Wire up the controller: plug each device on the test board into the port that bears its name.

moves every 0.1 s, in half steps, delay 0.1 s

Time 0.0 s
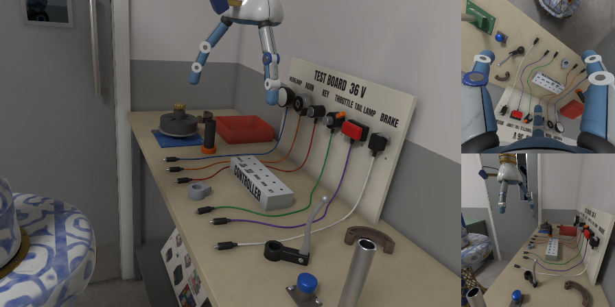C523 R506526389500600500457500590142t500418647i571541647m429541647e436461349

hold
B503503500
B511511500
B519518500
B522520500
B515514500
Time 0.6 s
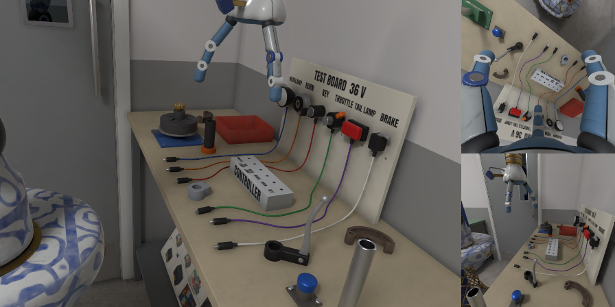C523 R510526398500600500457500590142t500418647i571541647m429541647e439461357

hold
hold
hold
hold
hold
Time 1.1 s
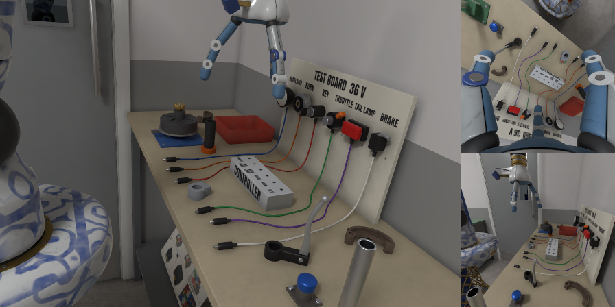C523 R510526399500600500457500590142t500418647i571541647m429541647e440461359

hold
hold
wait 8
R500506500498504500500t500503500i498499500m502499500
R500512502496510502500t500508500i493496500m507496500
R500522504492518504500t500512500i490494500m510494500
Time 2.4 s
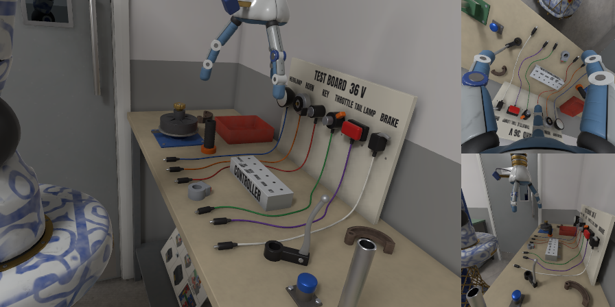C523 R510526399500600500458500591142t500419647i570541647m430541647e440461359

R500532504490526504500t500510500i491495500m509495500
R500544506486534506500t500508500i491495500m509495500
R500548506484540508500t500506500i491495500m509495500
R500550506484540508500t500505500i491495500m509495500
R500550506484540506500t500506500i491495500m509495500
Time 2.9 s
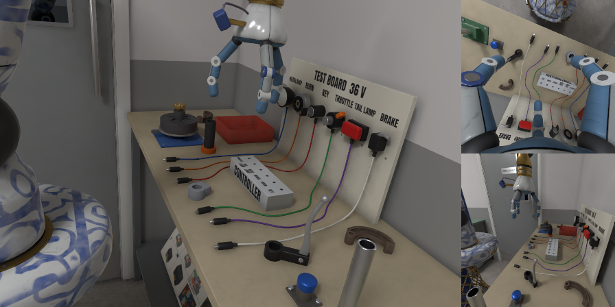C523 R510535400494599490482508598113t500434647i555532647m445532647e447464361

R500550506484540506500t500507500i491495500m509495500
R500552508482542508500t500508500i491494500m509494500
R500552506482542508500t500508499i490494499m510494499
R500552506484542506500t500508499i490494495m510494495
R500550504484540506500t500508500i490494491m510494491
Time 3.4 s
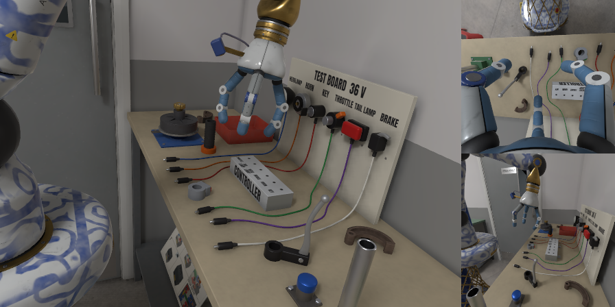C523 R510549401481596480518524596085t500445647i542524647m458524647e458469367

R500550506484540508500t500508500i489494487m511494487
R502550506484540508500t500511494i490495490m510495490
R502552506484542506500t500512490i492495495m508495495
R500550504484540506500t500512488i497498499m503498499
R500552504484540506500t500511492i497498500m503498500
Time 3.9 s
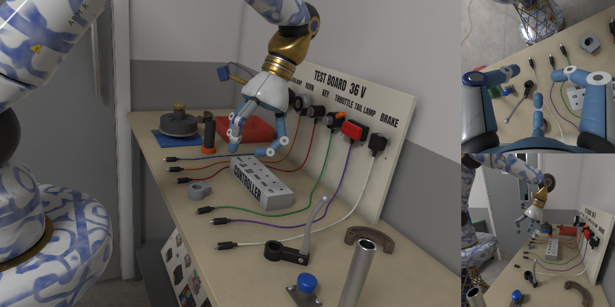C523 R510562403467591476548539578049t500461641i525515633m475515633e469478373

R500552504484540506500t500508496
R500552506484542506500t500502502i497499499m503499499
R500550504484540506500t500496503i495497497m505497497
R500550504486538508500t500496500i500500499m500500499
R500548502488532506500t500501497i501501501m499501501
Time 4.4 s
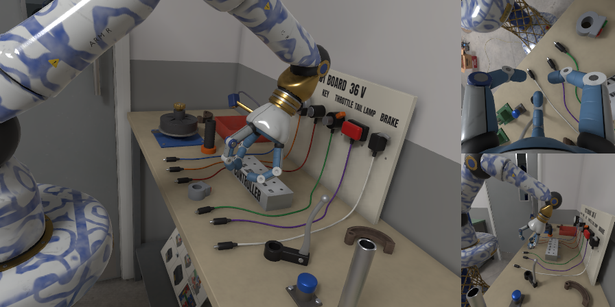C523 R509575404452585477569552550037t500470636i521512632m479512632e478488377

R500546504490526504500t500504497
R500542504492518502500
R498540502496514502500t500503499i501500500m499500500
R498540502498510502500t500502500
R500540502498510500500
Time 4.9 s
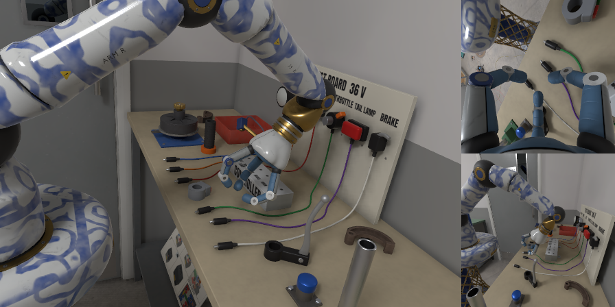C523 R509587405444581482575559529037t500472632i522513633m478513633e484496380

R500536502496508500500
R500530500496506500500
R500522500498504500500
R500514502
R500506500500502500500
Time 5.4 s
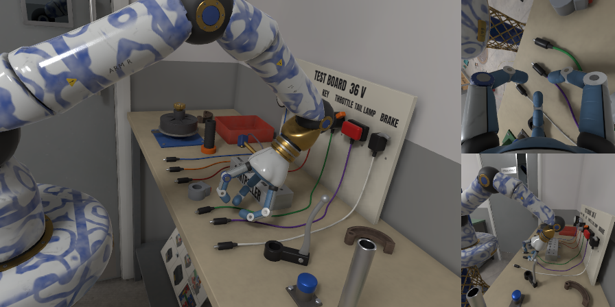C523 R509596406442580483577560522036t500474633i523513633m477513633e487501381

R500500500
hold
hold
R490514498500498500500t500503500i498499500m502499500
R482526496t500505500i496498500m504498500
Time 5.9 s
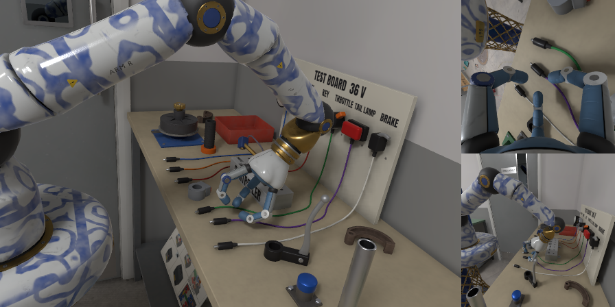C523 R509596406442580484577560521036t500474633i523513633m477513633e488502381

R480530496500498500500i496498500m504498500
R482524496t500504500i496498500m504498500
R488518496t500503500i496498500m504498500
R494512498t500503500i496497500m504498500
R498510498t500503500i496497500m504497500
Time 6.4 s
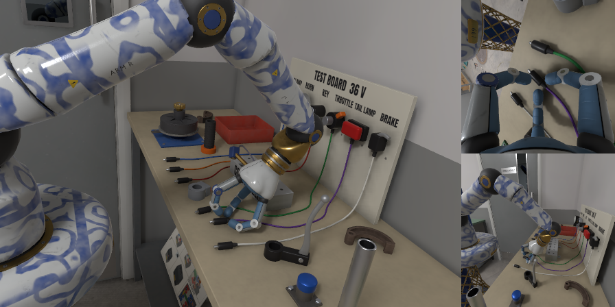C523 R505603405442580483576560522025t500480633i518510633m482510633e488502382

Rt500504500i496497500m504497500
R500506500t500504500i495498500m504498500
Rt500504500i495499500m505498500
Rt500499500i495499500m505499500
Rt500501499i498500499m502500499
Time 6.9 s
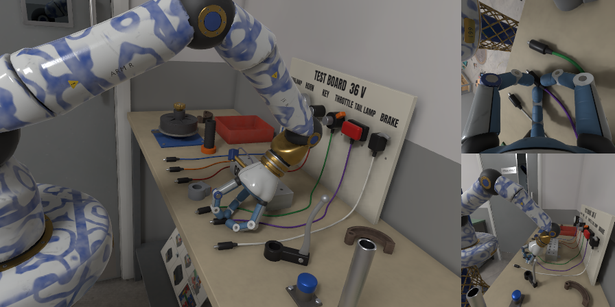C523 R505604405442580483577560523013t500484633i512505633m487506633e488503382

Rt500504497i495499496m505499496
R498504498
Ri495499497m505499497
R498498500502498498500t500502500
R500488500506496496500t500501501
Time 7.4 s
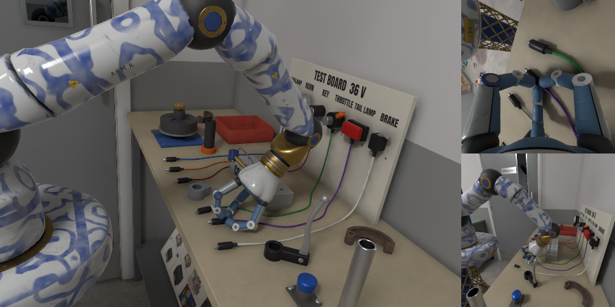C523 R505604405442580483577560523009t500486630i510505631m489505631e488503382

R502470504510490490500m504498498
R508446510518484482500t500502500i495498497m505497497
R518434524524480476500i495497497
R535432537530476472500t500503499i494497497m506497497
R549436553532472470500t500504498i493497496m507497496
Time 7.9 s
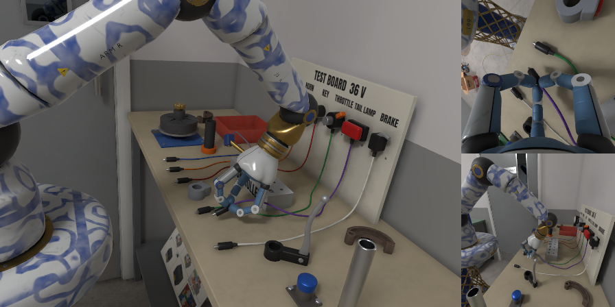C523 R507595407454588488580547537006t500488631i510504631m490504631e481492378

R557440563534470467500t500505498i492497495m508497495
R561444569533470465500i491497495m509497495
R563444569535470463500t500503499
R561448569535472463500t500503499i490496494m510497494
R555452571535472465500e494488478
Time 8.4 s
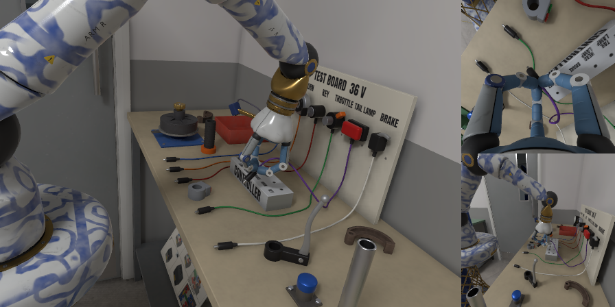C523 R522580424483598507574508566003t500492630i509503632m491503632e475483375

R537466577535470465500t500503499
R513486586537470463500i490496493
R487504592537470463500m510496493
R471516594535470465500t500503499
R469526584534472467500
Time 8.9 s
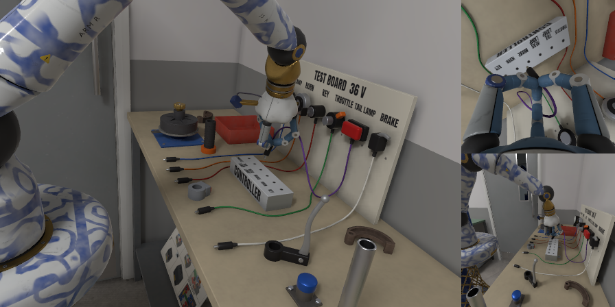C523 R530573446508593536550465579002t500492630i509503633m491503633e473480371

R473534564530478474500
R481536540522484480500
R488532518514490488500
R492522504508494494500
R496510498
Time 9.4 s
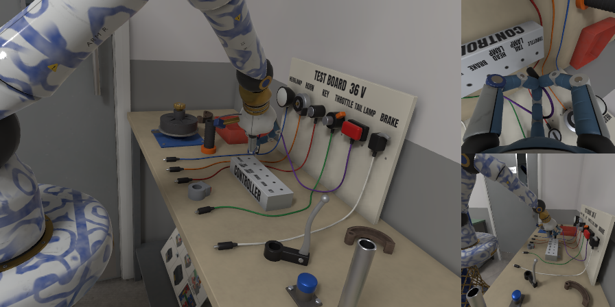C523 R525580461518580557525440576002t500492630i509503633m491503633e477483369

hold
hold
hold
hold
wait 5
R502510498t500504498i488495491m512495491
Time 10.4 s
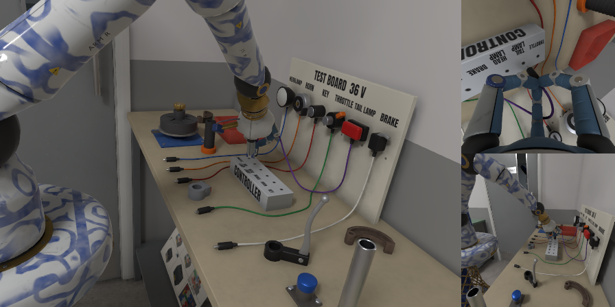C523 R524581461518579559524439575002t500492630i509503633m491503633e478484368

R502520496t500505497i486494490m514494490
R504520498
R504512500t500506497i486494489m514494489
R504508504
R504506504
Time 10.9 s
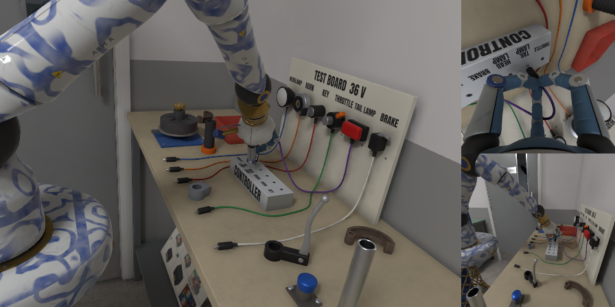C523 R525585460518579558524439575001t500493630i509503633m491503633e480486368

R502508502
R500510498
R498512498
R498516498500500500500
R498520498
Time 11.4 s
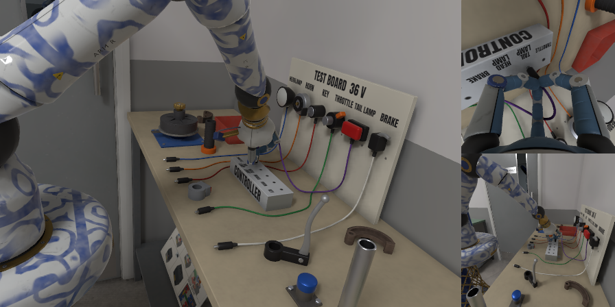C523 R525586461519579559524438575001t500494629i509504633m491504633e480487369

R498522498
R498524498
R500526500
R500526500
R500518500
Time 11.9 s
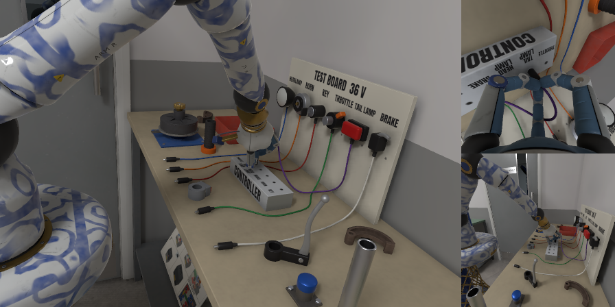C523 R525588461519578559523438575002t500495628i509506632m490505633e482488369

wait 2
R500514500
R500510500
R500504500
R500498500
R500494500
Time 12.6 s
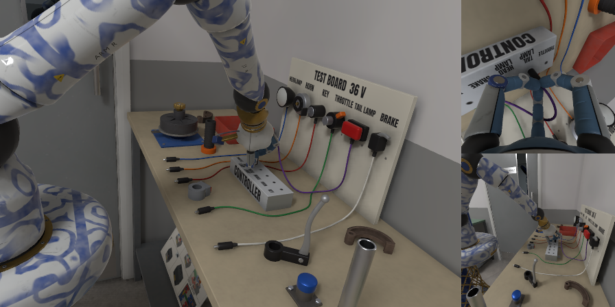C523 R525588460519579559524438575002t500495629i509506633m490505633e481488369

R500492500
hold
hold
hold
hold
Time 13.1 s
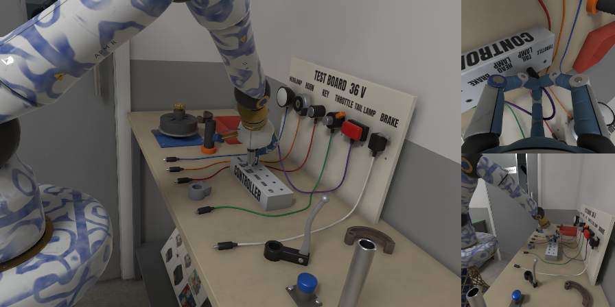C523 R525587461518579559524439575001t500494630i509504633m491503633e481487369

R500498500
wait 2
Ri486493489m515494489
Rt500502498i489495491m511496491
Rt500492501i501502496m500502496
Rt500483502i511508499m489508499
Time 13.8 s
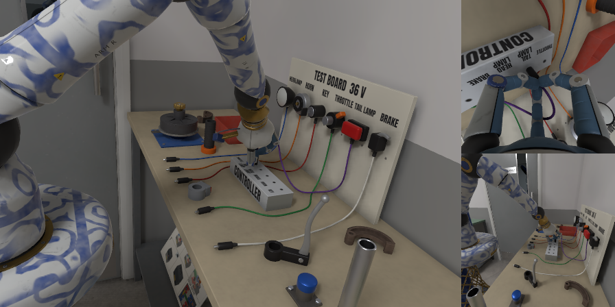C523 R525587461518579559524439575001t500493630i509503633m491503633e481487369

Rt500482503i514510500m487510500
Rt500488502i513508502m487509502
Ri507504501m494504501
hold
hold
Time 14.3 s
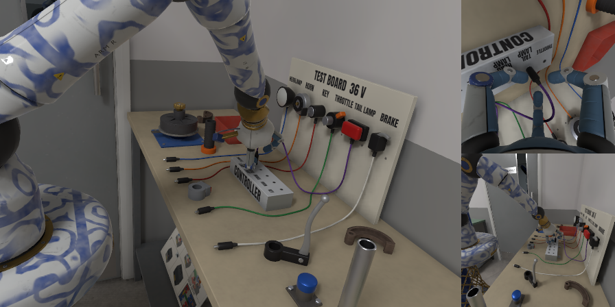C523 R525587461518579559524439575036t500474633i523513632m478513633e481487369

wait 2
R500498498i499500500
R500494498
R498482494
R496470490
R486460486496504504500
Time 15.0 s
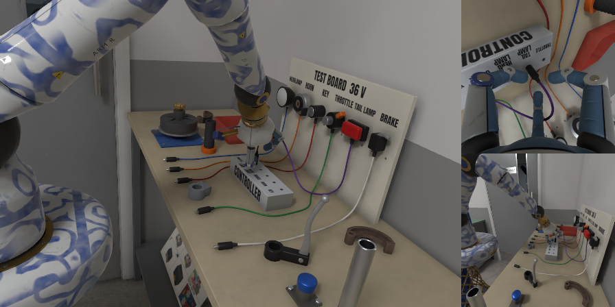C523 R525585460518579559524439575036t500474633i522513632m478513633e480486368

R474458486490508510500
R454466489482514518500
R438478491474520526500
R428492495466528533500
R426504501461532537500
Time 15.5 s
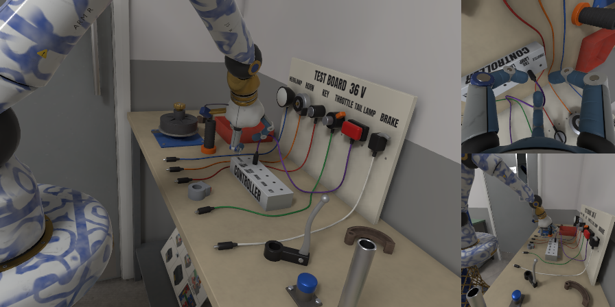C523 R514577456512588545541454579036t500474633i522513632m478513633e468477372

R432514509459534541500
R442524513457534541500
R446532517457534541500
R448534519457534541500
R450534517459534541500
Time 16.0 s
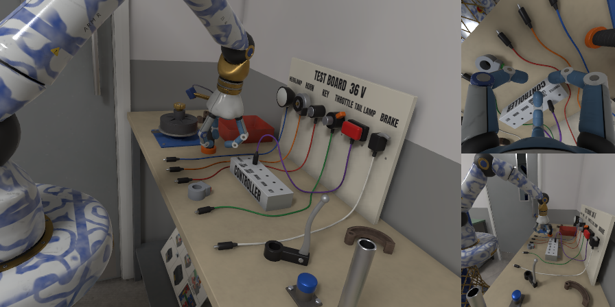C523 R497582458487599510572503569036t500474633i522513632m478513633e464481390

R450536517461534541500
R450538515463532539500
R450538513465530535500
R456538509468526530500
R462538507476520524500
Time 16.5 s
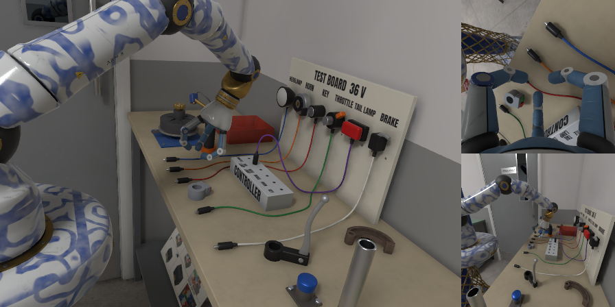C523 R483591461454588486580547538036t500474633i522513632m478513633e471501407

R472530504484514518500
R480520502490508512500
R490510500
R496504500498502502500
hold
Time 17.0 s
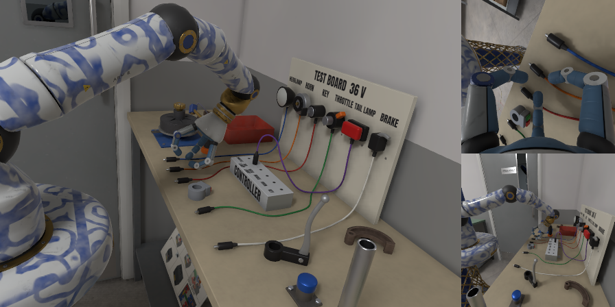C523 R477597462442580482576560524036t500474633i522513632m478513633e473513412

hold
R492510498500498500500t500501500i500499500m501500500
R484520496500496500500t500505500i496497500m504498500
R480524494
R484522494t500504500i496498500m504497500
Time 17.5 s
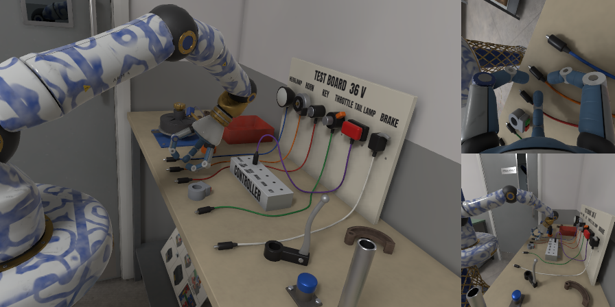C523 R475600462442579481575561525031t500477633i520512632m480512633e473513412

R490516496t500503500i496498500m504497500
R494512498t500503500i496498500m504497500
R498508498t500503500i496498500m505498500
R500506498t500504500i496498500m505498500
R500504500t500504500i496498500m505498500
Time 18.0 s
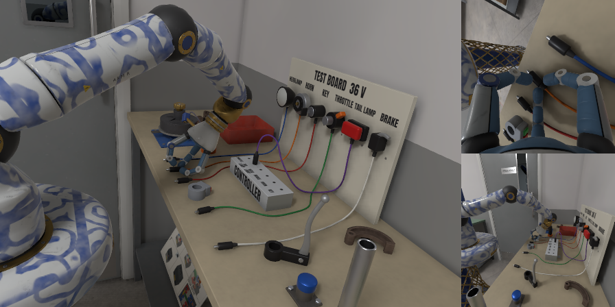C523 R473603461443580481575561525018t500482633i515508632m486508633e473513412

R500504500t500504500i496498500m504497500
Rt500505500i496498501m504497500
Rt500500499i499500500m501500499
Rt500503497i496499497m504498496
Ri495498495m505497495
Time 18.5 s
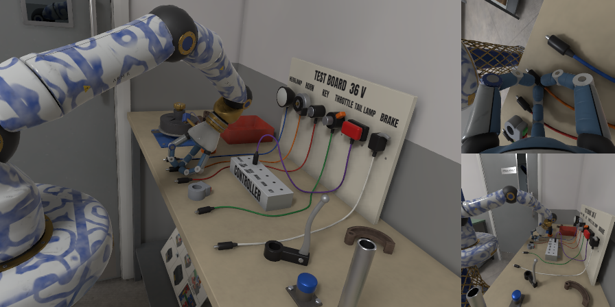C523 R473603461443580481576561525011t500485633i512506633m489506633e473513413

Rt500503499m505497497
R500496498500500496500m504498498
R502486498500502492500t500502500i495498497m505498497
R506466500500508484500t500502500i494497497
R512446500498512476500t500503499i494497496m506497496
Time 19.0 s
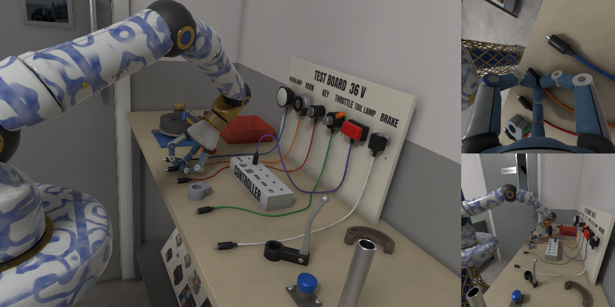C523 R474602461445582481578558524007t500488631i510505631m491505632e472511412

R528432500498516468500t500504498i493497496m507496495
R548430501497518464500t500504498i493496496m508496495
R568432501497520462500t500503498i492497495m509497494
R580434501495520460500t500503499
R586434501495520460500i491497495m509497494
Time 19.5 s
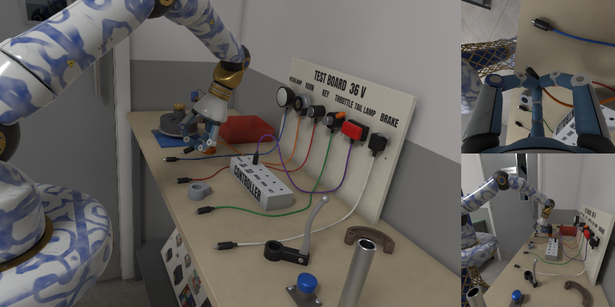C523 R486585461469594487594532509003t500491629i510504631m491503632e464496408

R588436503497520460500
R588436503497520458500
R588436501495520458500t500503499m510496494
R588442499495518458500
R590450495495520458500
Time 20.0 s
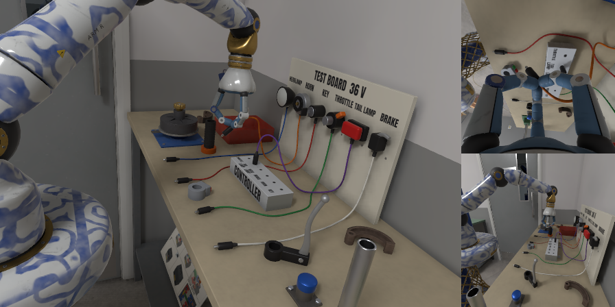C523 R512568461505599486599493489002t500492630i509504632m492503633e459491408

R588462483497520458500i490496494m510496493
R583482465497520458500
R573498443497520458500
R557512423495520458500
R541520415495518462500
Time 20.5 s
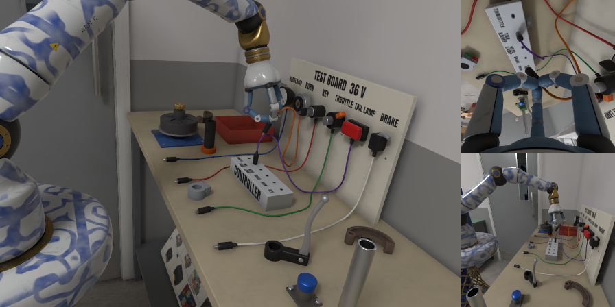C523 R532563452534592480588462473002t500492630i509503633m491503633e456489408

R525530422497516466500
R513540442498512474500e474486500
R499550466498508482500e484502510
R494556484498504488500
R490556492498504492500
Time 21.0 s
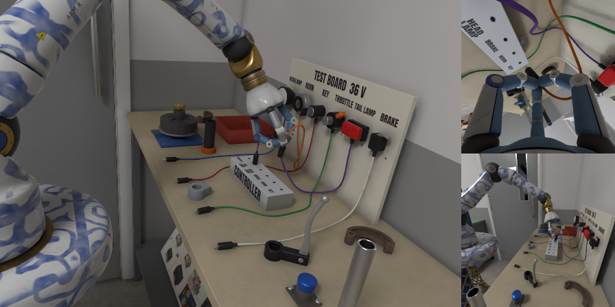C523 R536574437552581473573441465002t500492630i509503633m491503633e448485408

R490548494498502494500
R492534496500502496500
R496520498
hold
hold
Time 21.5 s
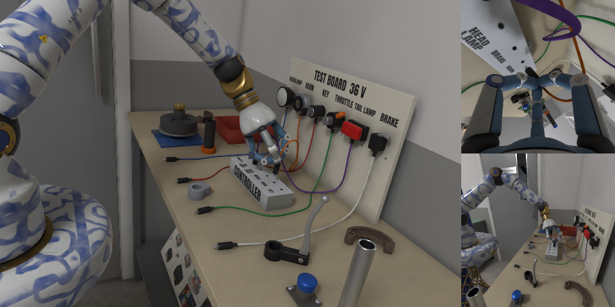C523 R535581436554579472570439464002t500492630i509503633m491503633e447488412

hold
R496510502498500494500t500506497i488495490m513495490
R496518504496500488500i487494490m514494490
R496518502m514494489
R500510496t500506497
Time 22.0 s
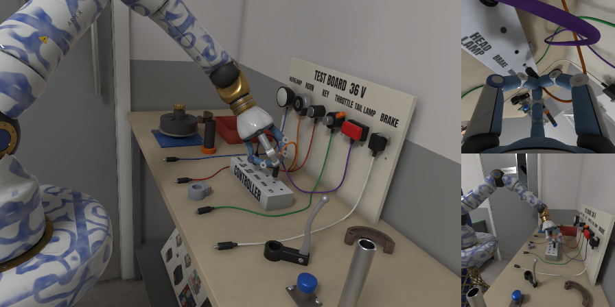C523 R535584437558576470567435465001t500493630i509504633m492503633e445490414

R504508492m515494489
R504508494
R500508498
R496510502
R494512502
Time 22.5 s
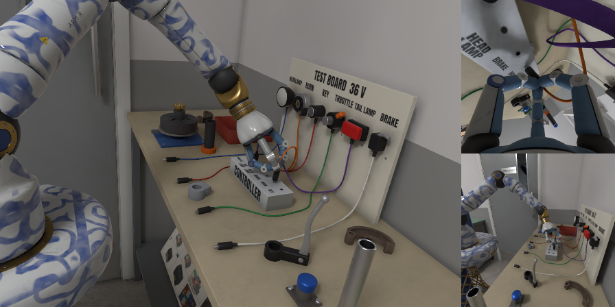C523 R535586436558576470567435465001t500493630i509504633m492503633e445491416

R496514502
R498516500
R500520502500500500500
R500520500
R500520500t500505497i486492489m515492488
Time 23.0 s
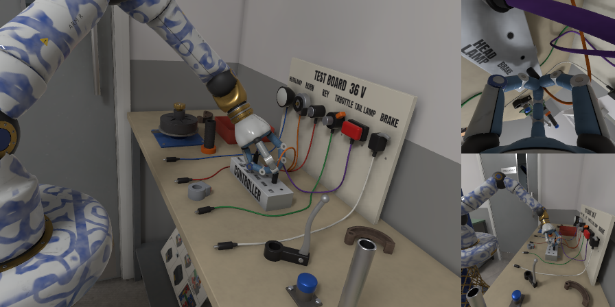C523 R534588436559575470566434465001t500495629i510505633m492505633e445492417

R500520498
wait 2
R500514498
R502510498
R502502500m514490489
R502496500
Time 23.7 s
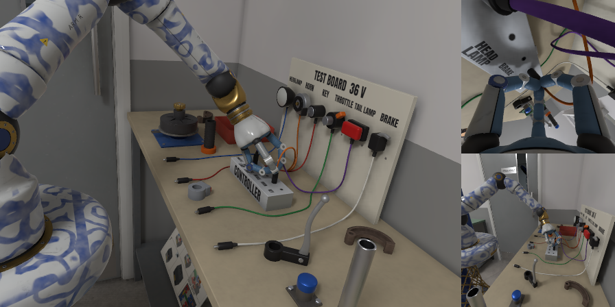C523 R534588436559575470566434465001t500495629i510506633m492506633e445493417

R502494500
R500494500
R500494500
hold
hold
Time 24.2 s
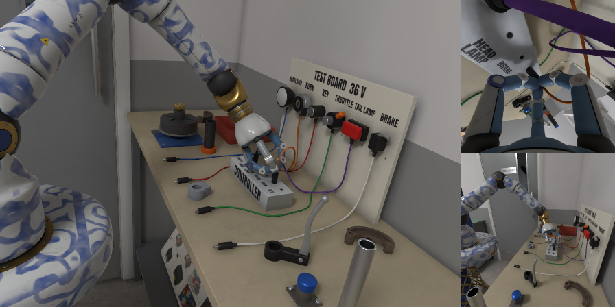C523 R534587436559575470567434465001t500494630i509503633m492503634e445492417

Rt500506496i485494488m515493488
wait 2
Rt500503498i489496491m511495491
Rt500492501i500502496m499502496
Rt500483503i511508499m488508499
Rt500481504i514510500m486510500
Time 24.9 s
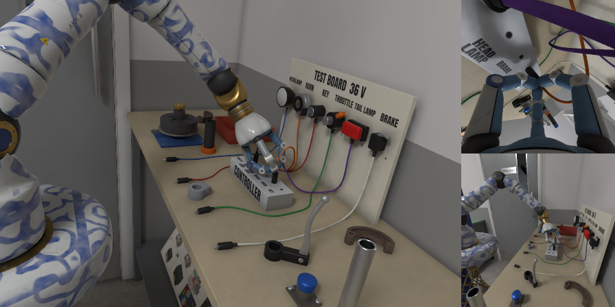C523 R534587436559575470567434465004t500490630i509504631m491504632e445492416

Rt500488502m487509502
Rt500495500m494504501
Rt500499499
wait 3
R500498500
R498494500
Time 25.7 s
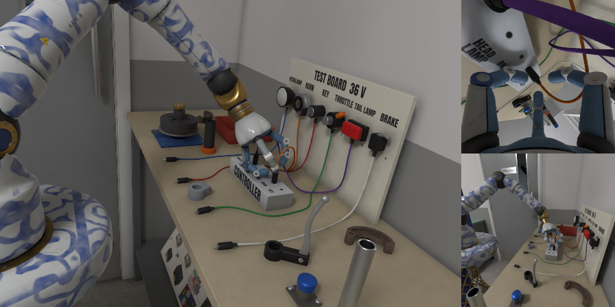C523 R534587436559575470567434465036t500474633i523513633m478513633e445492416

R494482502
R490470504
R480462500500496506500
R470458496500492514500
R458464483498486528500
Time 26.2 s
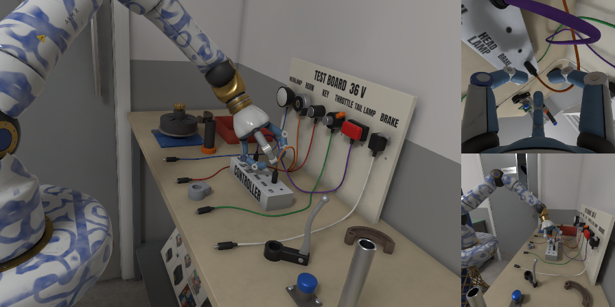C523 R531581437557577472569436466036t500474633i523513633m478513633e443485411

R448478473499478540500
R445492467499472550500
R447504467499468556500
R456516469499466558500
R464524471499466560500
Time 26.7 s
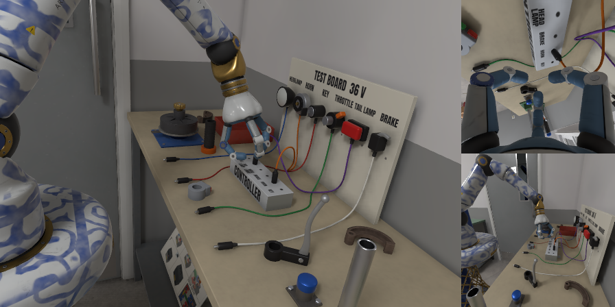C523 R518577431533592480591463483036t500474633i523513633m478513633e447476397

R470528472499466562500
R474532474499468562500
R476534476499468560500
R476536476499466560500
R474538474499466558500
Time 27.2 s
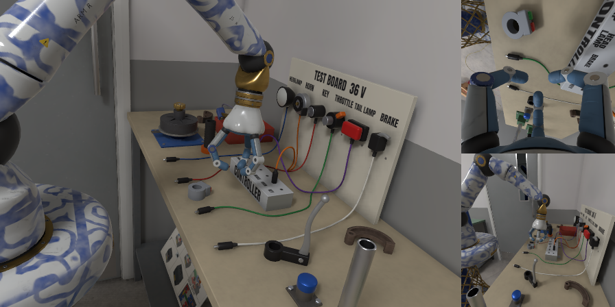C523 R509584424489598481598514513036t500474633i523513633m478513633e463481391

R474540476499470556500
R474540478499474548500
R476538482501478540500
R482530486500484528500
R488522490498492516500
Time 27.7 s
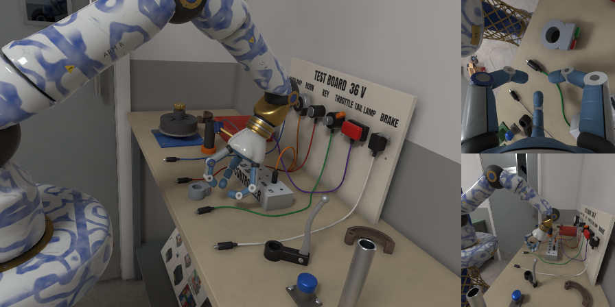C523 R501594418453584473576554536036t500474633i523513633m478513633e479497392

R492514494498496508500
hold
hold
hold
R494510496t500505500i497498500m504498500
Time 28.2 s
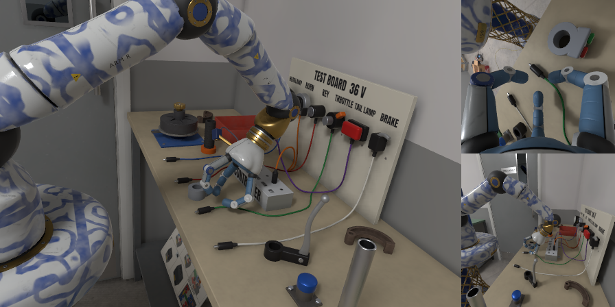C523 R499597417447580470569560539036t500474633i523513633m478513633e481501393

R486522490500498500500t500506500i496498500m505497500
R482526488i496498500
R484522490t500503500i496498500m505497500
R488516494t500503500i496498500m505497500
R494512498i496497500m505497500
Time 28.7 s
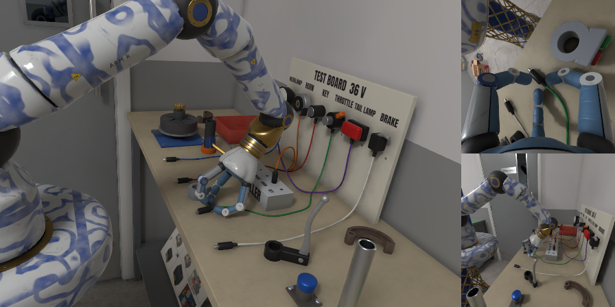C523 R496602415448580470569560540024t500480633i518511633m484510633e481501393

R498510498t500503500i496497500m505497500
R500508498t500504500i496497500m505497500
Rt500504500i495498500m505497500
R498504500t500504500i495499500m505498500
Rt500500499i499501500m502500499
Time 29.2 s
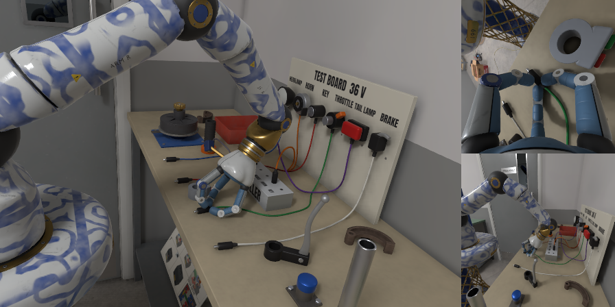C523 R496604414448580470569560540012t500484633i513506633m489505634e481501393

Rt500503498i496499497m505498496
Ri495499496m506497495
Rt500503499i495499497
R500504498
R500498500502498498500m504498498
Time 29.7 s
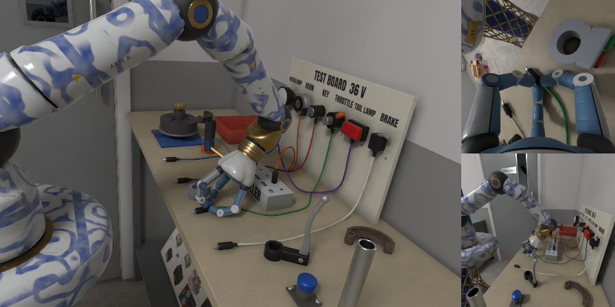C523 R496604415448580470569560540008t500486631i512506631m491504632e481502393

R502486500506496496500
R506466502512492490500
R512444504520488484500i495497497m505498496
R526428514526484480500t500502499m506498496
R544424521528482478500i494497496m507498495
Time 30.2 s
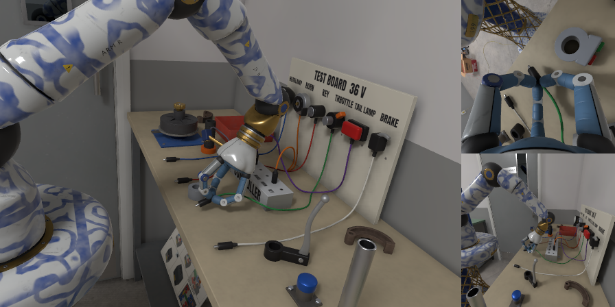C523 R498596416457587476571549551007t500488631i511505631m492504632e478494390

R560424529530482476500t500504498i492497496m508496495
R571426535532482476500t500504498i492497495m509496494
R577426537532482476500t500504499i491497495
R579428539532482476500t500503499m510496494
R579430539532482476500
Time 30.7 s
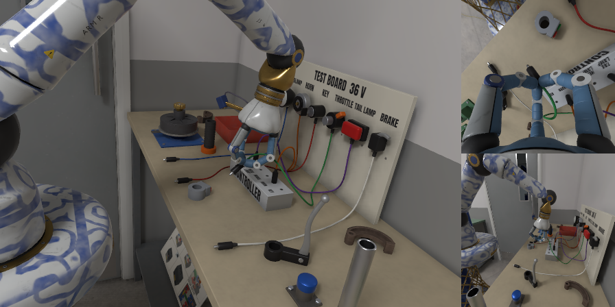C523 R515577424479598496568517571003t500491630i511504632m492503632e471482381

R577432541532482474500t500503499i490497494m510496493
R569444551532480474500
R557460565532480474500
R533482582534482475500i490496494
R503500594534482475500
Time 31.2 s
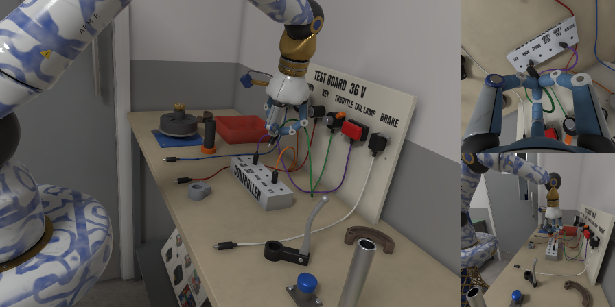C523 R533562439500598521554482582003t500491630i510504632m492502633e471481377

R477510600534482473500
R460514603532482474500
R453520593530482476500
R457530575528484480500
R465542551522488486500
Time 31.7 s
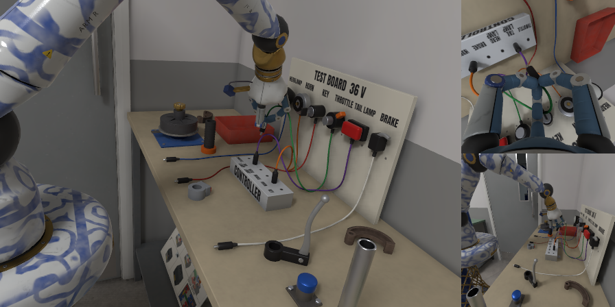C523 R527565464515586548533450580003t500491630i510504633m492502633e469479378

R474552524514492492500
R482558506508496494500
R486558496506496496500
R488550496506498496500
R494536496504498498500
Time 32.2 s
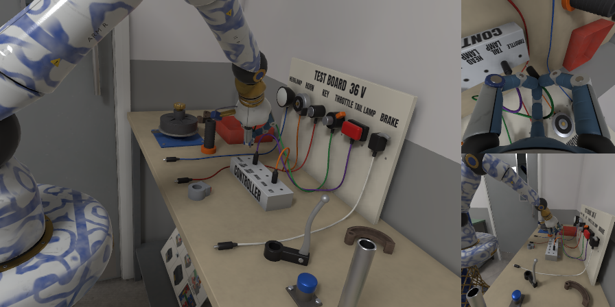C523 R522580469518580558525439576003t500491630i510504633m492502633e474483377

R496520498
R498510498
hold
hold
hold
R500504498504500496500t500506497i487495491m514494490
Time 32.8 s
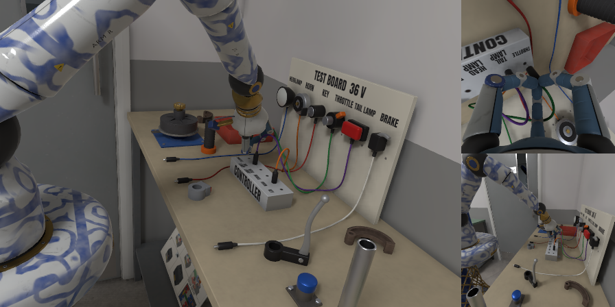C523 R521582469518579558524439575003t500491630i510504633m492502633e476485376

R500510496506500492500i487495490m514494489
R502510498m515494489
R504508502502500498500t500504498i490496493m511495492
R506508504
R506508504
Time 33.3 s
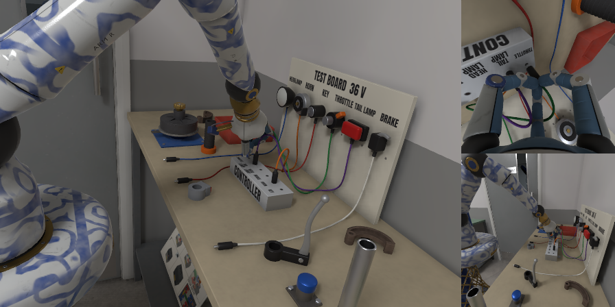C523 R522584469521577561522436574002t500492630i510504633m492502633e477486375

R500508500m512495492
R496508498
R496510496
R496514496t500505497i488495491m513494490
R498518498i487494490m514493489
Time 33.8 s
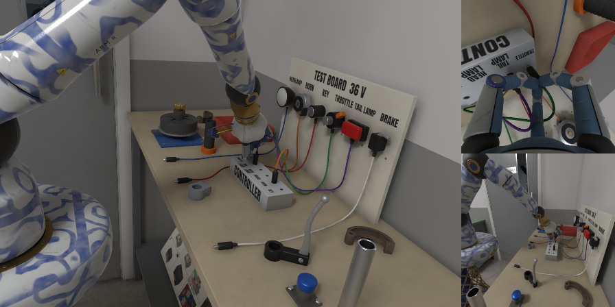C523 R522586469521576561521436573002t500492630i510504633m492503634e478487376

R498520500t500506496i486493489m515492488
R498522500
R498520500
R500520500t500505497
R500518500
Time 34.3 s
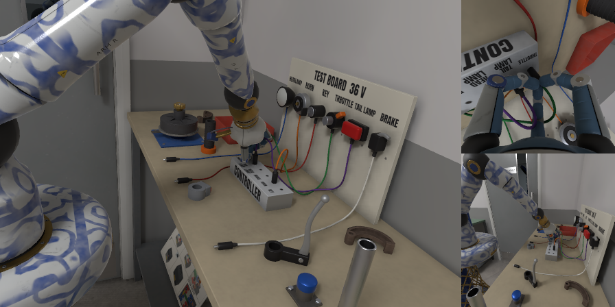C523 R522588468521576561521435573002t500493630i510505633m492504634e479488376

R500518500
hold
hold
R500514500
R500510500
R500504500
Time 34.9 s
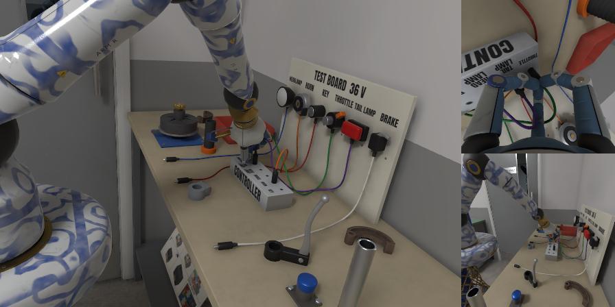C523 R522588468521576561521435573002t500494629i510506633m492505633e479488376

R500498500
R500494500
R500492500
Rt500503498i489495492m512494491
Rt500504498m513494491
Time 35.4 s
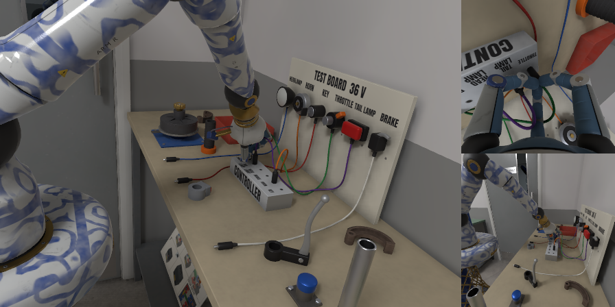C523 R521587468521577561522436574002t500493630i510504633m492503634e478487376

R500496500t500505497i487495491m514494489
Rt500506496i486494489m515493488
Rm516493487
Rt500501498i492498492m509497491
Rt500490502i504505497m496505496
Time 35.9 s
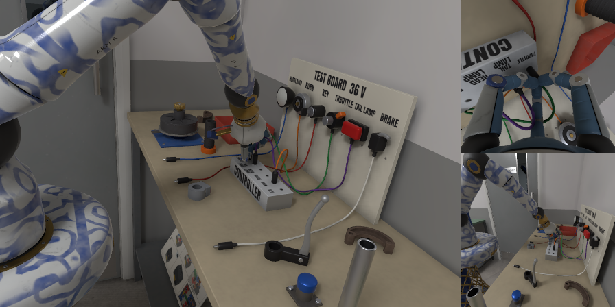C523 R522587469521577561522436574002t500492631i510503633m492502634e478487376

Rt500483502i512510499m487510498
Rt500484503i514511501m485512500
Rt500491501i510507502m485510502
Rt500497500m493504501
Ri501500500
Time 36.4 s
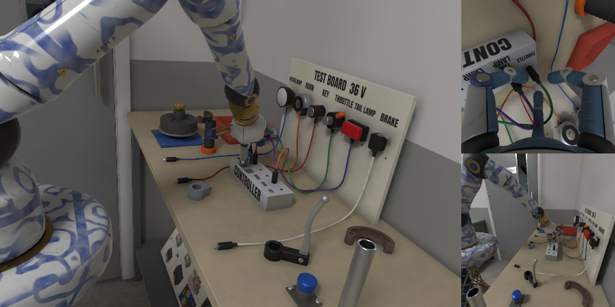C523 R522587469521577561522436574037t500474633i522513633m476514632e478487376

hold
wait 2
R500496498m501500500
R500490496m501499500
R498478492
R494468490498500502500
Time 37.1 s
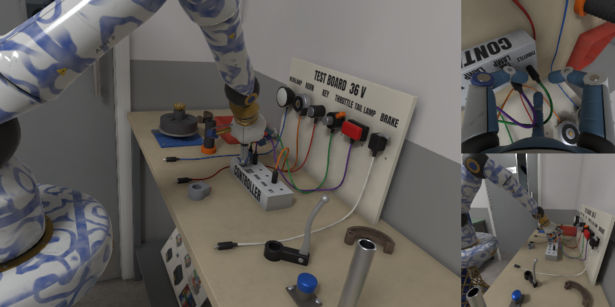C523 R522586468521577561522436574037t500474633i523513633m477514632e478486375

R480460488494504506500
R466460489488510512500
R446468493478518522500
R430482499470524530500
R424494507463530535500
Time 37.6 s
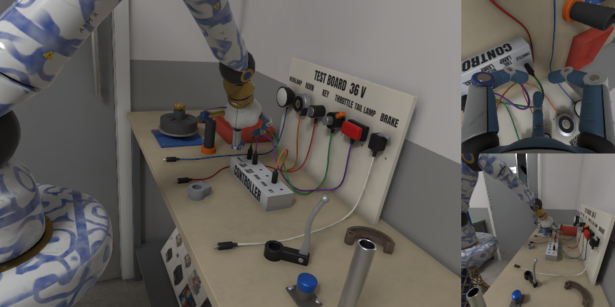C523 R515577465518583553532444577036t500474633i523513633m477513632e467478378

R426508513459532539500
R434518521457534541500
R442528525457534543500
R446532527457534541500
R448534529459534541500
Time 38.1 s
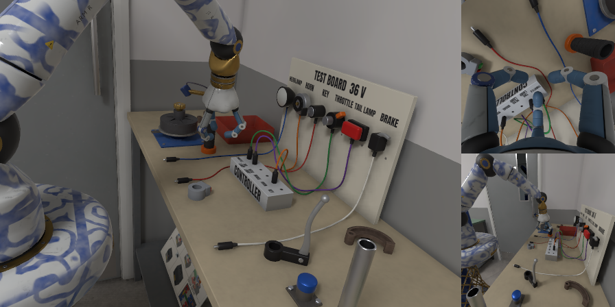C523 R496580468496598519566489574036t500474633i523513633m477513632e458481397

R448536529459534541500
R448536527459532543500
R448538525463530541500
R450540523467528537500
R456540517470524528500
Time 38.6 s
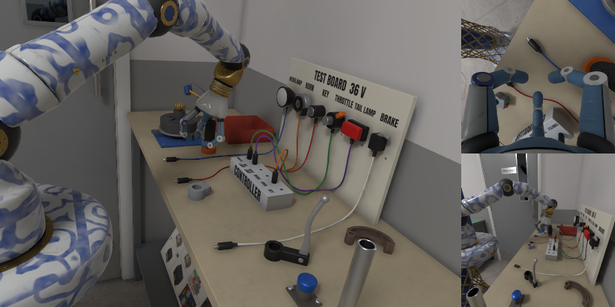C523 R482589474462592489579539547036t500474633i523513633m477513632e464507416

R464538513476518522500
R474528508486512516500
R484518504492508510500
R492508500
R498504500500502502500
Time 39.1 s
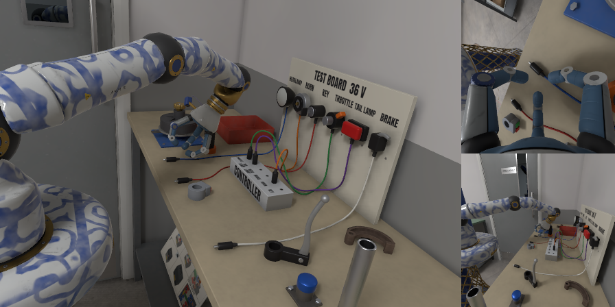C523 R473596477444580480576560526036t500474633i523513633m477513632e467527422

R500500500
hold
R498500500t500503500i498499500m502499500
R492510496500498500500t500505500i496498500m504498500
R484520494i496498500m504498500
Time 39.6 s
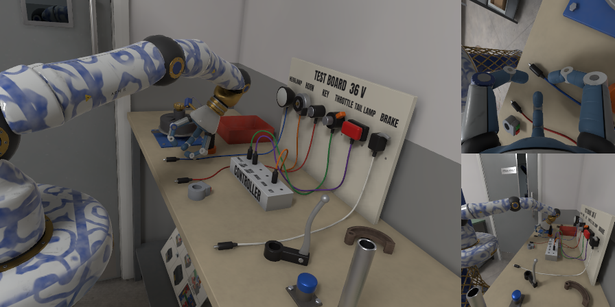C523 R473597477443580481576560525035t500475633i522513633m477513632e467527422

R482524494500498500500t500504500i496498500m504498500
R484522494t500503500i496498500m504498500
R488518496t500503500i496498500m504498500
R494512498t500503500i496498500m504498500
R498508498t500504500i496497500m504498500
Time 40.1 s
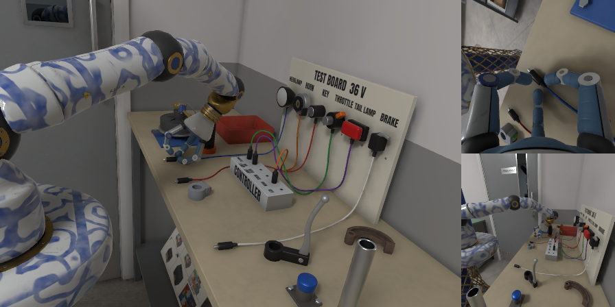C523 R469602476443580480575560526022t500481633i516510633m483510632e466525423

R500506500t500504500i496497500m504498500
R500504500t500504500i496498500m504498500
R500504500t500502500i495498500m504498500
Rt500500499i499500500m501500500
Rt500503498i496499497m504498497
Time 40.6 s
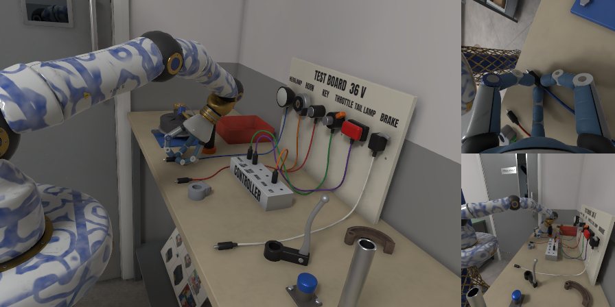C523 R468603476443580480575560526012t500485633i512506633m488507633e466526423

Rt500504497i495498496m505498496
hold
Rt500502500
R500498500502498498500
R502488500504496494500
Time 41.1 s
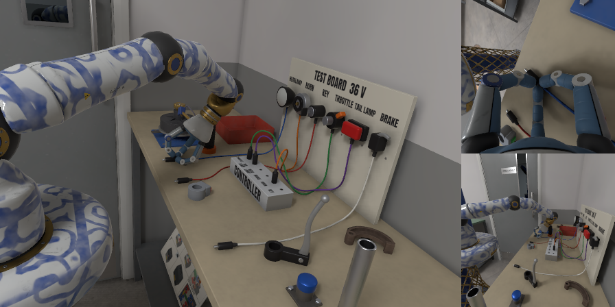C523 R468604476443580480575560526008t500487630i510505631m489506631e466526423

R506468498510492490500
R512446498516488484500t500502499i495498497m505498497
R526432498522484478500t500503499i495498497m505497497
R546430497526480474500i494497497m506497497
R566430499528478472500t500504498i493497496m507497496
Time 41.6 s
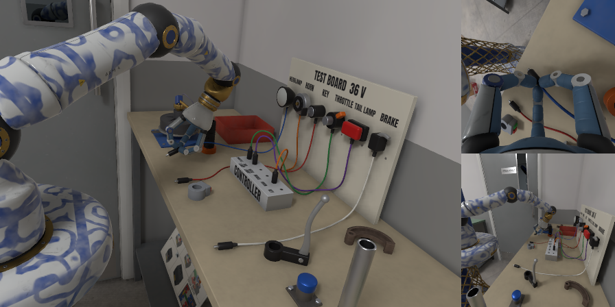C523 R473593476456589486579545541006t500489631i509505631m490505631e462507417

R578432499528478470500t500504498i492497495m508497495
R584434497528478470500t500504498i491497494m509497495
R586436497530478470500
R586436497530478470500
R586436497528478468500m509496494
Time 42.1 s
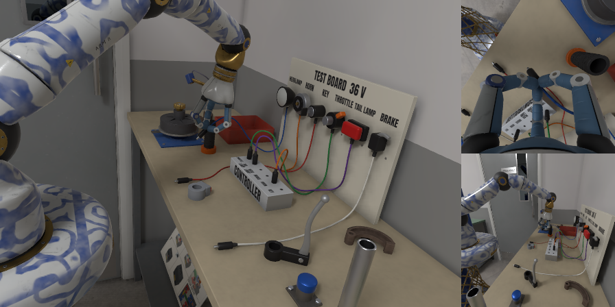C523 R492577476480598503577514562002t500492629i509504632m491504632e462495409

R586440493528478468500
R586448487530478470500i490496494
R584460471530478470500
R583476453530478470500
R573494435530478470500
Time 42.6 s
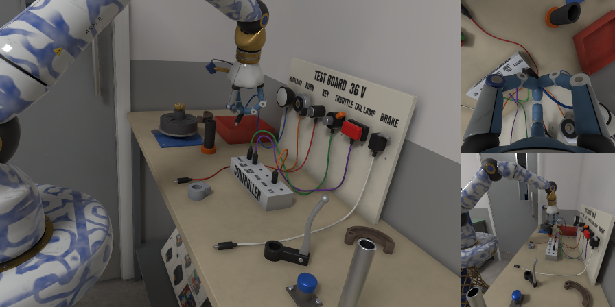C523 R515563473504596526562477575002t500492629i509503632m491504632e462484396

R563510421530478470500
R543524421526480474500
R525536434520484478500
R509546456516488484500
R498552476510492490500
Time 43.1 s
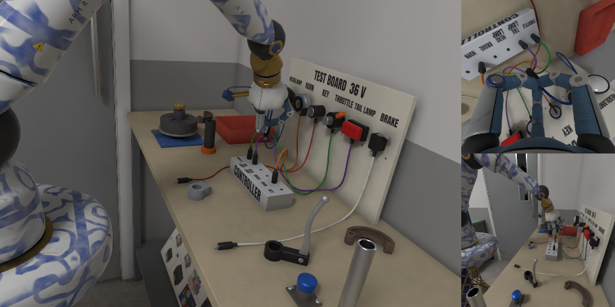C523 R529567456520584550538446575002t500492629i509503632m491504632e466476375

R494554488506496494500
R490554496504496496500
R490546496504498496500
R494532498504498498500
R496518498
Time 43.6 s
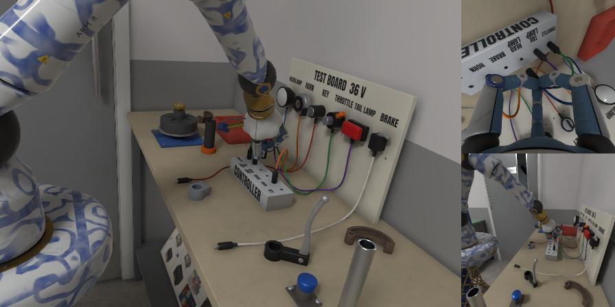C523 R528580453523580556531439573002t500492629i509503632m491504632e473480368

hold
hold
hold
R498506500t500505498i488495491m512495491
R494510502i487494490m513494490
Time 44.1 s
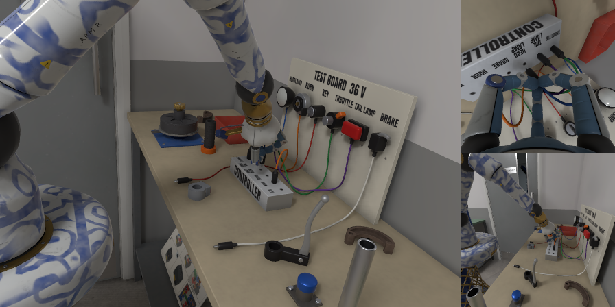C523 R528582453523579557530439573002t500492629i509503632m491504632e475481367

R496512504t500506497
R502510504
R506508502
R506508502
R502508500500500498500
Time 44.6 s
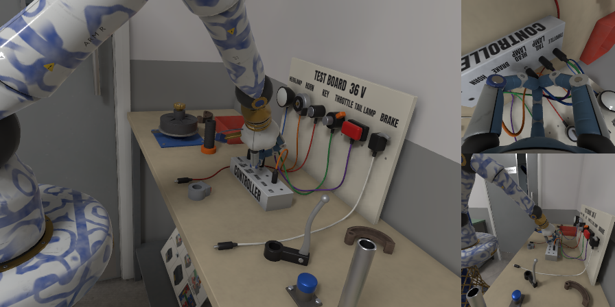C523 R528585453523579557530439573002t500493629i509504633m491504633e476483368

R500508498
R498510496
R500514496
R500518498
R500520498
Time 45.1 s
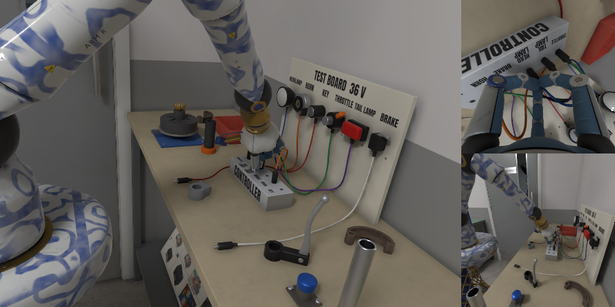C523 R528587453524579557530438573001t500494629i509505633m491505633e477484368

R498522498
R500522500
R500520500
R500518500
hold
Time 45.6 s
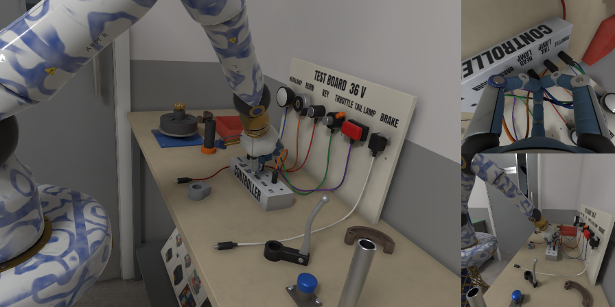C523 R528588453524578557530438572002t500495628i509506632m491506632e479485367

hold
R500514500
R500510500
R500504502
R500498502
R500494500
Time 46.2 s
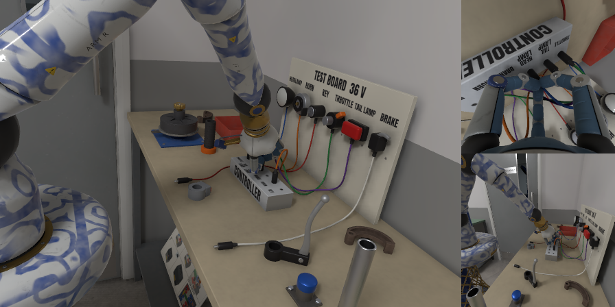C523 R528588453524579557530438573002t500495628i509505632m491505632e478485367

R500492500
hold
hold
hold
hold
hold
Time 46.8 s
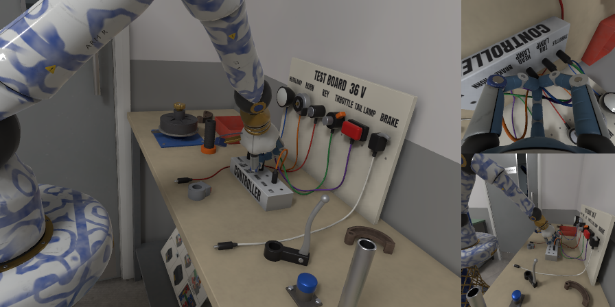C523 R528587453524579557530438573001t500494629i509504633m491503633e478484368

Rt500505497i486493489m514494489
Rt500503498i489495491m511496491
Rt500493501i500501496m501502496
Rt500484503i511508499m490508499
Rt500481505i514510501m487510501
Rt500487502i513509502m487508502
Ri507504501m493504501
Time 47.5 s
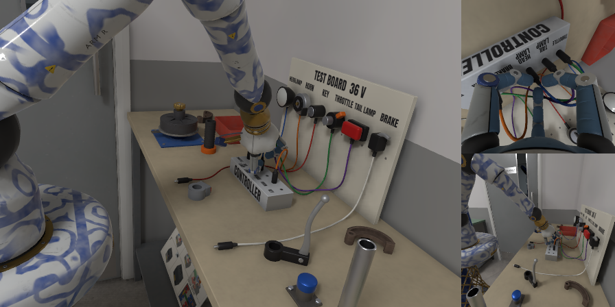C523 R528587453524579557530438573022t500480633i516509632m484509631e478484368

Ri502501500
hold
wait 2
R500498500
R500494498
R498484494
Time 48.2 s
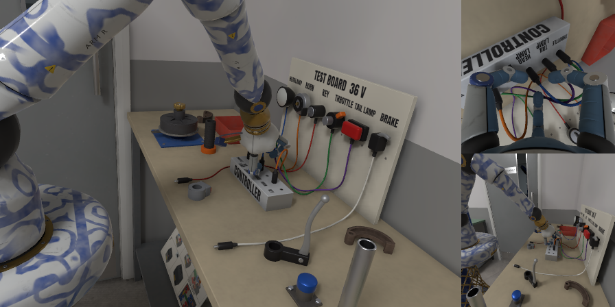C523 R528587453524579557530439573037t500474633i523513633m477513632e477484368

R496470490
R490460480496504504500
R481458466490508510500
R469466448482514520500
R461476433474520528500
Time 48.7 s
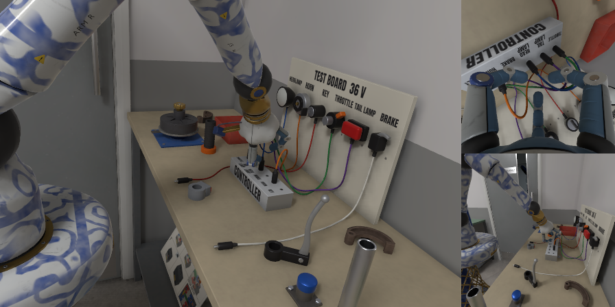C523 R526580448523581554534442574037t500474633i523513633m477513632e471478367

R459490421469526536500
R463504413463532543500
R473518408459534545500
R481526408459534545500
R489532408459534545500
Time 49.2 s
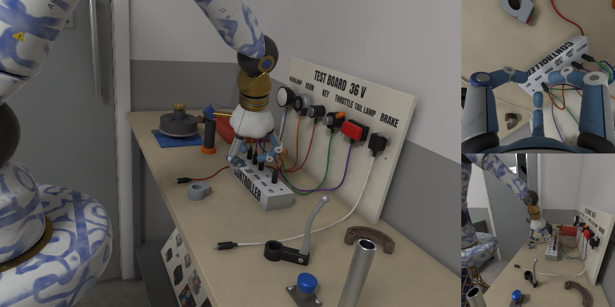C523 R516579427503596526565478573037t500474633i523513633m477513632e460471372

R491534408459534545500
R491536408459532545500
R491538410459532545500
R491538414461530543500
R489540420465528539500
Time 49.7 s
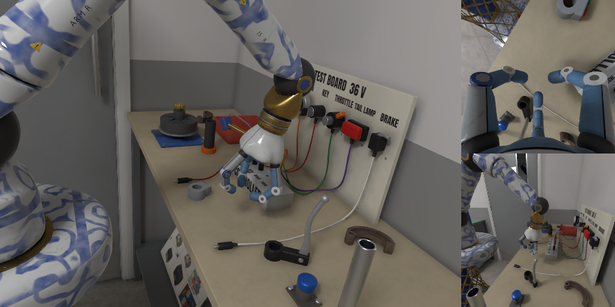C523 R512587403468595496582529549037t500474633i522513633m477513632e472481377

R489538432472522530500
R489536446478516522500
R491528462484510514500
R494518476490506510500
R498510488496504504500
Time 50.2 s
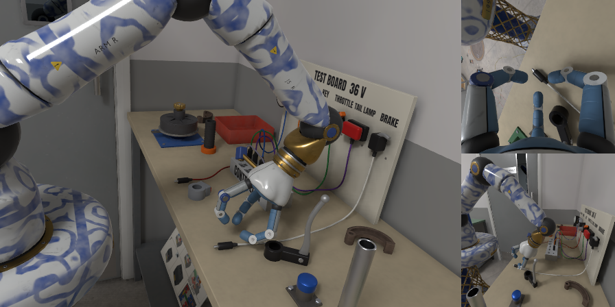C523 R509596387444581484578558525037t500474633i522513633m477513632e483494378

R498504494
hold
hold
Rt500502500
R494504498t500505500i496498500m504498500
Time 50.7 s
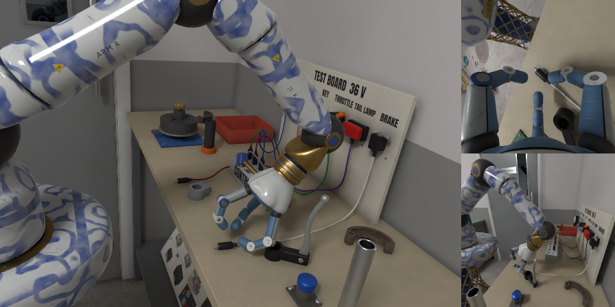C523 R508597385442580484577560522036t500474633i522513633m477513632e484495378

R488510496t500505500
R482514496500498500500m504498500
R480518496t500501499i498499499m502499499
R486520496t500500499i499499500m501499500
R494518498i498499499m502499499
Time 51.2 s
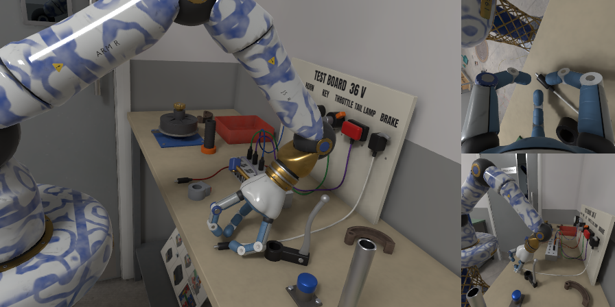C523 R504600384442580483577560523027t500479632i519511632m481511632e484495378

R498512502t500502499i495497498m504497498
R498508510500502500500t500500501i499500500m501499500
R496504522500506500500i501501501m499500501
R495502534500510500500
R493500542500514500500i502501501
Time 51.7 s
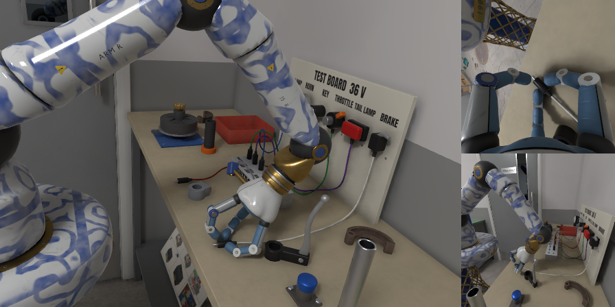C523 R504603387442580485577560520024t500479632i517510632m483510632e485496379

R493500544500514500500
R493500542500514500500
R495500540500516500500
R504500530500520500500
R512502518502522500500
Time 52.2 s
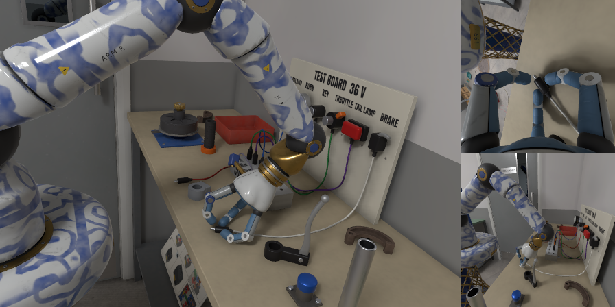C523 R502603398440580492579560510026t500479633i518510632m482510632e484497382

R518502506502518500500
R520502500500512500500
R514502498
R504502498500502500500m500501500
hold
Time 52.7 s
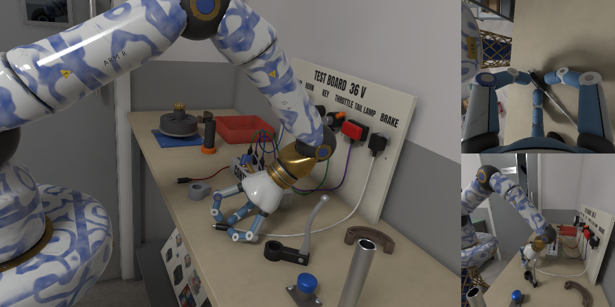C523 R506603400440580499580560501025t500479633i519509632m482510632e486499381

Ri500502501m499501501
Ri500503501
Rm499502501
R500502498t500504500i496500500m503499500
R502504496t500505500i495499500m504498500
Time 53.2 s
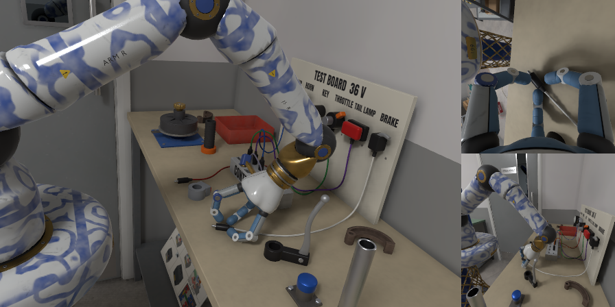C523 R506603400440580500580560501026t500479633i518509633m482510632e486499381

R504504492t500505500i495498500m504498500
R502504494t500504500i495498500m504498500
R500506496t500504500i495499500m504499500
Rt500499500i495499500m504499500
Ri499501500m504498500
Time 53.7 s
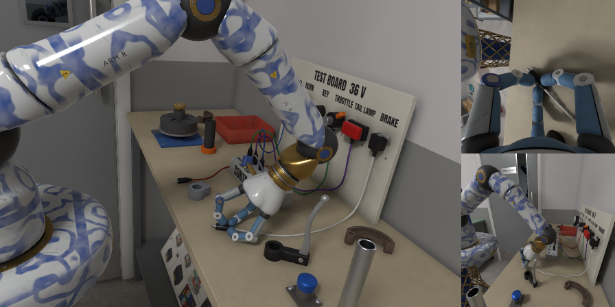C523 R506604399440580500580560501013t500485633i513506633m488506632e486500380

Rt500500499i499500499m501500500
R498504500t500504498i495499497m503499498
Rm503499497
hold
Rm504499498
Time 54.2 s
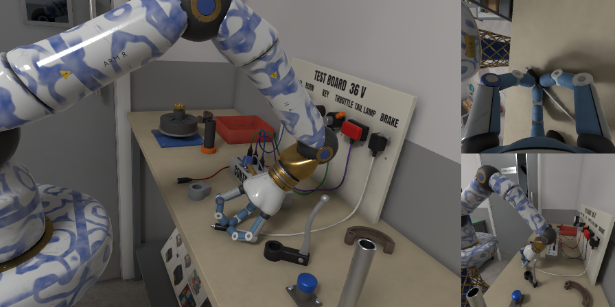C523 R507604399440580500580560501010t500486631i511505632m489505632e487500380

R498498500502498498500
R500486500504494494500
R502466504510488488500
R506446508516480480500t500502499i495498497m504498497
R516434516520474474500t500503499i494497497m505498497
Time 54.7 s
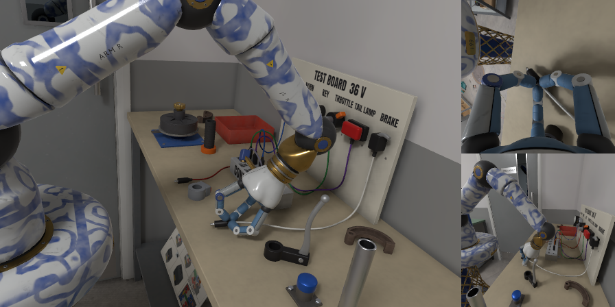C523 R507599399445584500583555508007t500487631i510505631m490505631e484496380

R528430528522470470500
R541432537524468468500
R547436543525468466500m506498496
R551438547525468466500t500503499i493497496m507497496
R551438547525468466500i493497495
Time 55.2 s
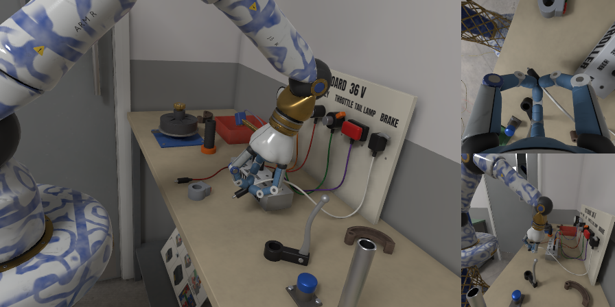C523 R518581409473596509587521544006t500489630i509505632m490505632e471480375

R551440547527466466500
R551440545527466466500t500502500i492497495m508497495
R551442547525468466500t500502500m509497495
R547444551525468466500t500503499i491497494m509497494
R537458559527468466500i490496493m510496493
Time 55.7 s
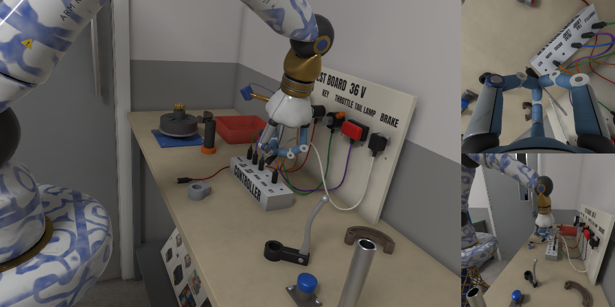C523 R531567421495597524573487567003t500492630i509503632m491503632e467476372

R525472570527468464500t500503499
R513490578527468464500
R501506580525468466500
R493526566524472470500m510496493
R485542546520476476500
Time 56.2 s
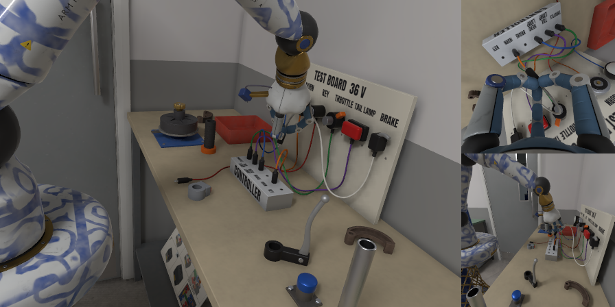C523 R536563441514587547542452577002t500492629i509503632m491503632e466475369

R484552522516484482500
R484558506510490490500
R488558498506494494500
R488556496504494496500
R492544496504496496500
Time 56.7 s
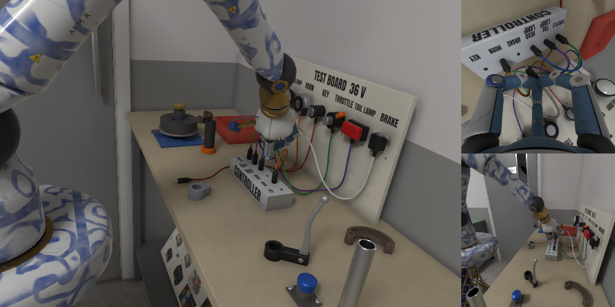C523 R532576445518580557526440576002t500492629i509503633m491503633e472479364

R494532496
R496518498502498498500
hold
hold
hold
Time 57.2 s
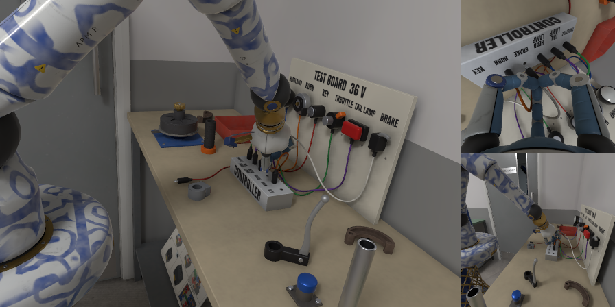C523 R531582444518579559524438575002t500492629i509503633m491503633e477482361

R498508500504500498500t500504499i488495492m511495492
R496514500508500498500t500505497i487494490m513494490
R500512500i486494490
R502508502t500506497m514494489
R504508506t500503499i490496493m510496493
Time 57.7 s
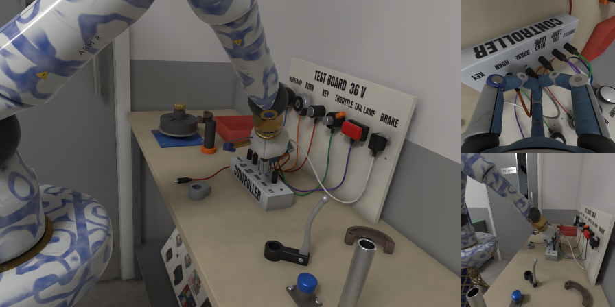C523 R531584445519577561523436573002t500493629i509503633m491503633e480485358

R504508504
R502508500i489495492
R498508496m511496492
R496512496
R496516496t500504498i488494491m513495491
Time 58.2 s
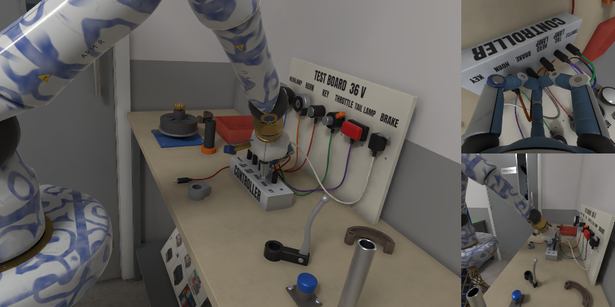C523 R532586445519576562523436573002t500493629i509504633m491504633e481486358

R498518498t500505498i486493490m514494490
R500518498t500505497i486493489m514493489
R500518500
R500522500
hold
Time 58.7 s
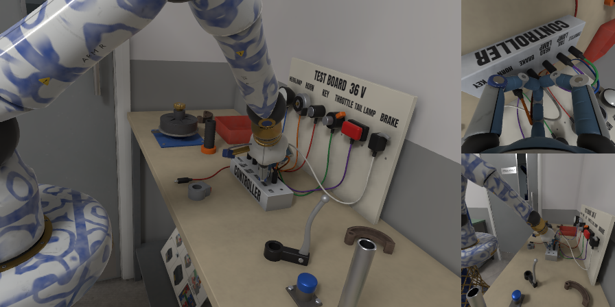C523 R531588444519576562522435573002t500495629i509505633m491505633e482487357

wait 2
R500514502
R500510502
R500504502
R500498502
R502494500
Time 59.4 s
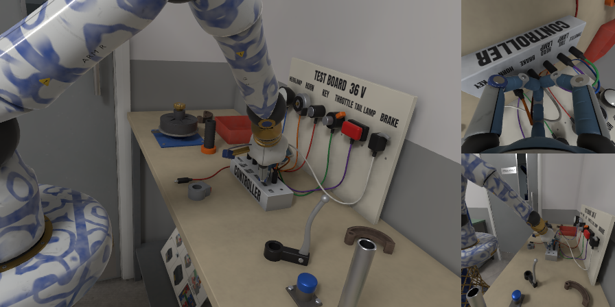C523 R531588444519576562523435573002t500495629i509505633m491506633e482487357

R502492500
hold
hold
hold
hold
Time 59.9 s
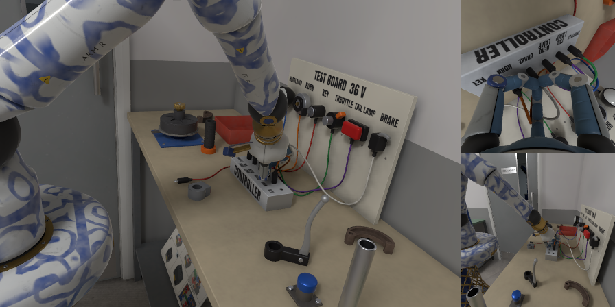C523 R531587445519577561523436573001t500494630i509503633m491503633e481487357

hold
Rt500504498i487494490m513494490
Rt500496500i495499494m505499494
Rt500486503i508506498m493506498
Rt500481504i514510500m487510500
Rt500485502i515510501m485511501
Ri509506501m491506501
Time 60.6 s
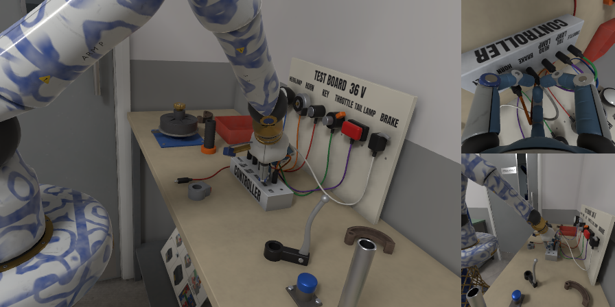C523 R531587444519577561523436573018t500481632i514508631m486508631e481487357

hold
Rm499500501
hold
Ri499500500
R500498500
R498494498
R498486496
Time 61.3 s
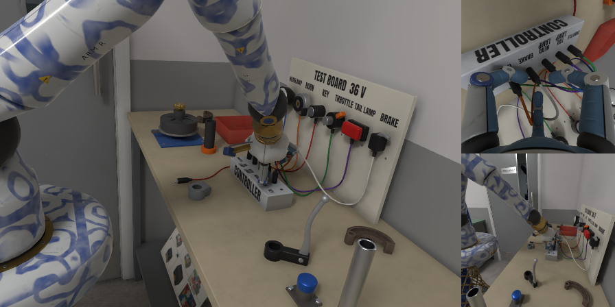C523 R531587444519577561523436573037t500474632i523514632m477513633e481486357

R496474492
R488464488496502502500
R472458486488502506500
R452464489476504512500
R432476495464508519500
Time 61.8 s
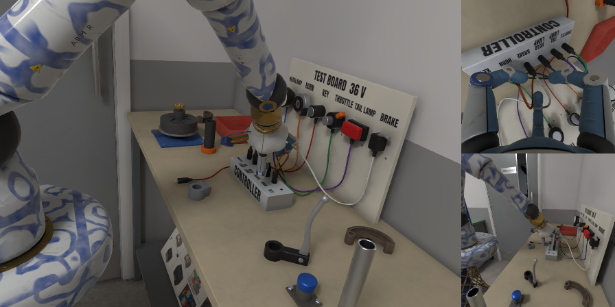C523 R528580442518579559525439575037t500474632i522513632m477513633e474480359

R420488503452512525500
R416504509444514529500
R420520515438516531500
R428530521436516531500
R432536525436514531500
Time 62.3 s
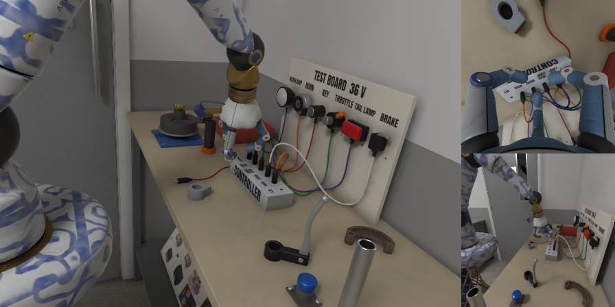C523 R509579442502598522542479588037t500474632i522513632m477513633e458474382

R432540527436514531500
R434542527440514529500
R436544525444514527500
R442546519452512525500
R450544515462510521500
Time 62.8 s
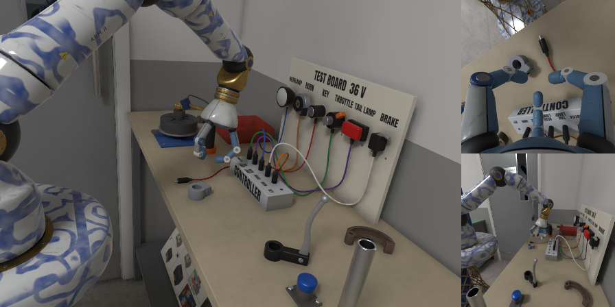C523 R491589447476593471551538577037t500474632i522513632m477513633e462494408

R462536509472506514500
R474526504482504510500
R486516502490502506500
hold
R498502500
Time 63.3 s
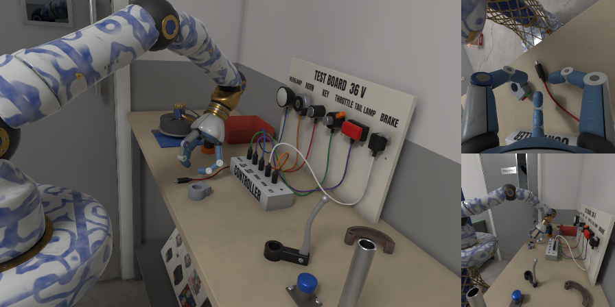C523 R482597449463580452549560563037t500474632i522513632m477513633e464511418

R500500500
hold
R500500498t500504500i497498500m504498499
R494504492t500505500i496497500m505497499
R490510486
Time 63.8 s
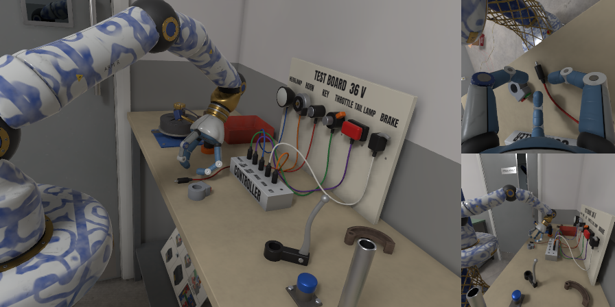C523 R481597449463580452549560563033t500476632i521513632m479512633e464511418

R486516482500498500500t500501499i498499499m502499499
R488520484t500499500i500499500m500500501
R492518490i499499500m501500500
R496516496t500502499i496498498m504498498
R498512502500504500500t500500501i500500501m501500500
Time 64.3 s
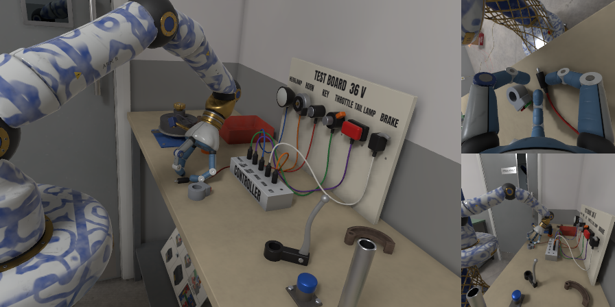C523 R479601445463580452548560563027t500477632i518510632m482511632e463509418

R494508508500512500500t500502499i498499499m502498499
R490502514500522500500t500501500i502501501m498501501
R486500520502532500500t500501500
R486500522502538500500t500500501
R486500522500538500500
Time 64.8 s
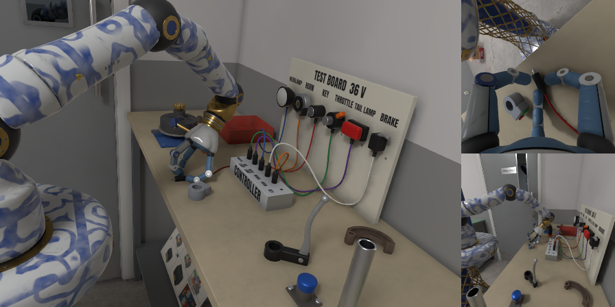C523 R476603449456580459559560554025t500479632i518510632m482510632e465510418

R488500520500538500500
R492500518500540500500
R498498512500540500500
R504500506500538500500
R510500504502532500500
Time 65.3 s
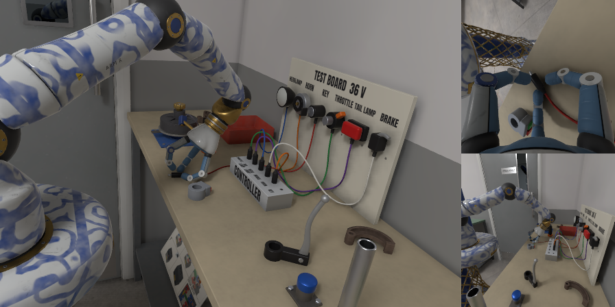C523 R474603454444580476574560530026t500479633i518510632m482511632e467509415

R516500502502524500500
R516502502500514500500
R514504502500508500500
R508502500
Ri500502501
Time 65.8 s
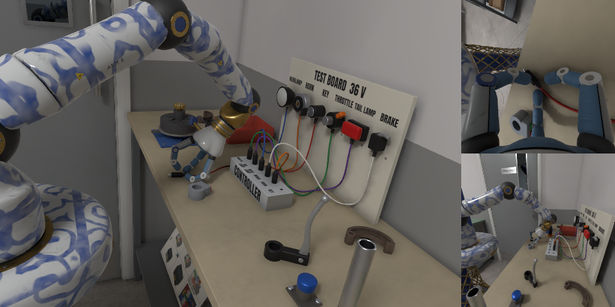C523 R477603455441580486578560518026t500479633i518509632m482510632e470508412

Rm500501501
hold
R500500500500498500500i499502501
R498500498500496500500
R494500496500494500500i499502501
R492500494500490500500i499502500
R490498492500488500500
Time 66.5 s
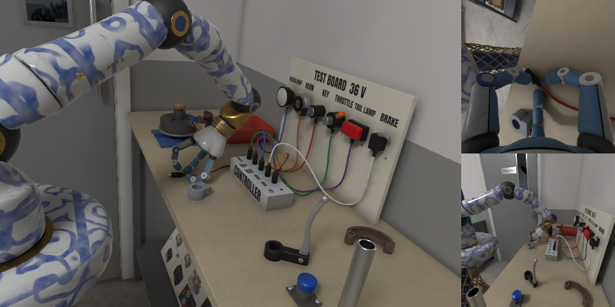C523 R477603454442580485578560520026t500479633i518510633m482510633e470508412

R490498494498490502500
R494500496498494502500
R498500498i501499500
R498500498500498500500
hold
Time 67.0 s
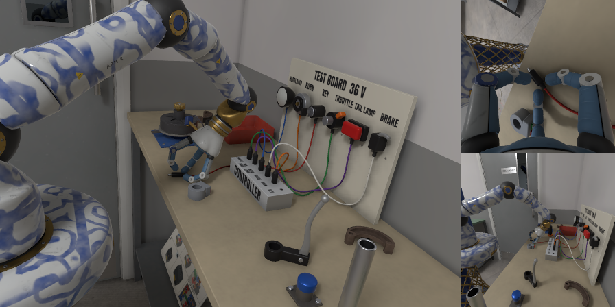C523 R476603453443580481576560525026t500479633i518511633m482511633e469508413

hold
R500502500t500505500i496497500m504497500
R500504500m505497500
R500506500t500505500i495498500
R500506498t500504500i495498500m505498500
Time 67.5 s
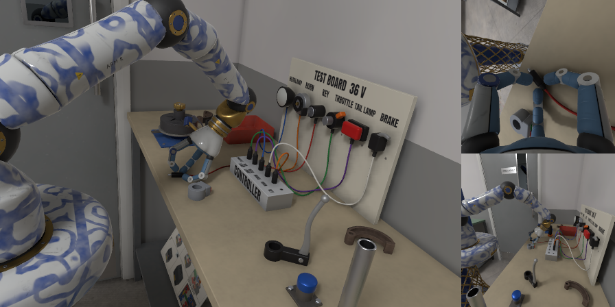C523 R475603453443580481576560525020t500483633i516508633m484509633e469508413

R500506498t500504500i495498500m505498500
Rt500499500i495499500m505498500
Ri499501500m501500500
Rt500503498i496499497m504498497
Rt500504498i495499496m505499496
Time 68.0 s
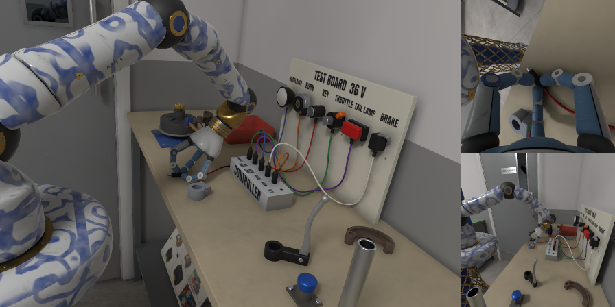C523 R476604453443580481576560525012t500484633i512505633m488505633e469508413

hold
hold
R500492500504498496500
R502478502508494492500i496499499
R510454504514488486500
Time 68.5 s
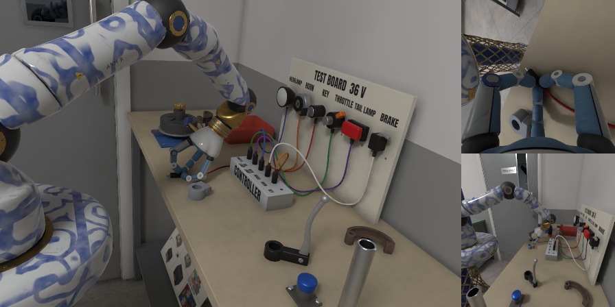C523 R476603453444580481576559526008t500487631i510505631m490505632e469507413

R520436508520484480500t500502500i495498498m505498498
R538426515524482476500t500503499i494498497m506497497
R556426523524482474500i494497496m507497496
R572428529524482474500t500504498i492496495m508496495
R580430533524480474500t500503499m509497495
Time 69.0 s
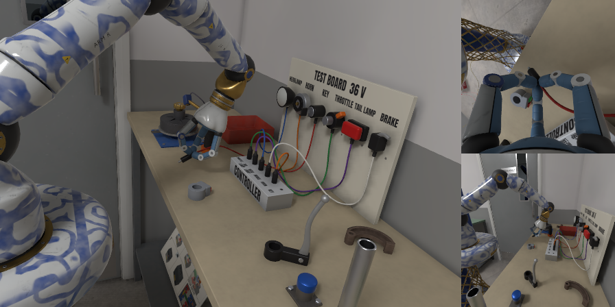C523 R484588456461592490580539545005t500490630i510504632m491504632e463493407

R582430533524480474500t500503499i491497494m509497494
R584432533524480474500i490497494
R584432533526480474500t500503499m510497494
R584436531526482474500
R588448515526482472500i490496493
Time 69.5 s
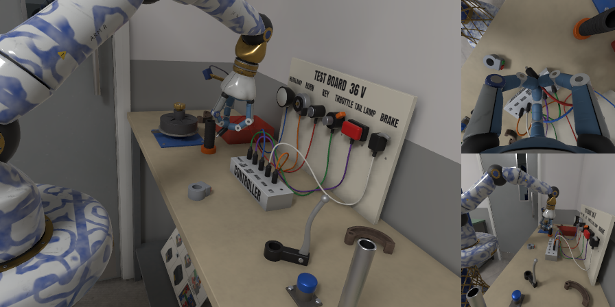C523 R506570465484599506576509565002t500492629i509503632m491503632e463490402

R588464493526482472500t500503499m510496493
R581482461526480474500
R571496433526480474500
R557506409524480474500
R544510395524482474500
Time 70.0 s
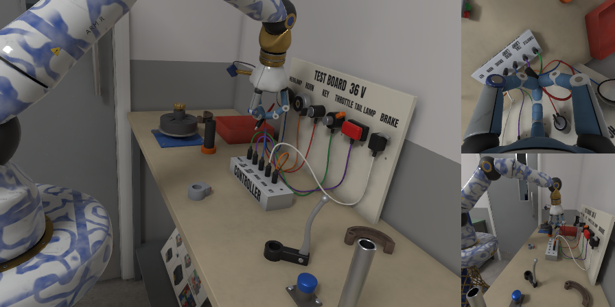C523 R528563461504596527562476575002t500492629i509503633m491503633e466483391

R540512389526482474500
R538514391524482474500
R531520408520482478500
R521530428518486482500
R507544456514490488500
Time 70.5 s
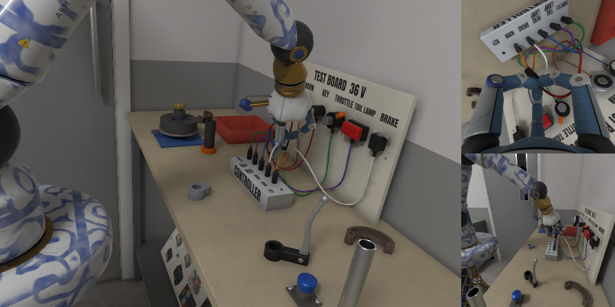C523 R539566435519586548541449575002t500493629i509503633m491503633e466474367

R498554476508494492500
R492556492506494494500
R490554496504496496500e530522478
R492542496504498496500e524518484
R494528498502498498500
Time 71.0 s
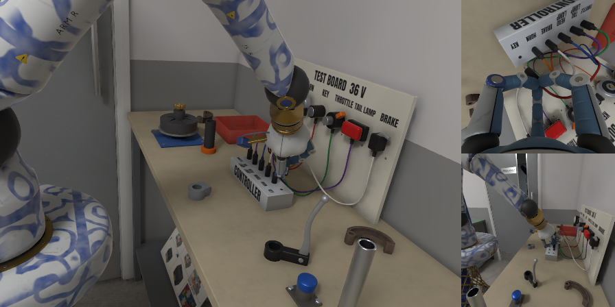C523 R539579429523580556532440573002t500493629i509503633m491503633e473478356

hold
hold
hold
R498510500512500496500t500505498i487494491m513494491
R498514500522500492500t500505497i486494490m513494490
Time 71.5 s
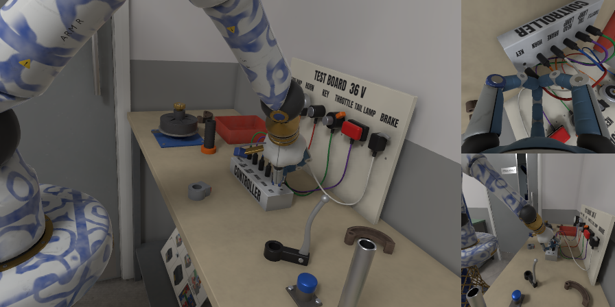C523 R538582428523579557530439573002t500493629i509503633m491503633e475480355

R502512496518500494500m514494489
R504506500t500506497i486494489
R504508506
R506508504
R502508500
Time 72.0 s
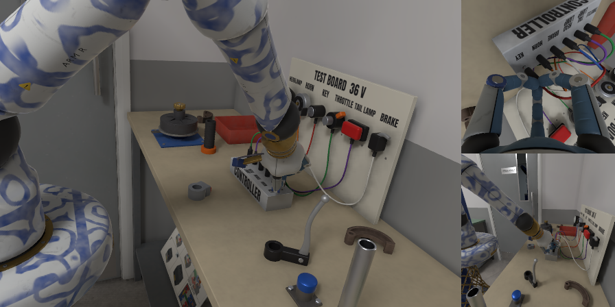C523 R538585429526572565528430566001t500493630i509503633m491503633e481487343

R498510496
R498512496
R498514496
R500518498
R500520498
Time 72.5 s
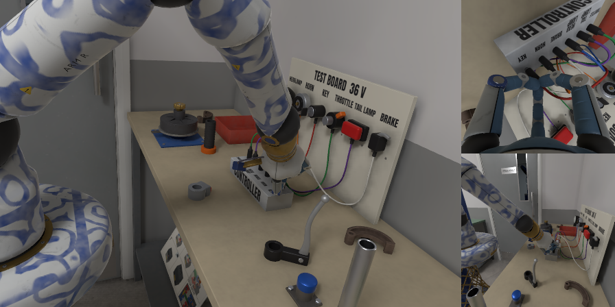C523 R538587429526572565527430566001t500495629i509505633m491505633e482489342

R500522498
R500522500
hold
hold
hold
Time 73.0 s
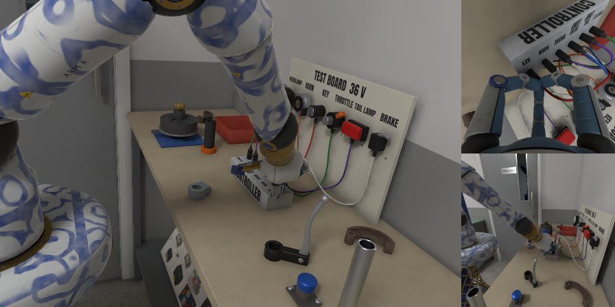C523 R538588428526571565527430566002t500496628i509506633m491507633e483490340

R502514502
R502510502
R502504502
R502498502
R502494502
R502492500
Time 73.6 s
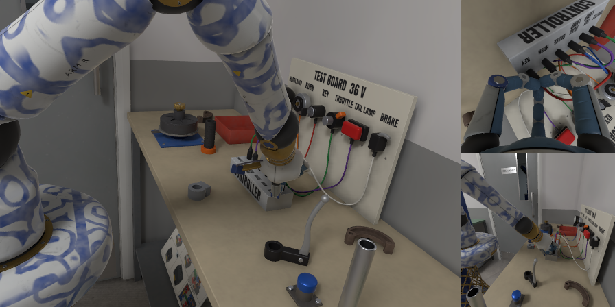C523 R538588428526572565528430566001t500495629i509505633m491506633e483490341

R500494500
hold
hold
hold
Rm514493489
Rt500497501i493498494m506497495
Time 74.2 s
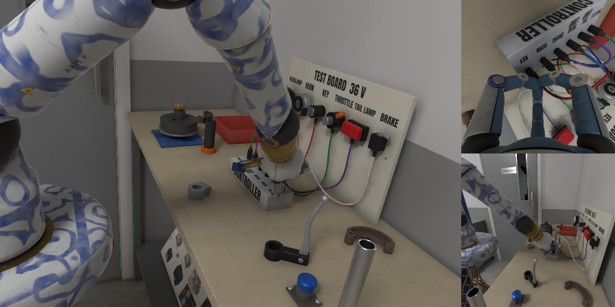C523 R538587428526572565528430566001t500494630i509503633m492504633e482489341

Rt500482505i509507501m490507501
Rt500473507i520514504m479513504
Rt500476505i523515504m477515504
Ri515509502m485509502
Rm494504501
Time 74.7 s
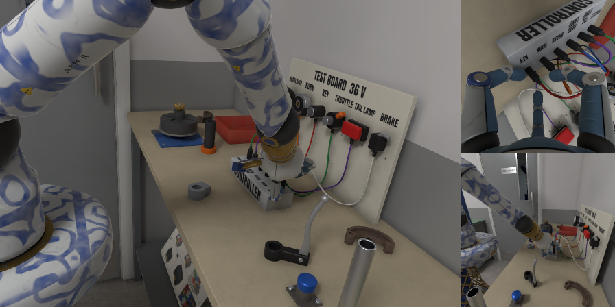C523 R538587428526572565528430566052t500466636i529517637m471517636e482489341

hold
Rt500500499
R500496500
R500492498t500500501
R498482494
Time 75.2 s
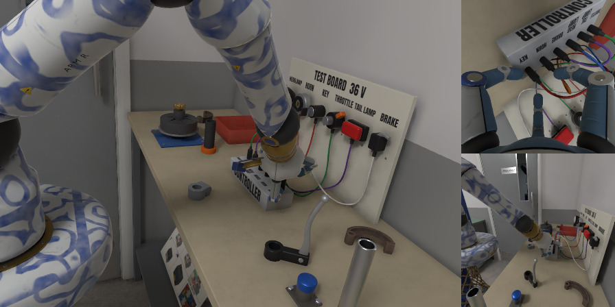C523 R538587428526572565528430566055t500465636i531518636m469518637e482488341

R494470490
R484456488496500500500
R470448490492500504500
R448444495484500506500
R430442497476500510500
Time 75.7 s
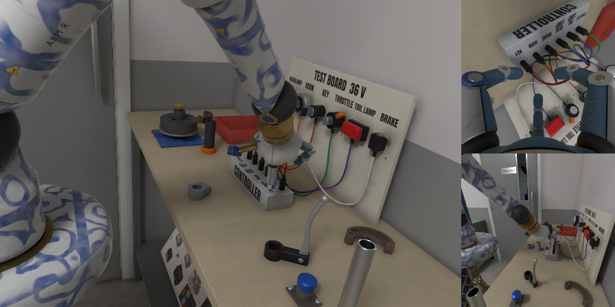C523 R534577426525575562529433569055t500465637i531518636m469518637e474480344

R410440501468500512500
R400440505466500515500
R404446505466500513500
R418456501470500512500
R442468501478500510500
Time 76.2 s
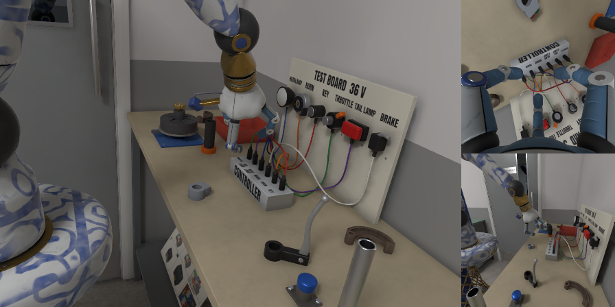C523 R510563426517590540534457583055t500465637i531518636m469518637e446463361

R464480501484500506500
R482490500
hold
hold
hold
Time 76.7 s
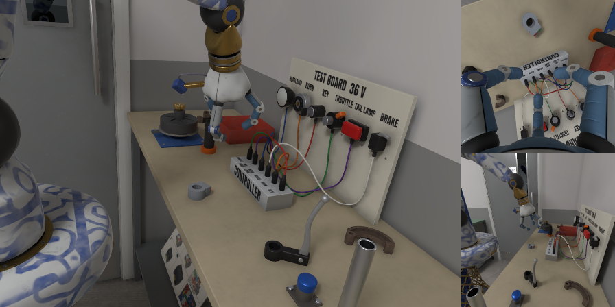C523 R503559426514594532536466587055t500465637i531518636m469518637e438461363

hold
hold
hold
hold
hold
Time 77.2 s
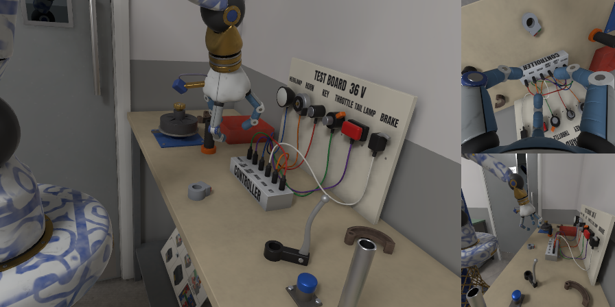C523 R503559426513594532536466587055t500465637i531518636m469518637e438461363

hold
hold
hold
hold
hold
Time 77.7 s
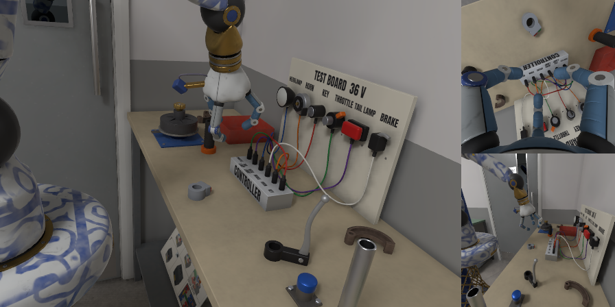C523 R503559426513594532536466587055t500465637i531518636m469518637e438461363

done
